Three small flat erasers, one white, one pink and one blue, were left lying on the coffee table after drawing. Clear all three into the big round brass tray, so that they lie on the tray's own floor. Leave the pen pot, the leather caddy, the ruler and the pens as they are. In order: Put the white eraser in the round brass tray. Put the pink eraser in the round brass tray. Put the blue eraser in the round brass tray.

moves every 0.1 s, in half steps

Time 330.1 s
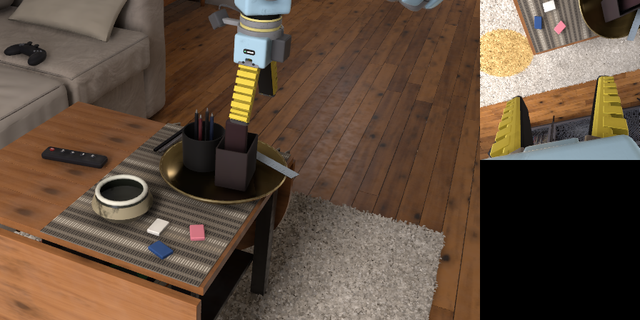C532 R511606461500600500539500592092e564550478

hold
B500504497
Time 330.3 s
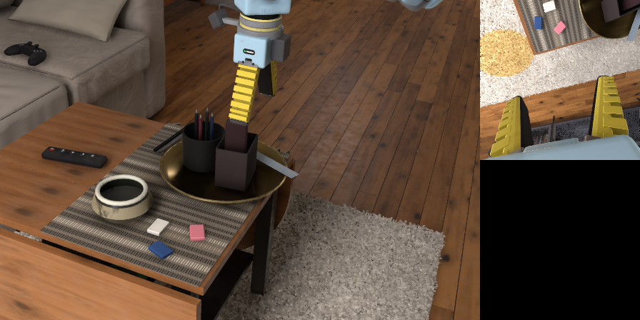C532 R511606461499600500539500592092e564550478

B500515489
B500529479
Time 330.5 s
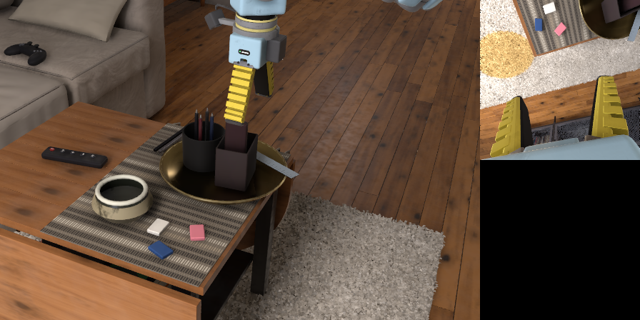C532 R508606461499600500541500591092e563550477

B499542469
B498552462
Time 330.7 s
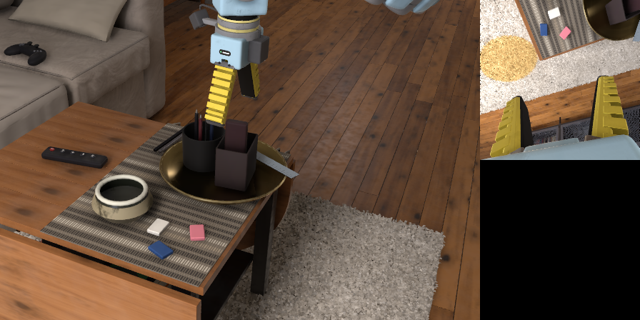C532 R500606458499600500546500589092e557550473

B497557458
B495557458
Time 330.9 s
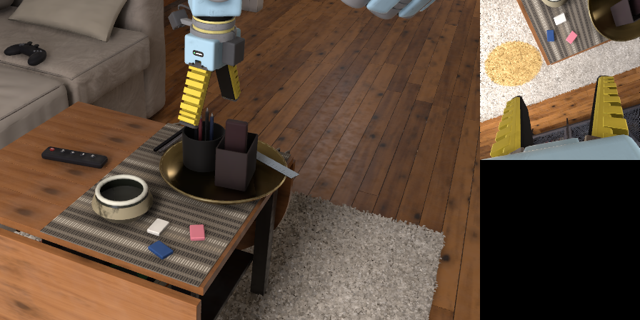C532 R491606455499600500552500586092e549550467

B493554460
B492547465
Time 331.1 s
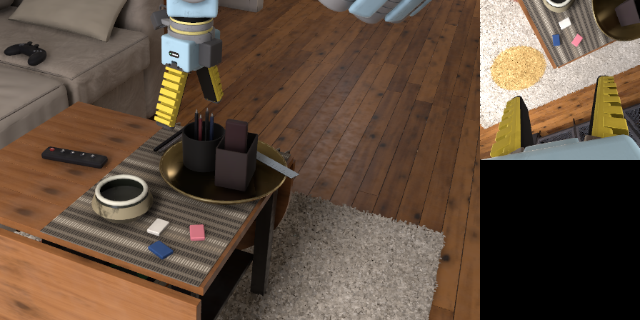C532 R483606453500600500557500582092e541550461

B493535473
B496522483
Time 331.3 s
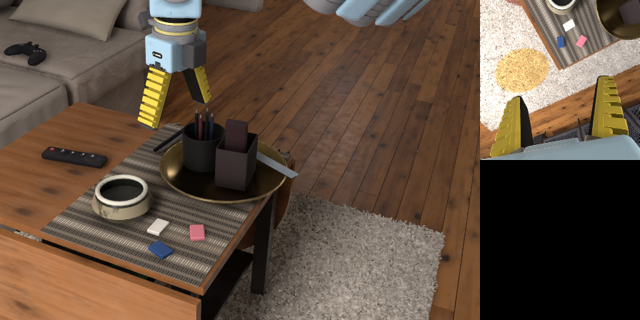C532 R479606452500600500560500580092e536550457

hold
hold
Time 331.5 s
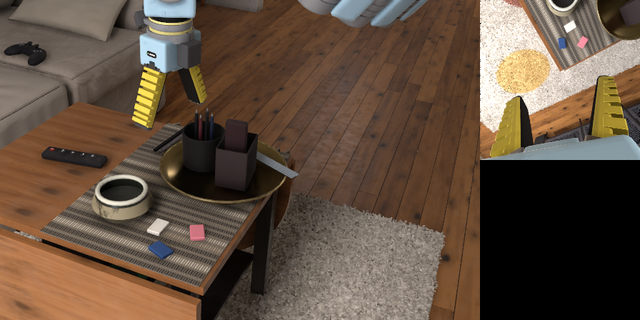C532 R478606452500600500560500580092e534550456

hold
hold
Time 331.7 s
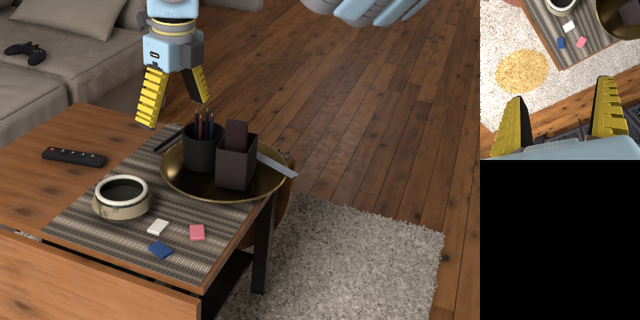C532 R479606452500600500560500580092e535550456

hold
hold
hold
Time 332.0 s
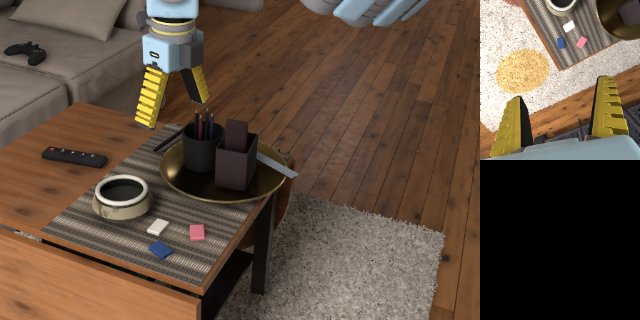C532 R479606452500600500560500580092e535550456

R500510500e500510500
R500526500e500526500
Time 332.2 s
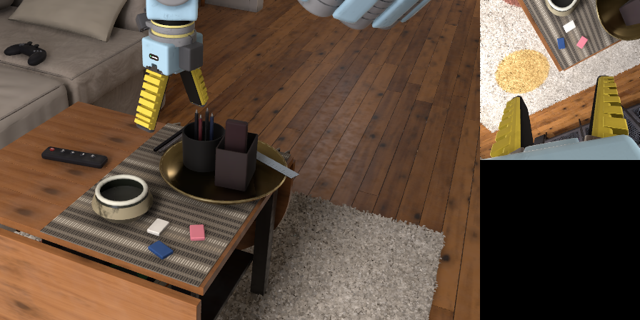C532 R478608452500600500560500580092e535550456

R500540500e500540500
R500546500e501542501
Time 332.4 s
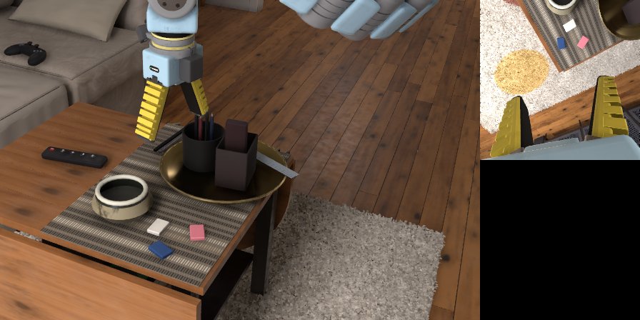C532 R478613452500600500560500580092e535555456

R500538500e501536501
R501538501e501538501
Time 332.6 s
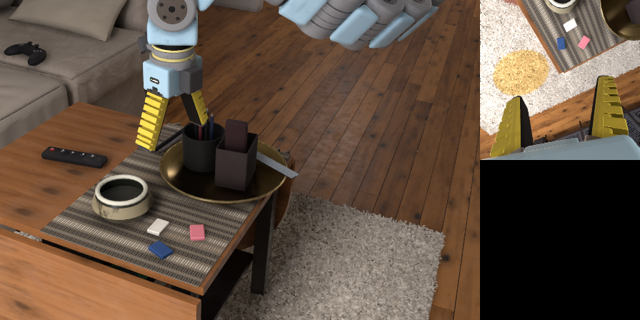C532 R478617452499600500560500580092e535559456

R500542500e500542500
R500540500e500540500
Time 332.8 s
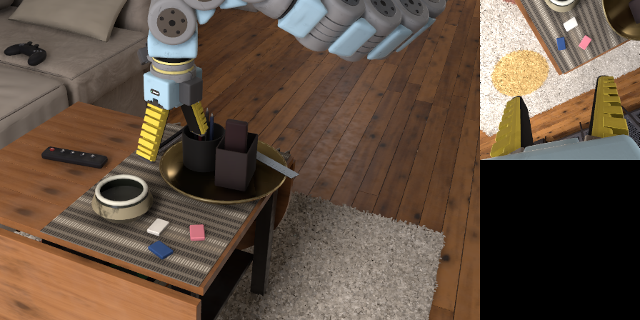C532 R478622452500600500560500580092e535564456

R500532500e500534500
R500522500e499526499
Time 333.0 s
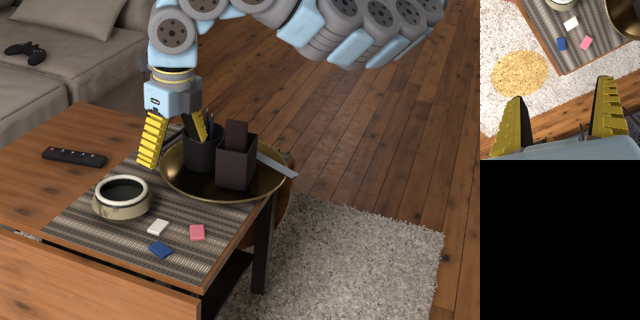C532 R478625452499600500560500580092e535567456

hold
hold
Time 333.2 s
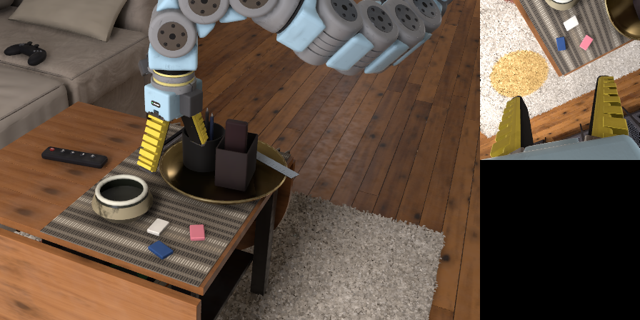C532 R478626452500600500560500580092e535569456

hold
hold
hold
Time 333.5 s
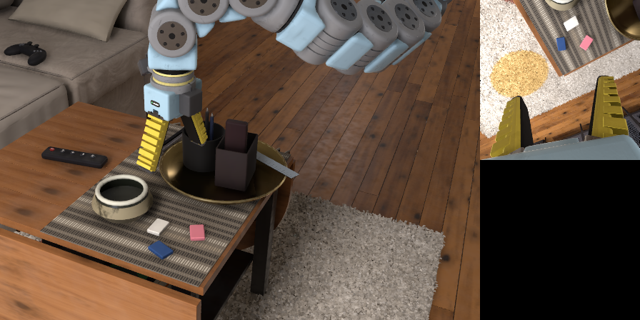C532 R478626452500600500560500580092e535569456

R494526519501496501467e497528503
R484552540504490504500e496554510
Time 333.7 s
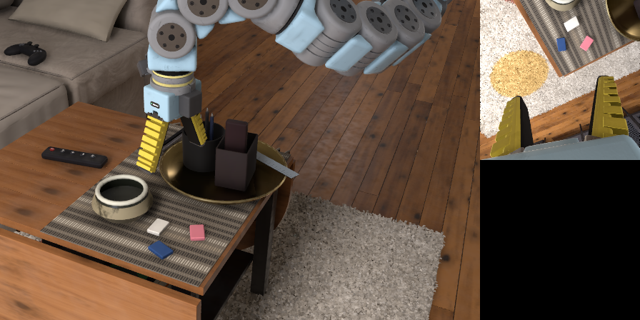C532 R478628453499600500559500581092e534571456

R476568557506488508500
R474576563505486510500
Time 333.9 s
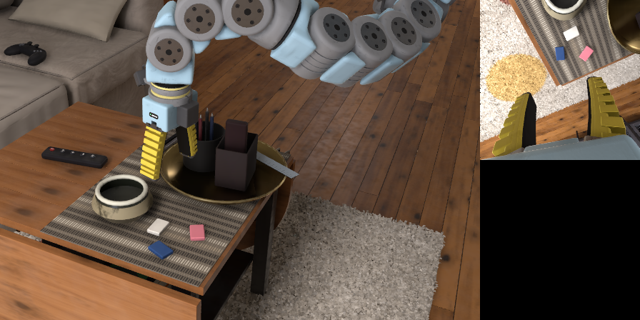C532 R475635460497600503555500583065e534578459

R474582566505486510500
R473580567506486511500
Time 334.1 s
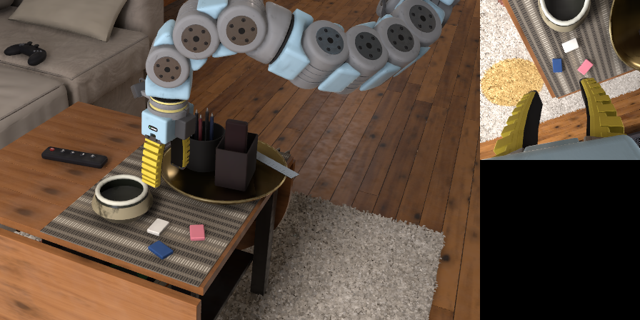C532 R473645467494600504550499586059e533584464

R471580566505486513500
R475584562503486511500
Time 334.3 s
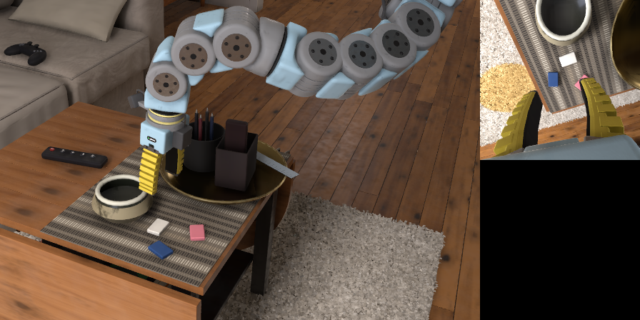C532 R469654474490599506546499589059e533590469

R478586553503486511500
R482580540502490510500
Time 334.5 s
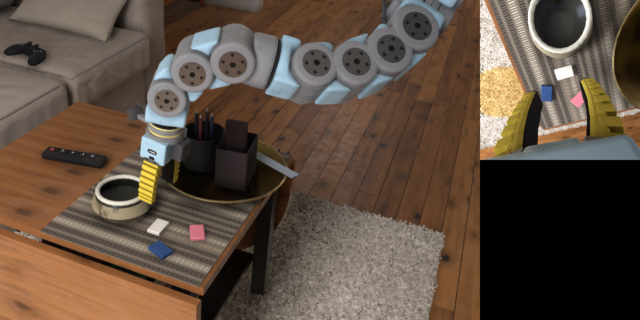C532 R467663480487599507541499591059e533596474

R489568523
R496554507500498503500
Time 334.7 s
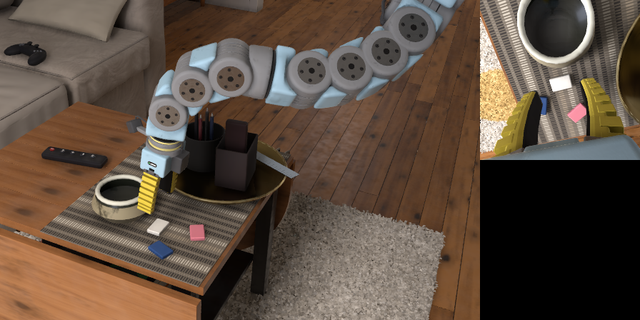C532 R466672483485599507539499592059e533600477

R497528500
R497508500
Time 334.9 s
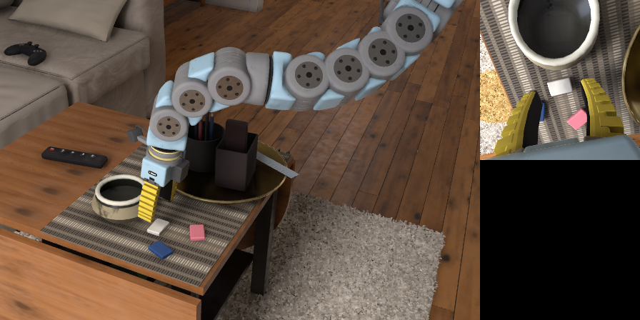C532 R466675483485599507539499592059e532602479

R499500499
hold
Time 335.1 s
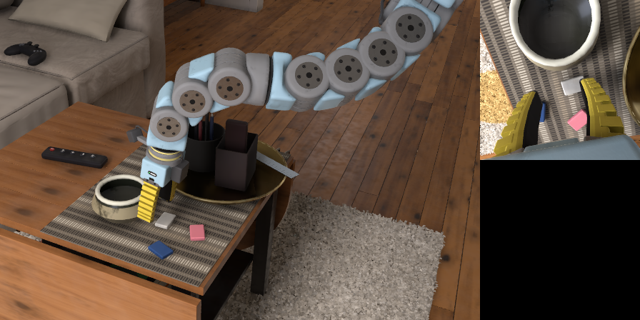C532 R466675483485599507539500592059e532602479

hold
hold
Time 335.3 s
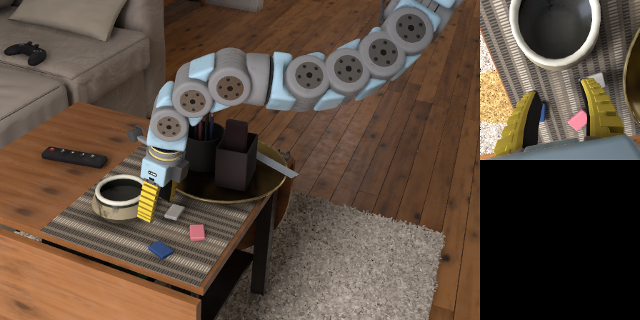C532 R466675483484599507539500592059e533602479

R510500504496524493484
R520500508491548486500
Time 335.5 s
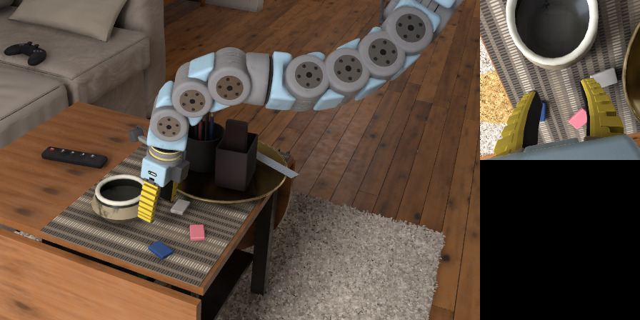C532 R467675483487599506546500589056e532602479

R522498509490556485500
R523500511488558483500
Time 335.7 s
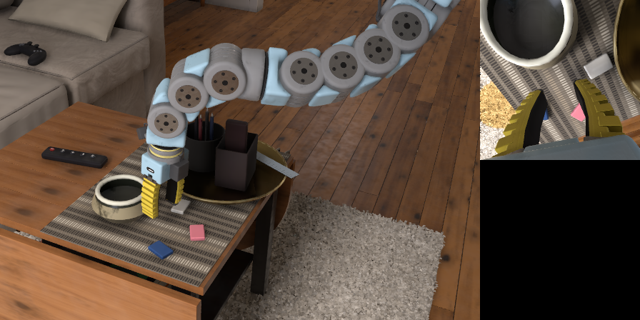C532 R469675484494600505564501577044e530601481

R524500509484558485500
R519500512484558488500
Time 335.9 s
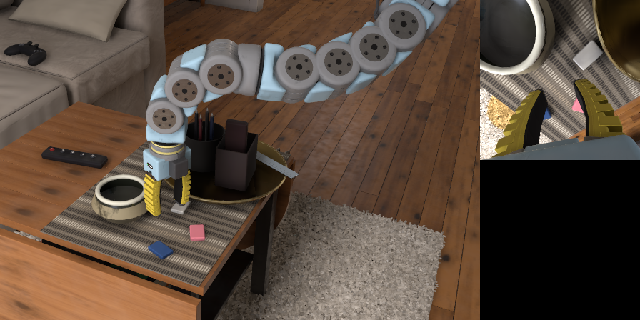C532 R472675485499600499579501561044e529600484

R519502515483558489500
R513500518481556491500
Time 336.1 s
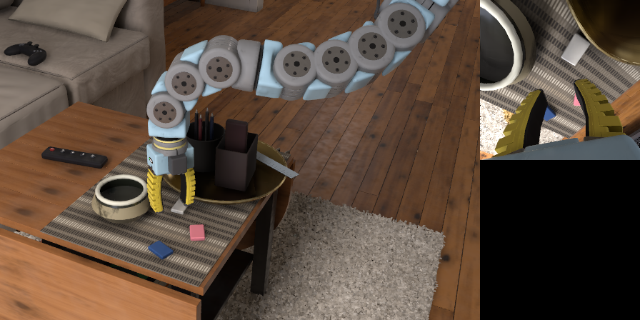C532 R474675487503600493591501542044e529601487

R506500522481556494500
R498500523480556495500
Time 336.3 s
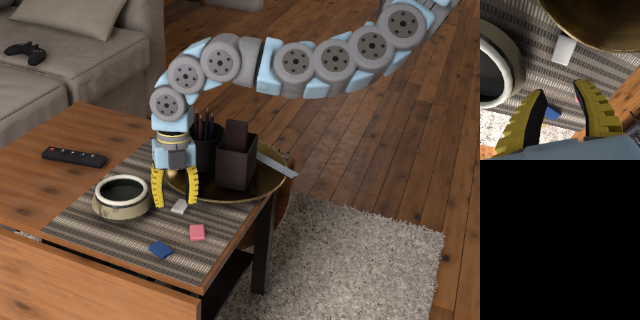C532 R475675489503599485598500521044e529601491

R495502523480556498500
R495506523480556501500
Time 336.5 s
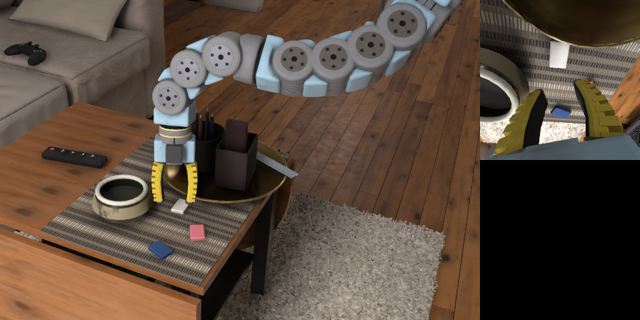C532 R475675491501598479600500505044e530602495

R498518520482552502500
R496530519484546502500
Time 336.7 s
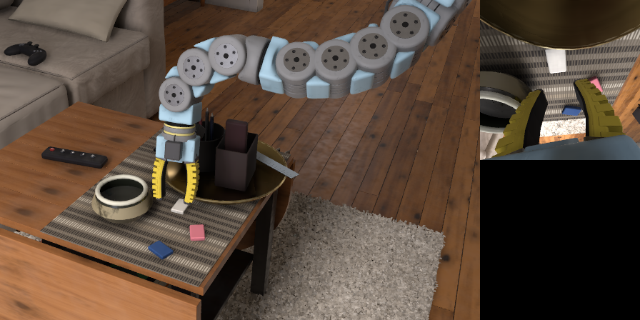C532 R474677494494595471598500479044e532604498

R498534511490528502500
R499534504
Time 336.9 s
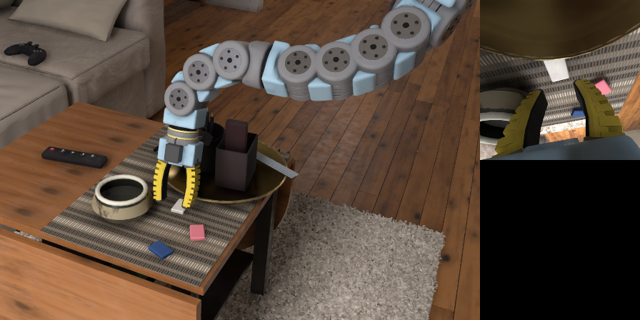C532 R474681495490594468594499467044e534607500

R500528500500502503500
R501520499
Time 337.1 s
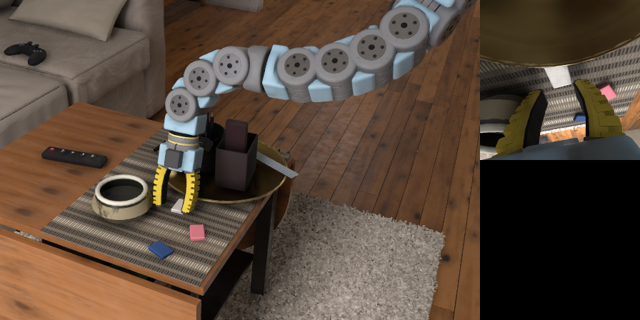C532 R473684496489594468594499466044e534608501

R504512498
hold
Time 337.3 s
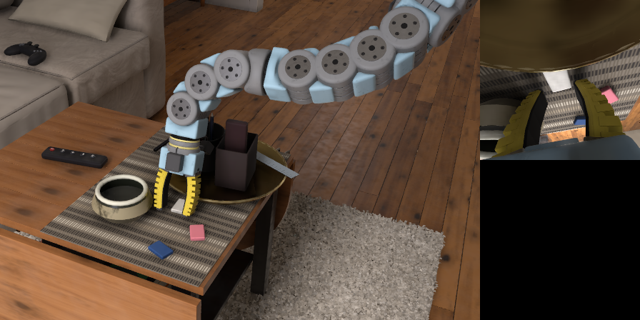C532 R474686495489594468594500466044e534609501

hold
hold
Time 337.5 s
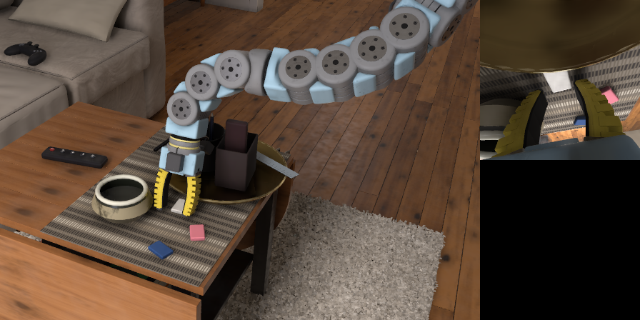C532 R474686496488594468594500466044e534609501

R500474500501500499500
R500450503504500498500
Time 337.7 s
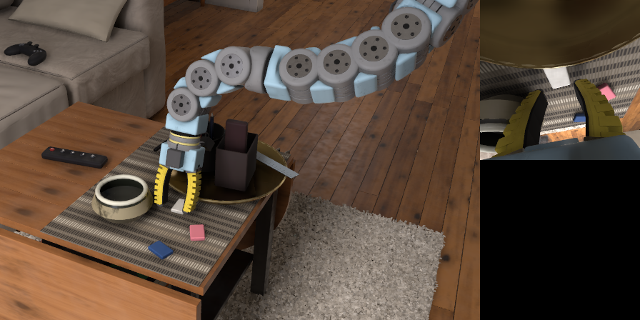C532 R474682496488594469594500466044e534608500

R502454504514498494500
R507472510527498489500
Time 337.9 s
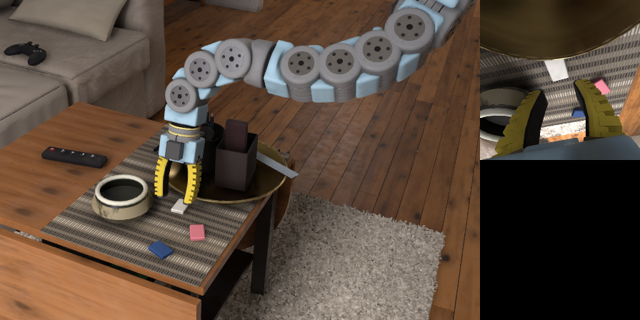C532 R474678497491597475594500467044e534605497

R507488512532498489500
R509502511531498488500
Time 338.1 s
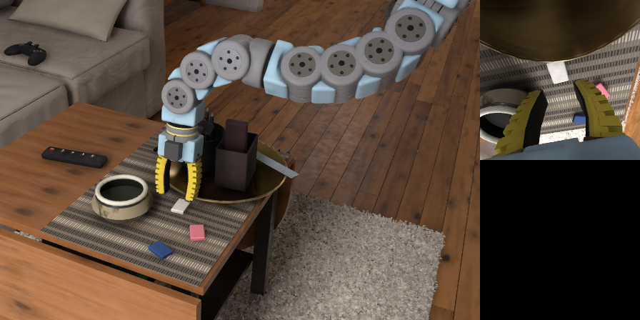C532 R475677498495599487595500468044e533604493

R507518512527498489500
R503530511522498494500
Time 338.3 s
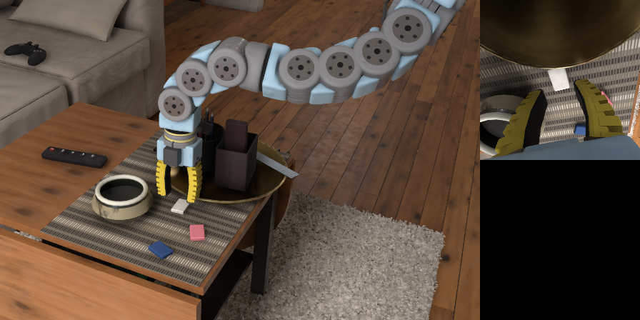C532 R476680499499600496595500468044e532604491

R504536504
R503532500504500498500
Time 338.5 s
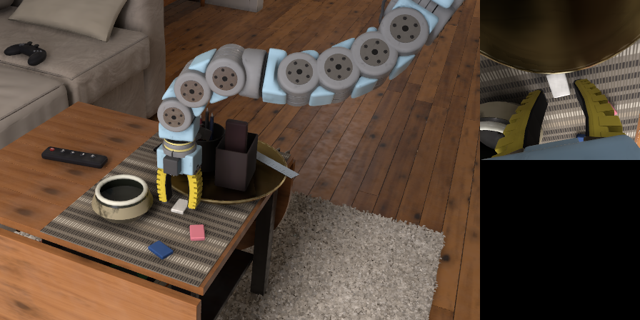C532 R476684499500600500595500468044e532606491

R500524503
R500518500
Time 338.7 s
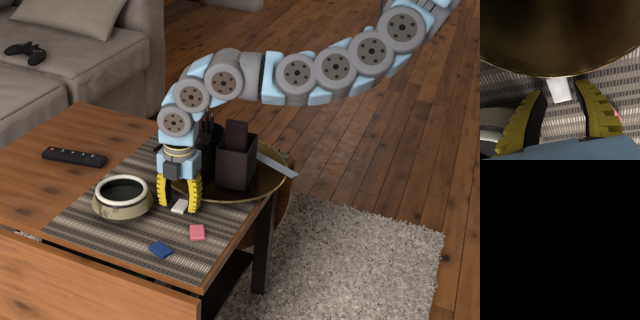C532 R476686500501600500595500468044e531607492

hold
R501502501
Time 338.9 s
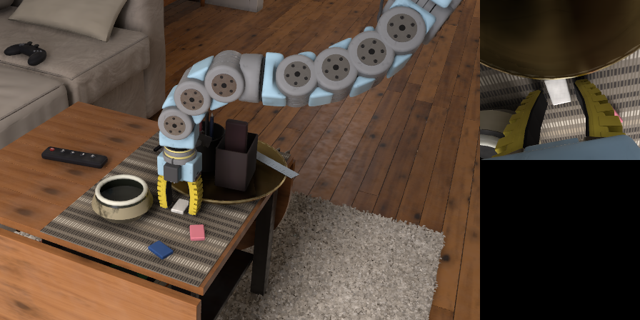C532 R477687499501600500595500468044e531607493

hold
hold
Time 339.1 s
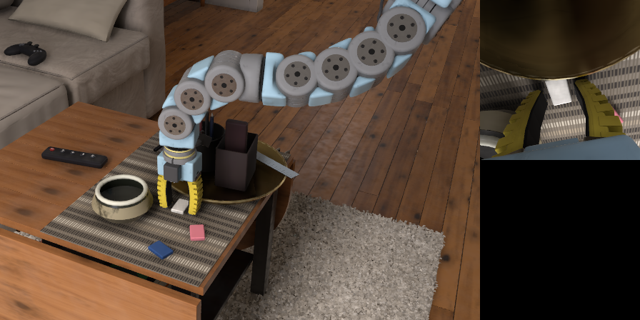C532 R476687500500600500595500468044e531607493

R499500499500500500475
hold
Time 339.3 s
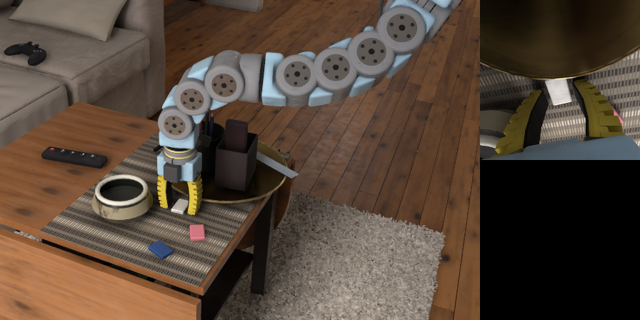C532 R476687500500600500595500468035e531607493

hold
hold
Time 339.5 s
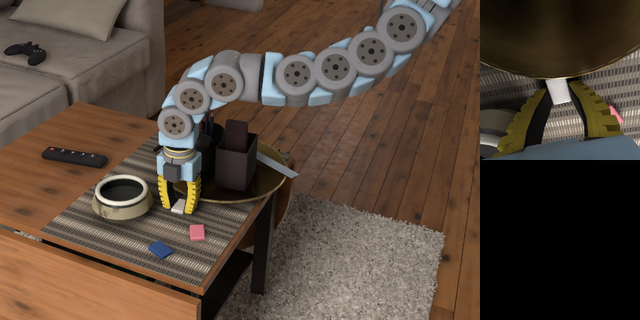C532 R476687500500600500595500468027e531607493

R501498501
R501484501
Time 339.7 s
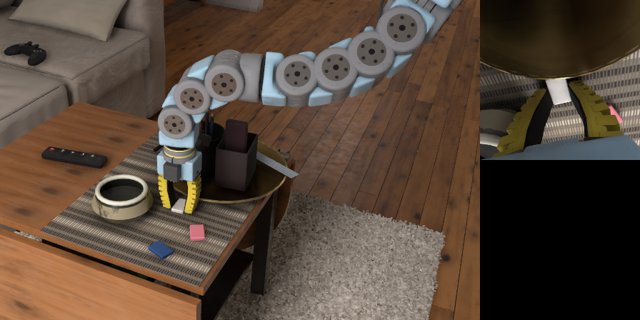C532 R476686500500600500595500468026e531607492

R500468500500500500495
R500454497
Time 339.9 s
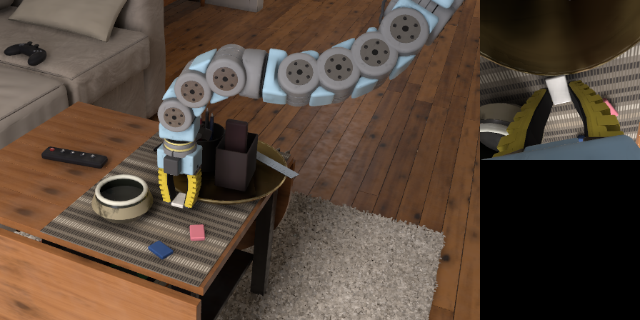C532 R476682500500600500595500468026e532606491

R500448497500500500500
R500464500
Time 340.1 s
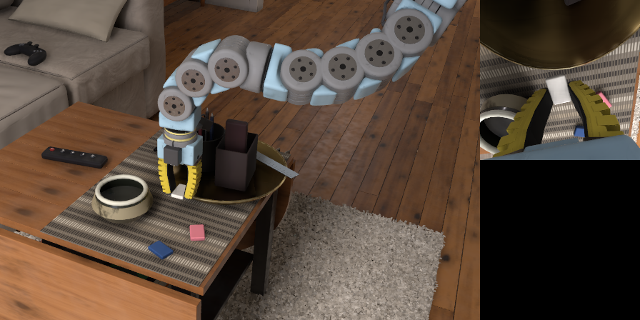C532 R476677500499600500595501468026e532604489

hold
hold
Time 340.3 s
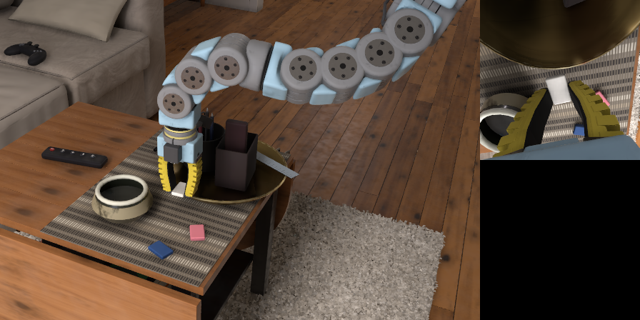C532 R477676500500600500595500468026e532603488

hold
hold
hold
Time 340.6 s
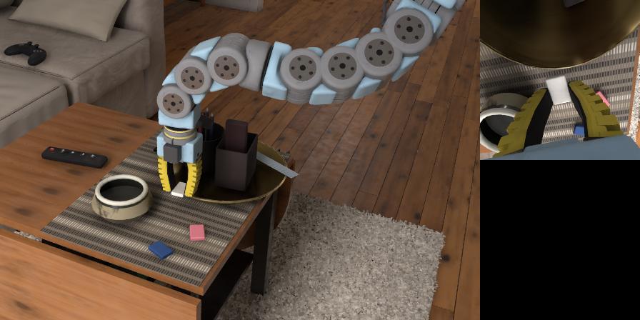C532 R476676500500600500595500468026e532603488

R498496528500520500500
R498492558500542500500
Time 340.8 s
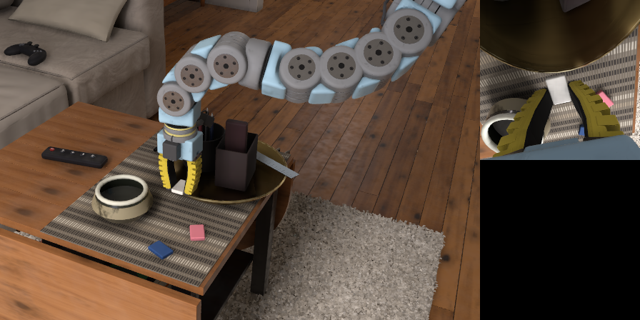C532 R476675503500600500591500458026e532603489

R497492577500554500500
R498494581500558500500
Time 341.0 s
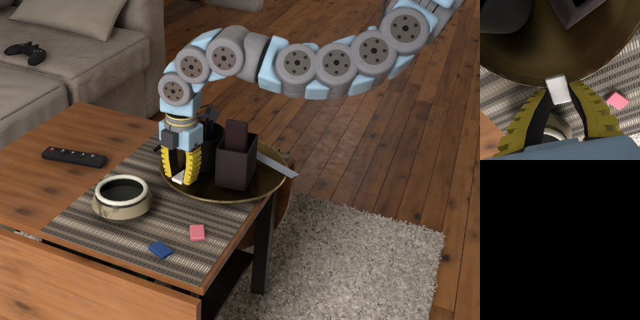C532 R476674512500600500580500440026e531603494

R498500581500558500500
R500508576501556499500
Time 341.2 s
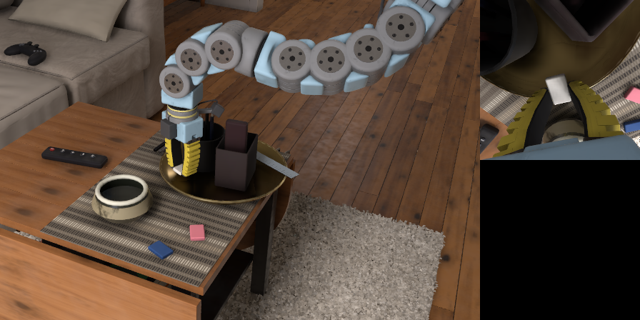C532 R476675521500600500564500424026e529603500

R499526557500542500500
R500540535500526500500
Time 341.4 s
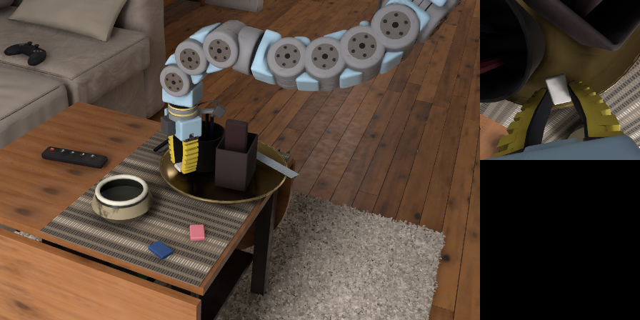C532 R476678527501600500553500415026e528604506

R500542514500512500500
R499532504500504503500
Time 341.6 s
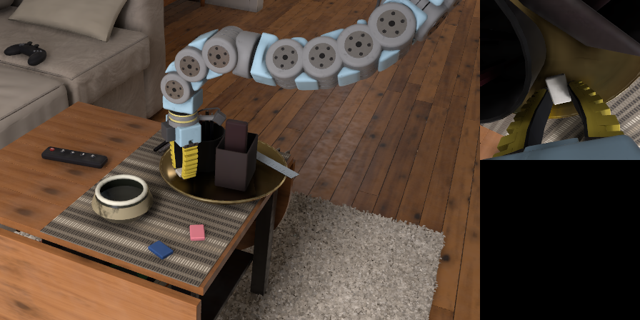C532 R476683528501600500550500413026e528606509

R500526500
R501520499
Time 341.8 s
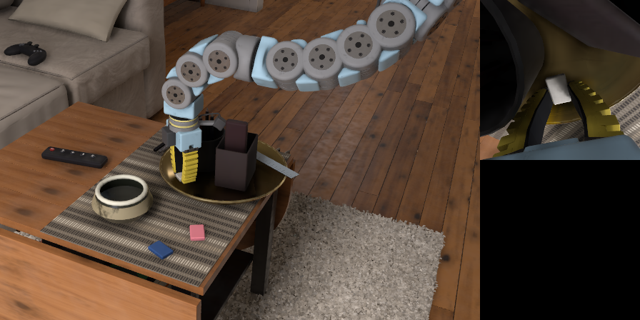C532 R476685528500600500550500413026e529607510

R500510500
hold
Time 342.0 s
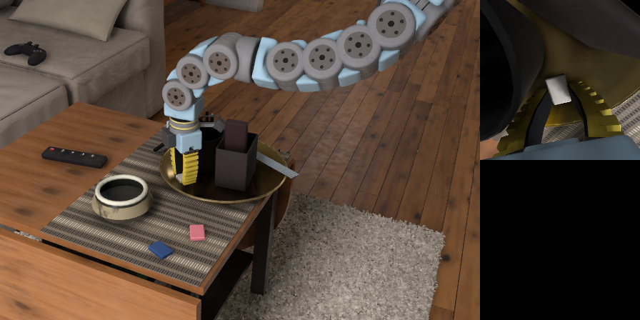C532 R476686528500600500550500413026e529607510

hold
R497502500500500500511
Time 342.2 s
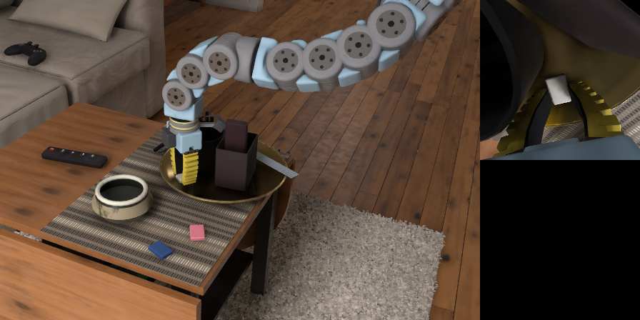C532 R476686528500600500550500413026e529607510

hold
hold
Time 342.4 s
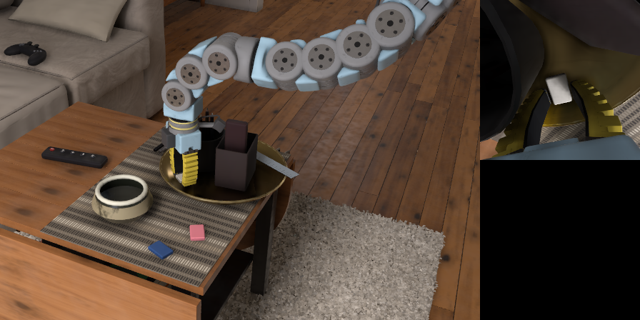C532 R476686528500600500549500413036e528607510

hold
R501484496500496500500
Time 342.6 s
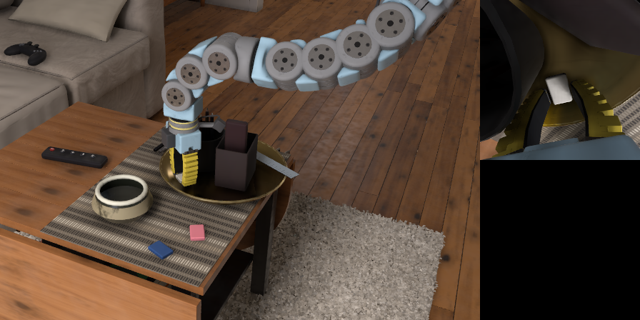C532 R476686528500600500549500413036e528607510

R504454487501492499500
R509446464503478497500
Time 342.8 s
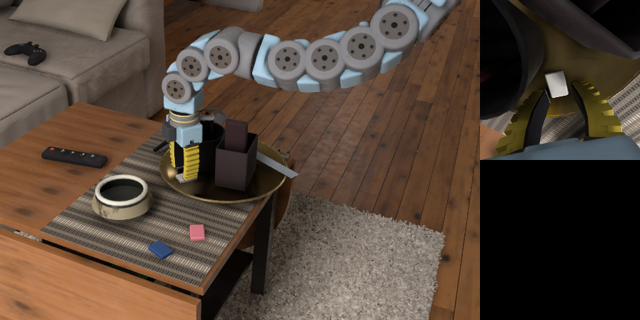C532 R476679526500600501554501416036e529606507

R515460432504454493500
R522480409505438491500
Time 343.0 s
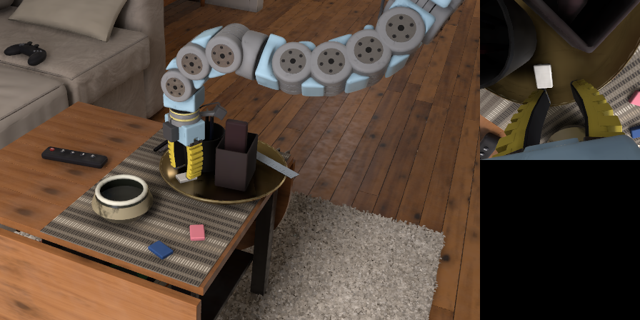C532 R478676518502600503570500428036e530604500

R522492403507434493500
R525500403510436493500e524494416
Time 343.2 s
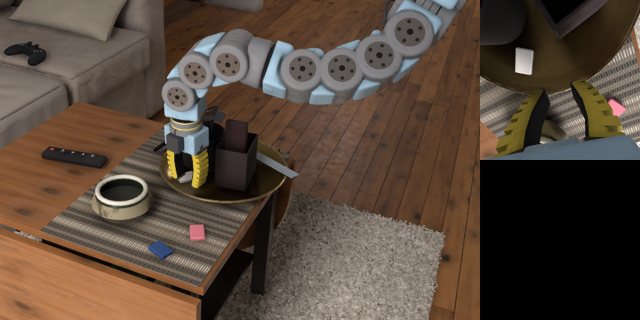C532 R481675507503600506585500448036e533604491

R524500404510436495500
R521498407508436497500
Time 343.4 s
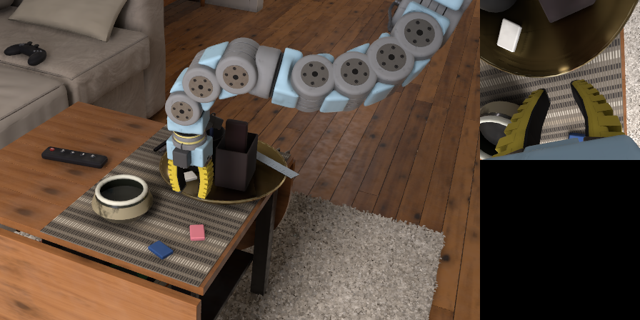C532 R483675496503599510596501471036e536603482

R520500412511438497500
R517500420510444498500
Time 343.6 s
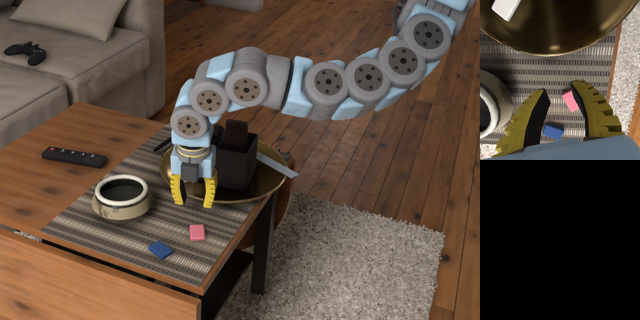C532 R485675489501599514599500488036e540603474

R515500432506454500500
R510500457503470500500
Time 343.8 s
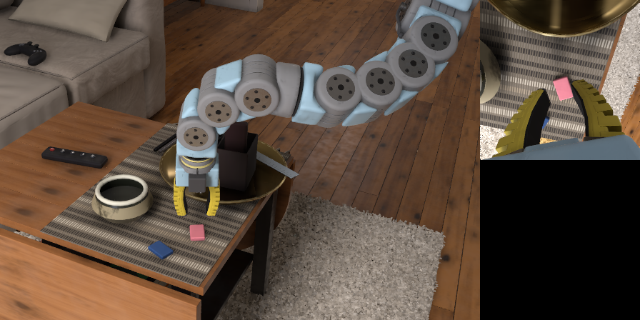C532 R487675480498599517600500509036e544603468

R505500483503488500500
hold
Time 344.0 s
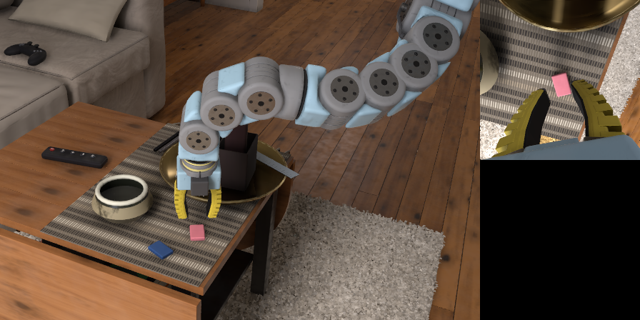C532 R487675479498598518599500512036e545603466

hold
R501502501499500499500
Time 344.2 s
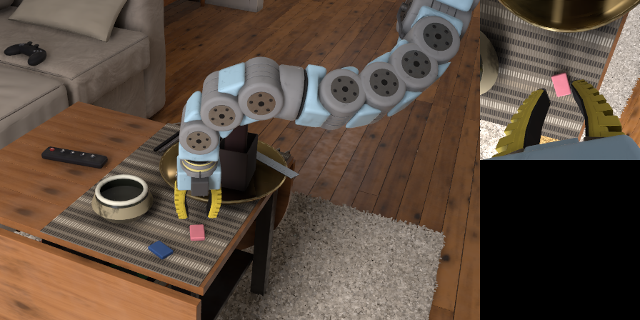C532 R487675479498598518599500512036e545603466

hold
R500512500500500500507
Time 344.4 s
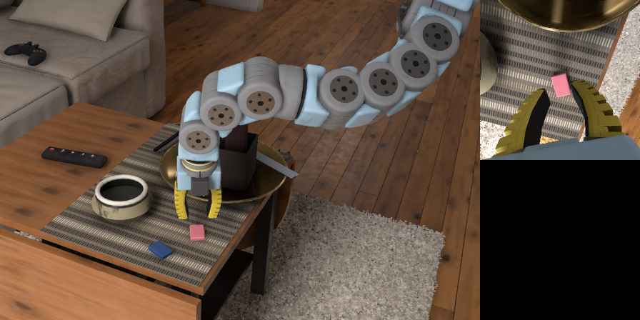C532 R487675479498598517599500512036e545603467

R500532500
R501542501
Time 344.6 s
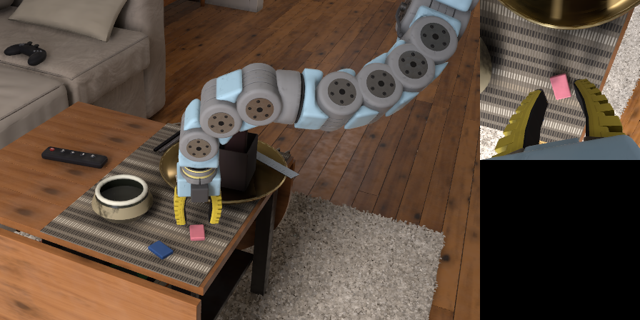C532 R487678479498598518599500512044e545605468

R500540503
R499532501
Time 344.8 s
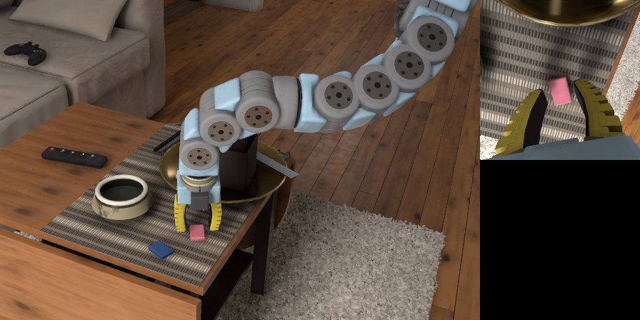C532 R487684479498598518599499512044e544607469

R499522499
R499510499
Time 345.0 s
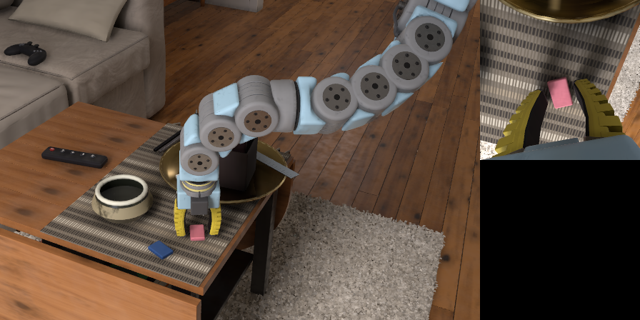C532 R487686479498598518599500512044e544608470

R500502500
hold
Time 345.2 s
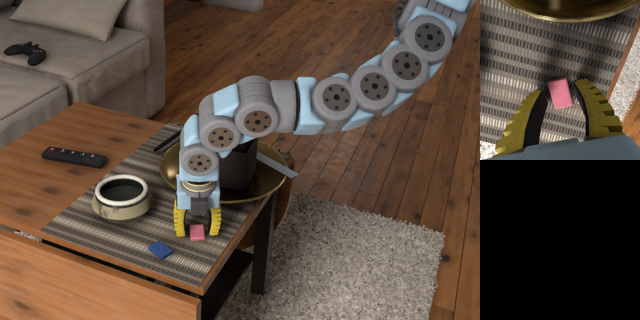C532 R487686479498598517599500512044e544608470

hold
hold
R500500500500500500476
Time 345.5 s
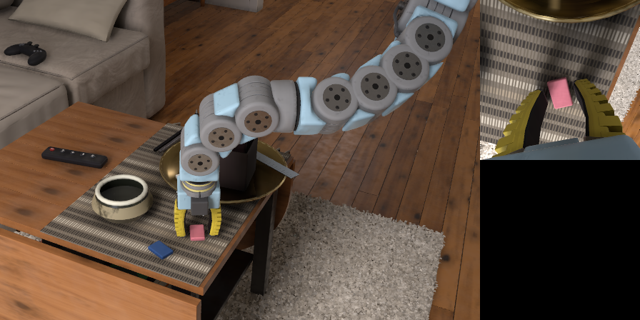C532 R487686479498598517599500512044e544608470

hold
hold
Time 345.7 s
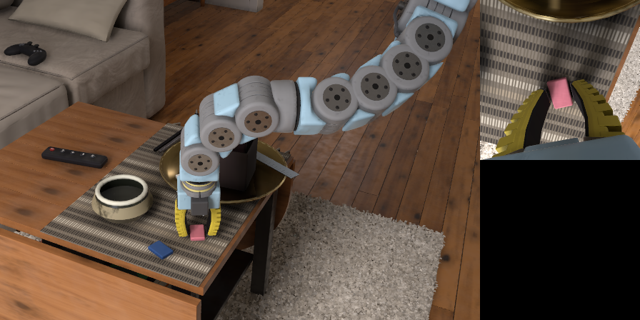C532 R487686479498598517599500512029e544608470

hold
hold
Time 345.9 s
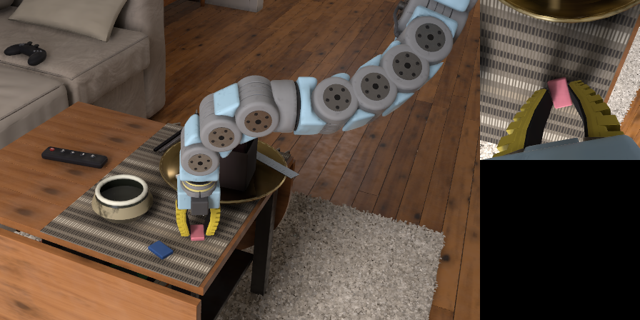C532 R487686479498598517599500512026e544608470

hold
R500492500500500500495
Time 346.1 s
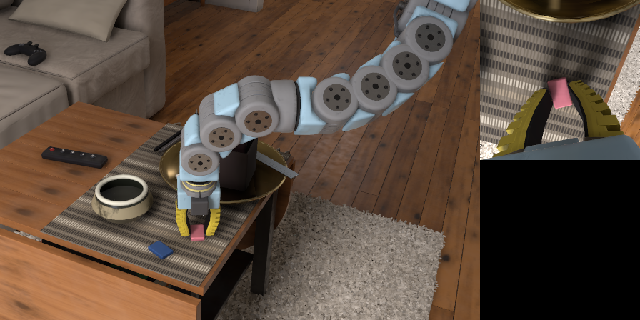C532 R487686479498598517599500512026e544608470

R500478500
R500460500
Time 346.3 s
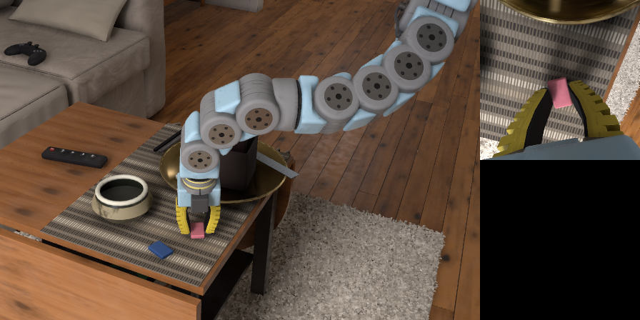C532 R487684479498598517599500512026e544607469

R500446500
R500454500
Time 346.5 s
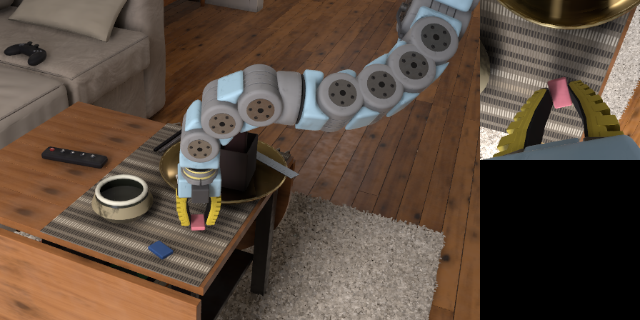C532 R487678479498599517599500512026e545605468

R500478500
hold
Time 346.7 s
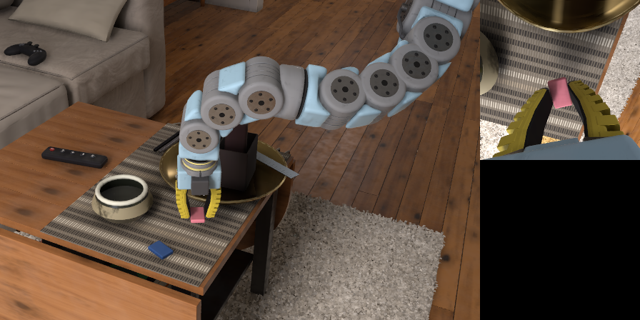C532 R487675479498598517599500512026e545603467

hold
hold
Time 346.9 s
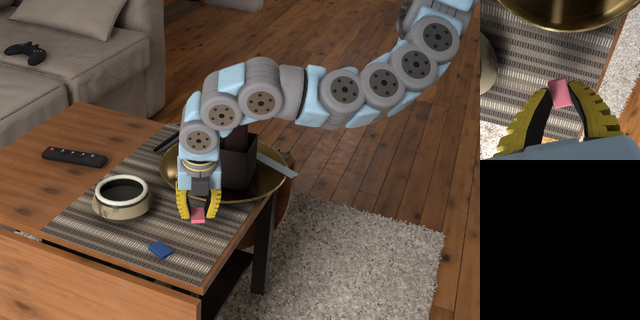C532 R487675479498598517599500512026e545603467

R505500530500506500500
R515500560500514500500
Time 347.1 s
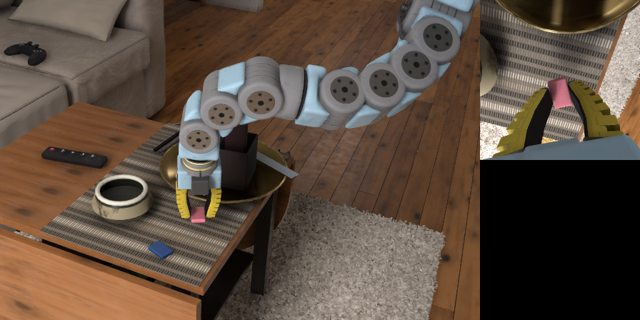C532 R488675481498598517599500511026e545604467

R521500586500522500500
R523500595500524500500
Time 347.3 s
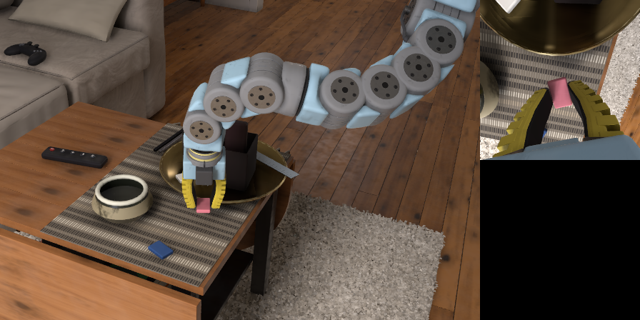C532 R490675491500599517600500502026e547605471

R520502596500524500500
R520506593503524500500
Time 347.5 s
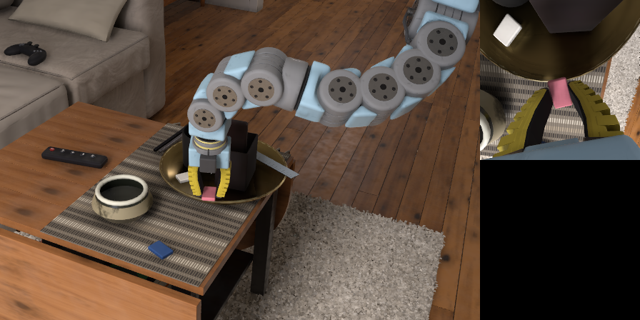C532 R492675499501599516600500496026e547607476

R519520573501518499500
R517530552501514499500
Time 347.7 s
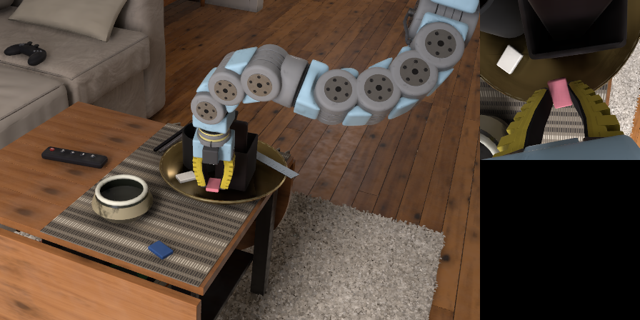C532 R495677510502599517599500486026e547609480

R509532528
R502532510
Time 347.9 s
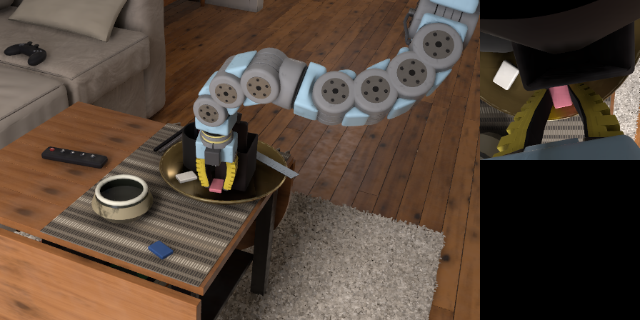C532 R496681514504598517598499482026e547611483

R499526501
R499518501
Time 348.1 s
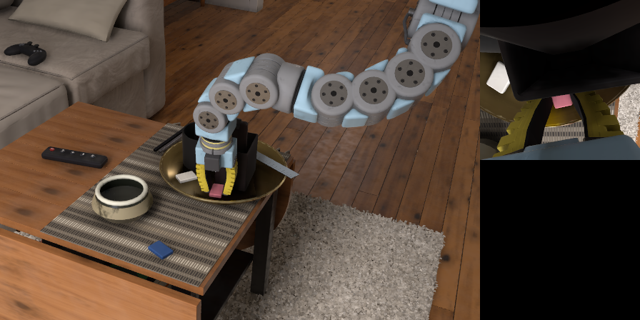C532 R496684514504598517598500482026e547612484

R500510500
hold
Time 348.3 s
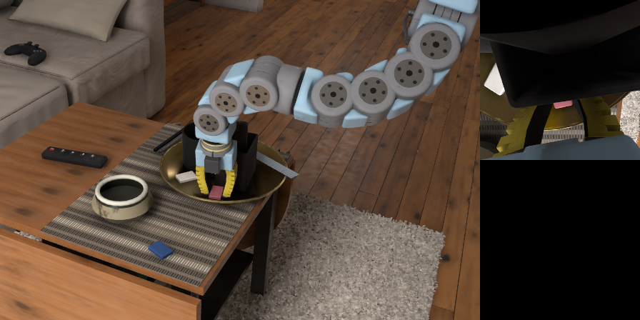C532 R496685514503598517598500482026e547613484

hold
R501502499500500500511
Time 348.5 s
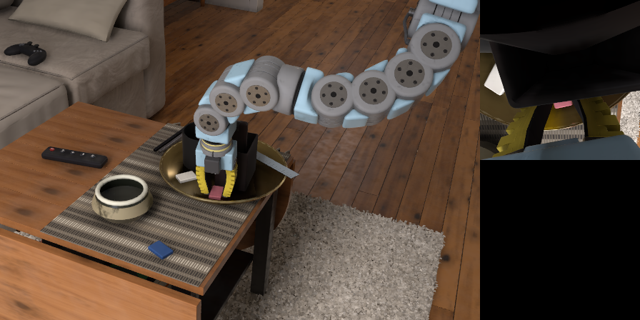C532 R496685514503598517598500482026e547613484

hold
hold
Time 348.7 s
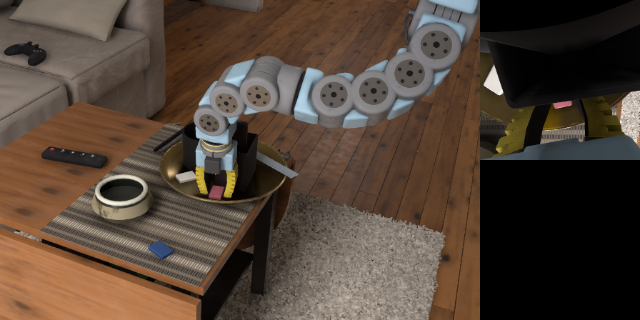C532 R496685514503598517598500482036e547613484

hold
R497482497499498501500
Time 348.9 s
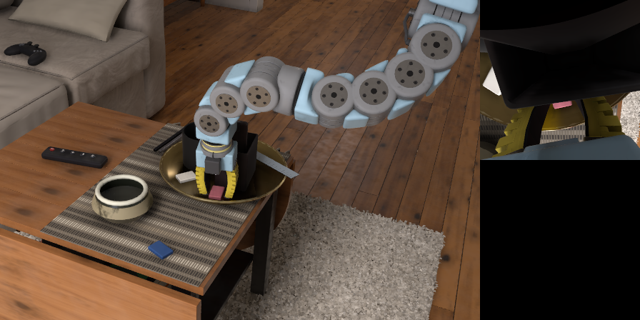C532 R496685514503598517598500482036e547613484

R494454489497494500500
R482446464493482499500
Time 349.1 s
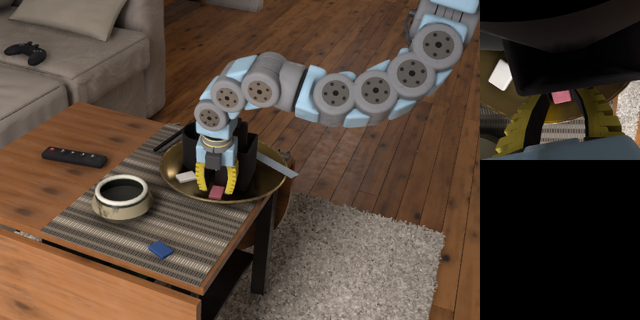C532 R496681513502599516599500484036e547611483

R464460430486462500500
R453478407482448499500
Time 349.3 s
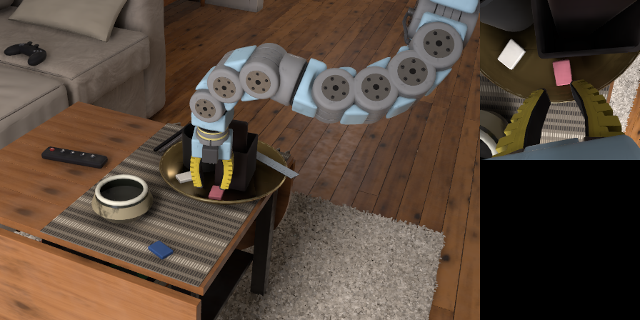C532 R492676506500599512600500498036e546608480

R453492398481442496500
R451498400480442495500
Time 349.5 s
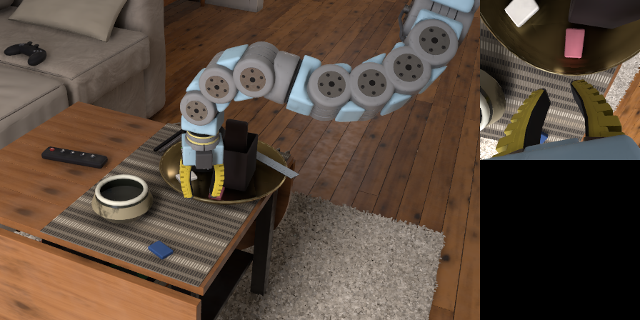C532 R487675495500600505598499520036e542606479

R450498404480444495500
R455498408481448494500
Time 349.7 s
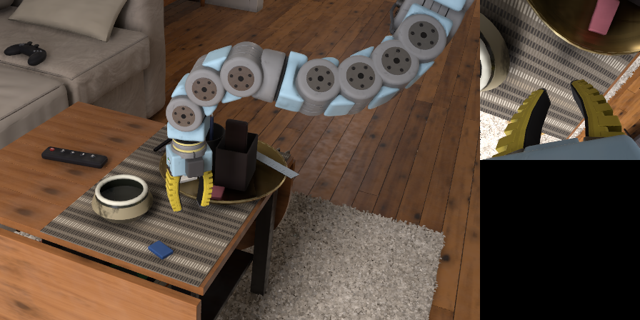C532 R483675486501600500593499536036e536603479

R459498418484452493500
R464498428486456492500
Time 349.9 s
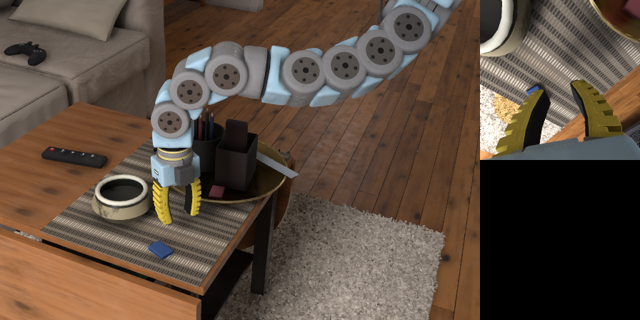C532 R477675474506600494582499557036e529600481

R470498439487464493500
R474498451489472495500e440482520
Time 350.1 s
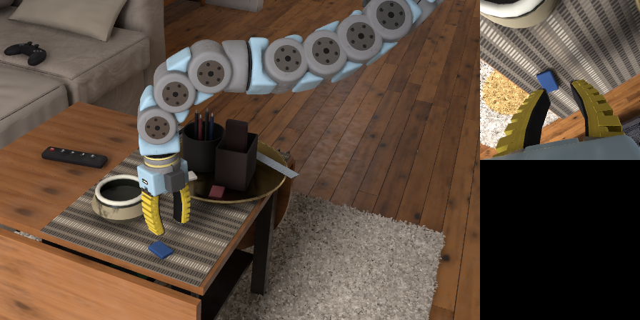C532 R474675469509599491575499566036e521596485

R485498472493484496500e462494508
R494498486496494499500
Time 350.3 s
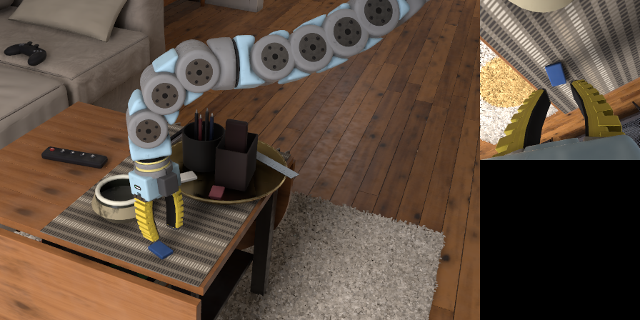C532 R472675464512599489568499573036e516595485

hold
hold
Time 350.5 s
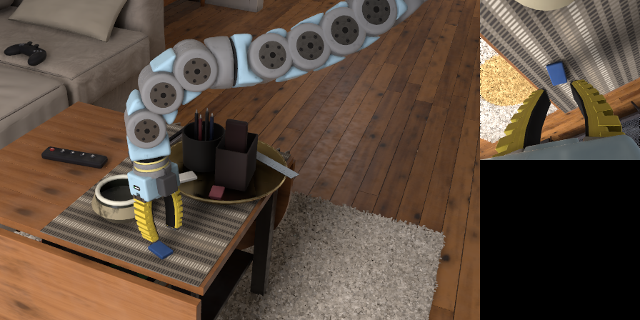C532 R472675464513598489567500574036e516594486

R499520499499500501507
R497542500
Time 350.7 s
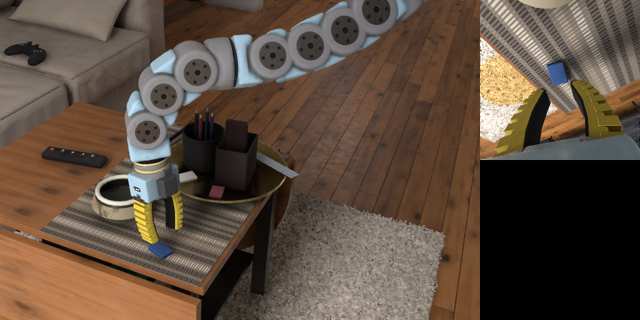C532 R471677463513598488567500574042e515595486

R499546504
R500536503
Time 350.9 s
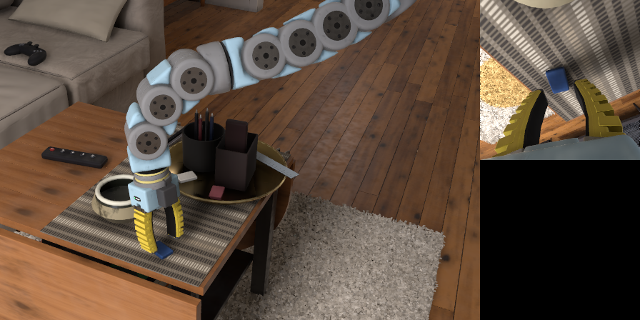C532 R471682464513598488567500574044e512595489

R501524499
R500518500500502500500
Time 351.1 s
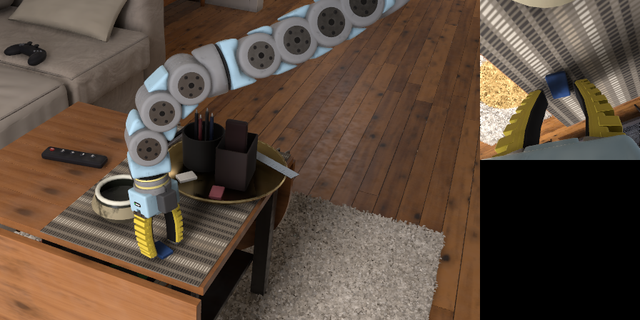C532 R471685463513598488567500574044e511595490

hold
hold
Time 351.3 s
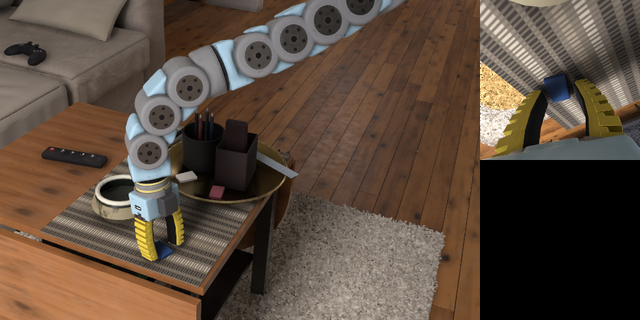C532 R471686464513598488568500573044e510595490

R500500500
hold
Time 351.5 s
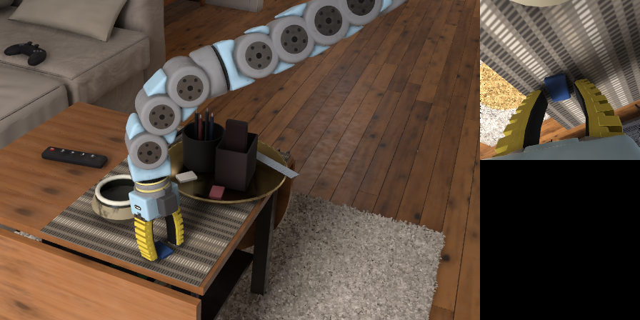C532 R471686464513598488568500573044e510595490

R500500500500500500476
hold
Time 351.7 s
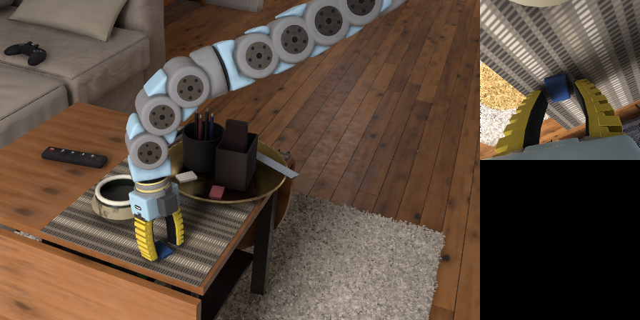C532 R471686464513598488568500573042e510595490

hold
hold
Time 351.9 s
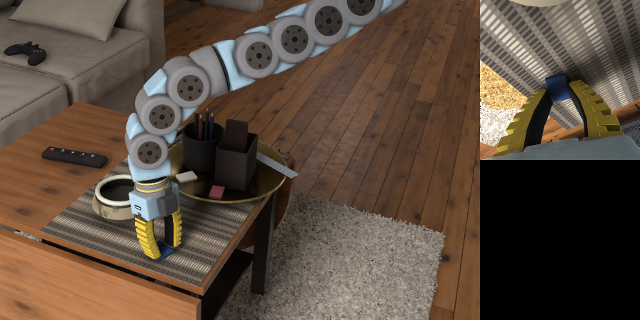C532 R471686464513598488568500573027e510595490

R500498500
R499486499
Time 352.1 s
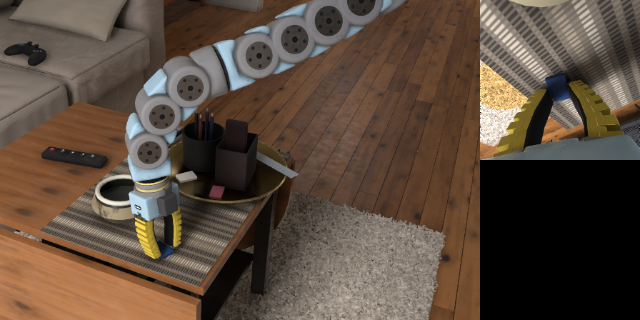C532 R471686464513598488568500573026e510595490

R499470499500498500495
R501454499
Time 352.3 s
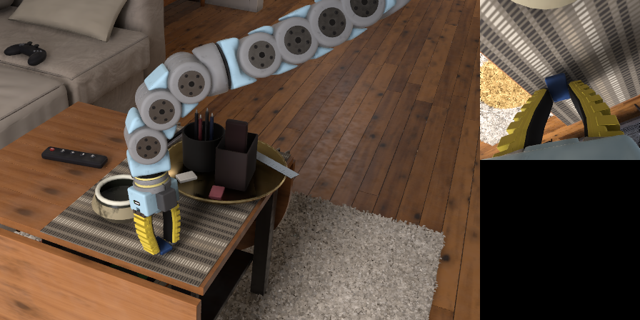C532 R471682464513598488567500574026e512595489

R503446500
R503464500
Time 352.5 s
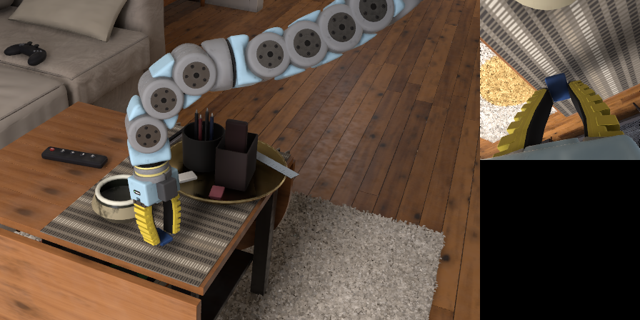C532 R471676464512599488568501574026e515594487

R503490500501500499500
hold
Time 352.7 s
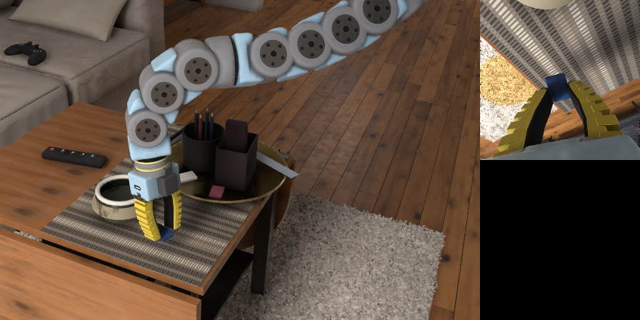C532 R472675464513598488568500574026e516594486

hold
R499500499
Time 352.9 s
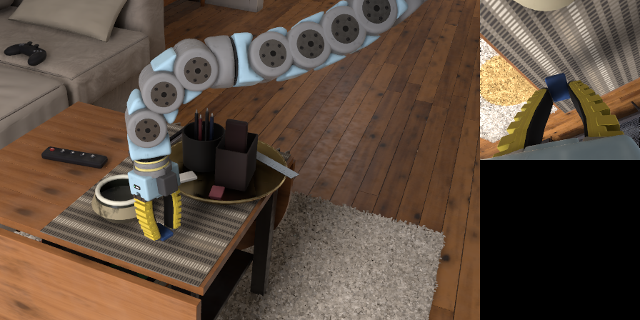C532 R471675464513598488568500574026e516594486

hold
hold
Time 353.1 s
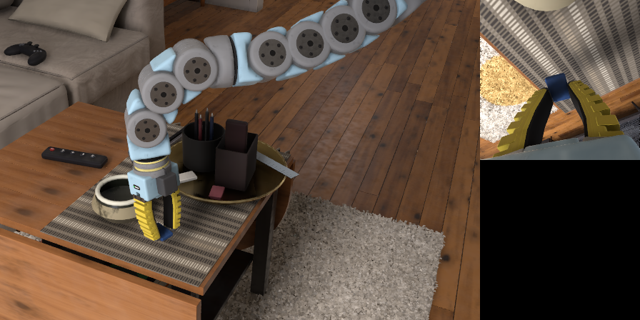C532 R471675464513599488568500574026e515594486

hold
hold
hold
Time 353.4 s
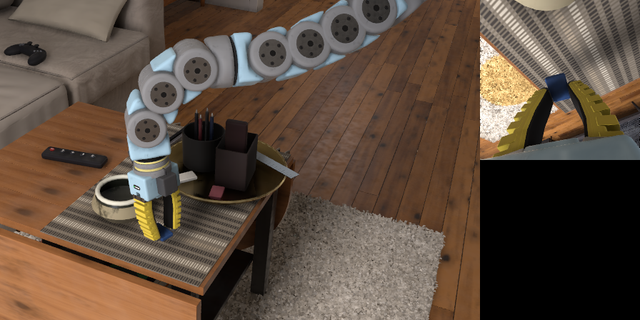C532 R471675464513598488568500574026e516594486

R508500529500492500500
R516500562500482500500
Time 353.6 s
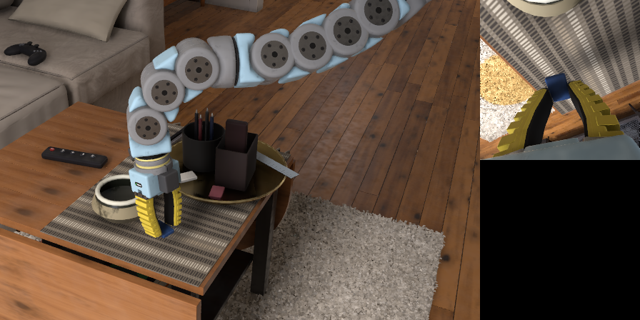C532 R472674468513599489564501577026e517595486

R526502587500478500500
R529502598501474499500
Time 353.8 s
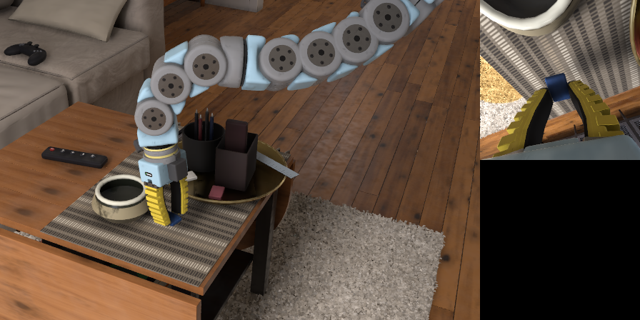C532 R475675477513599489557501582026e521598488

R529500601501472499500
R529502601501470499500
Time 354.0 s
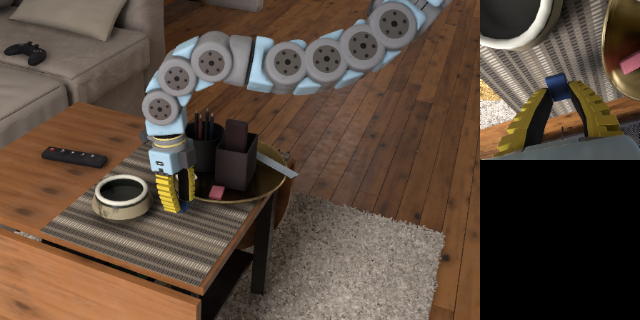C532 R478674489514599491548502588026e525600490

R527500602501470499500
R529502601503470497500e510500531
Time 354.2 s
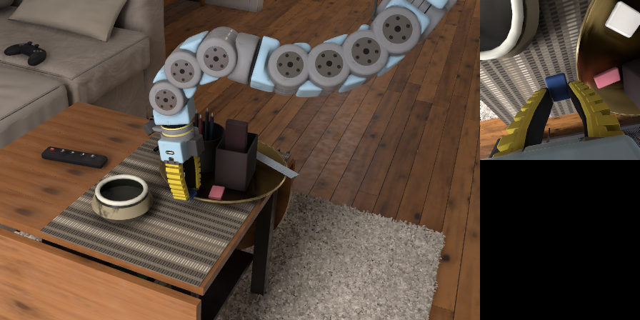C532 R481674500515599493538501593026e527602494

R527506602503472497500e507490531
R526508595501474499500e507498534
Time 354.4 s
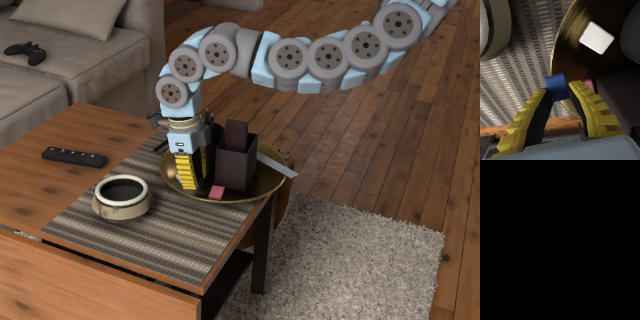C532 R485675510517598495528500596026e527602497

R521518577501478501500e508510532
R516528553500484500500
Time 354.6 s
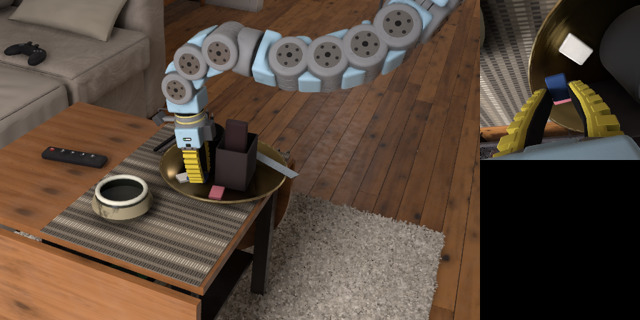C532 R486677517517599496521501598026e528602501

R509532528501492499500
R502532510
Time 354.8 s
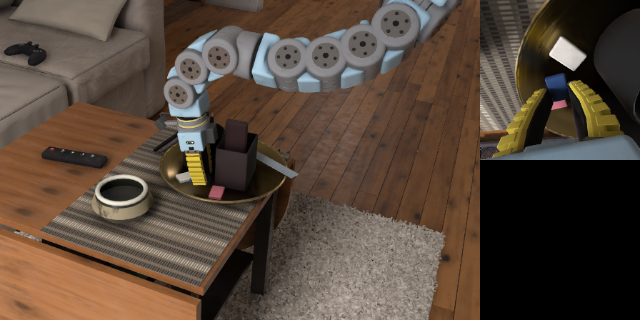C532 R488681520518598497518500598026e528604504

R499526501
R500520500
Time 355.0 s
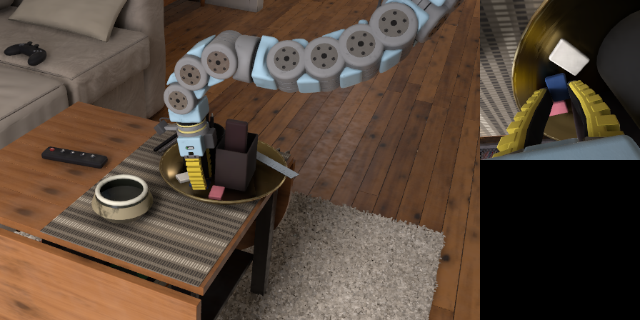C532 R487684521518598497518500598026e528605505

hold
R500502500
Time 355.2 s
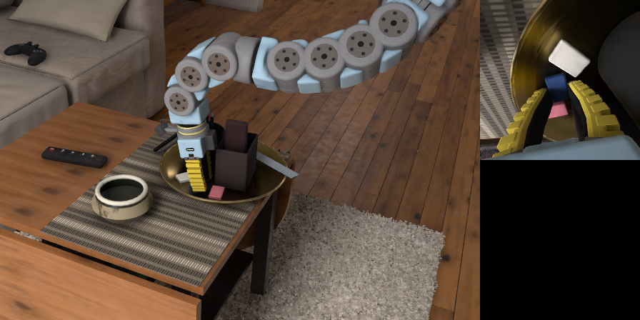C532 R487685521517598497518500598026e528606506

hold
hold
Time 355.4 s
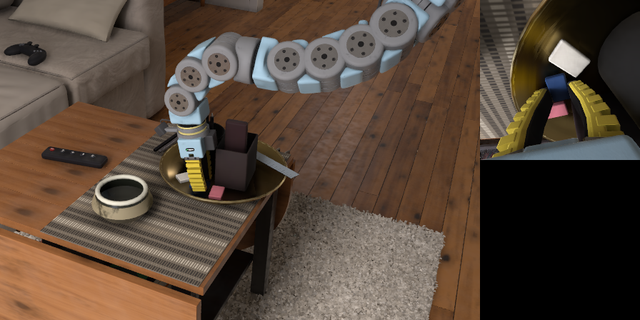C532 R487685521517598497518500598026e529606506

R500500500500500500512
hold
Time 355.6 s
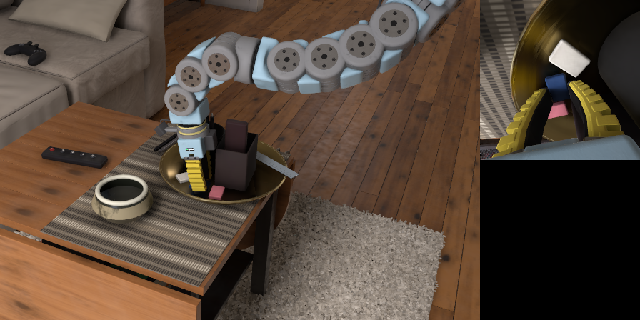C532 R487685521517598497518500598032e529606506

hold
hold
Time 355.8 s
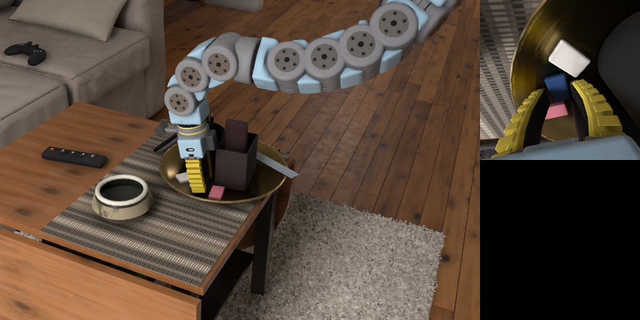C532 R487685521517598497518500598036e529606506

R500484500
R498456496
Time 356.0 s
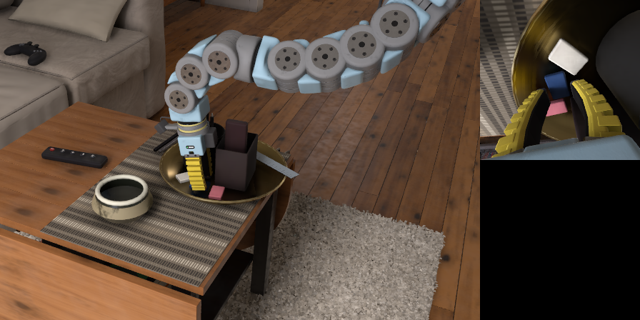C532 R487684521517598497518500598036e529606505

R491432483
R479420467e480440462
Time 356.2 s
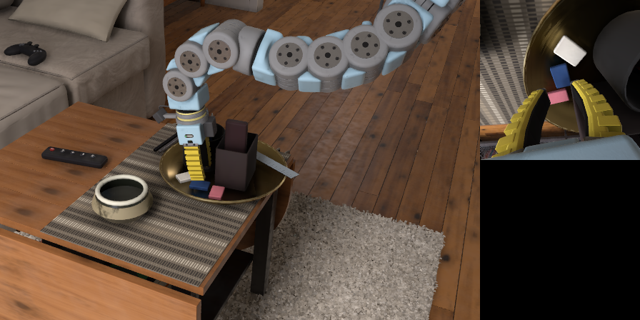C532 R487676519517599497518500598036e528602502

R472418454e475428468
R464418447
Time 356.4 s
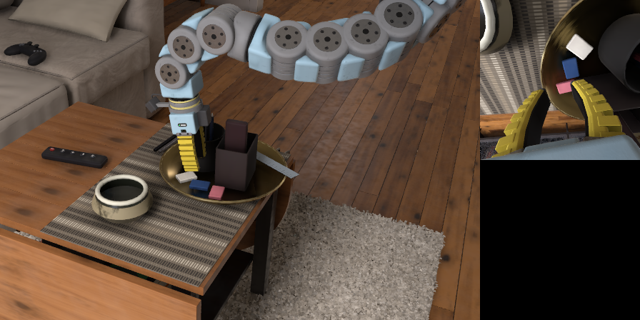C532 R483665513517599497518500598036e526594498

R466428449
R470442456
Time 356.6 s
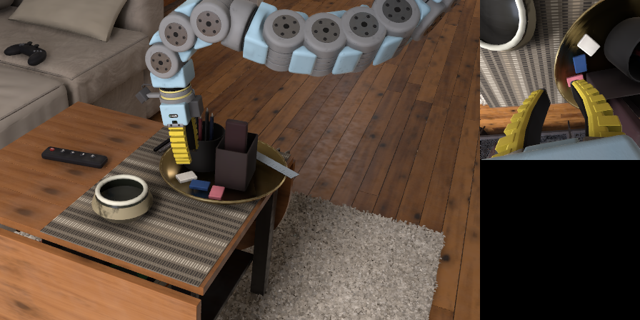C532 R480659509517599497518500598036e523589495

R481462471
R494484486
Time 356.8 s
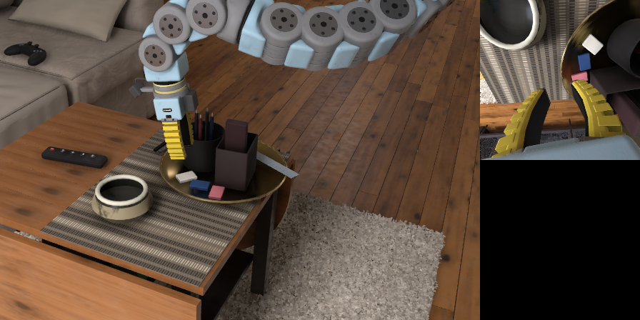C532 R477654505517598497518500598036e521586494

hold
hold
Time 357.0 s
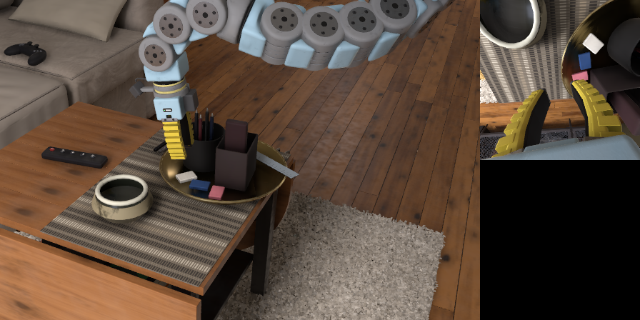C532 R478654505517598497518500598036e521585494

hold
hold
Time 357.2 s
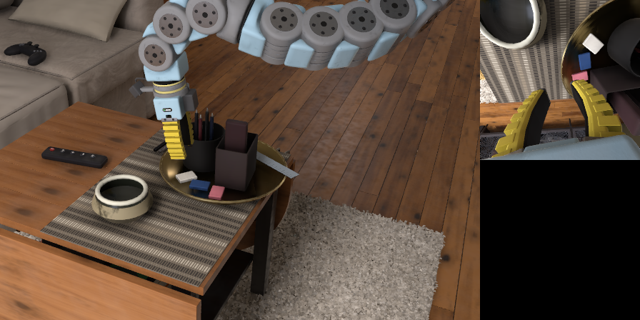C532 R477654505517598497518500598036e521585494

hold
hold
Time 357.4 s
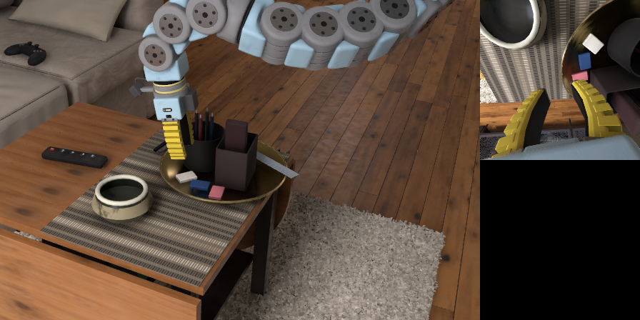C532 R477654505517598497518500598036e521585494

hold
hold
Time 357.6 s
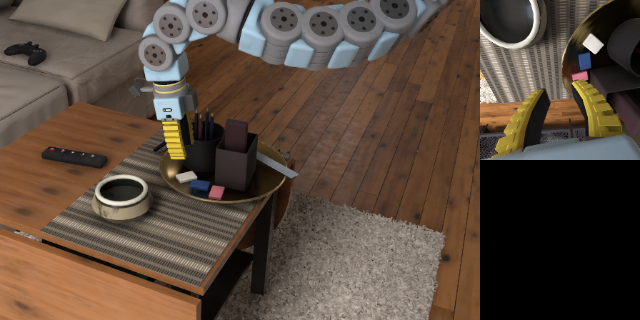C532 R477654505517598497518500598036e521585494

done
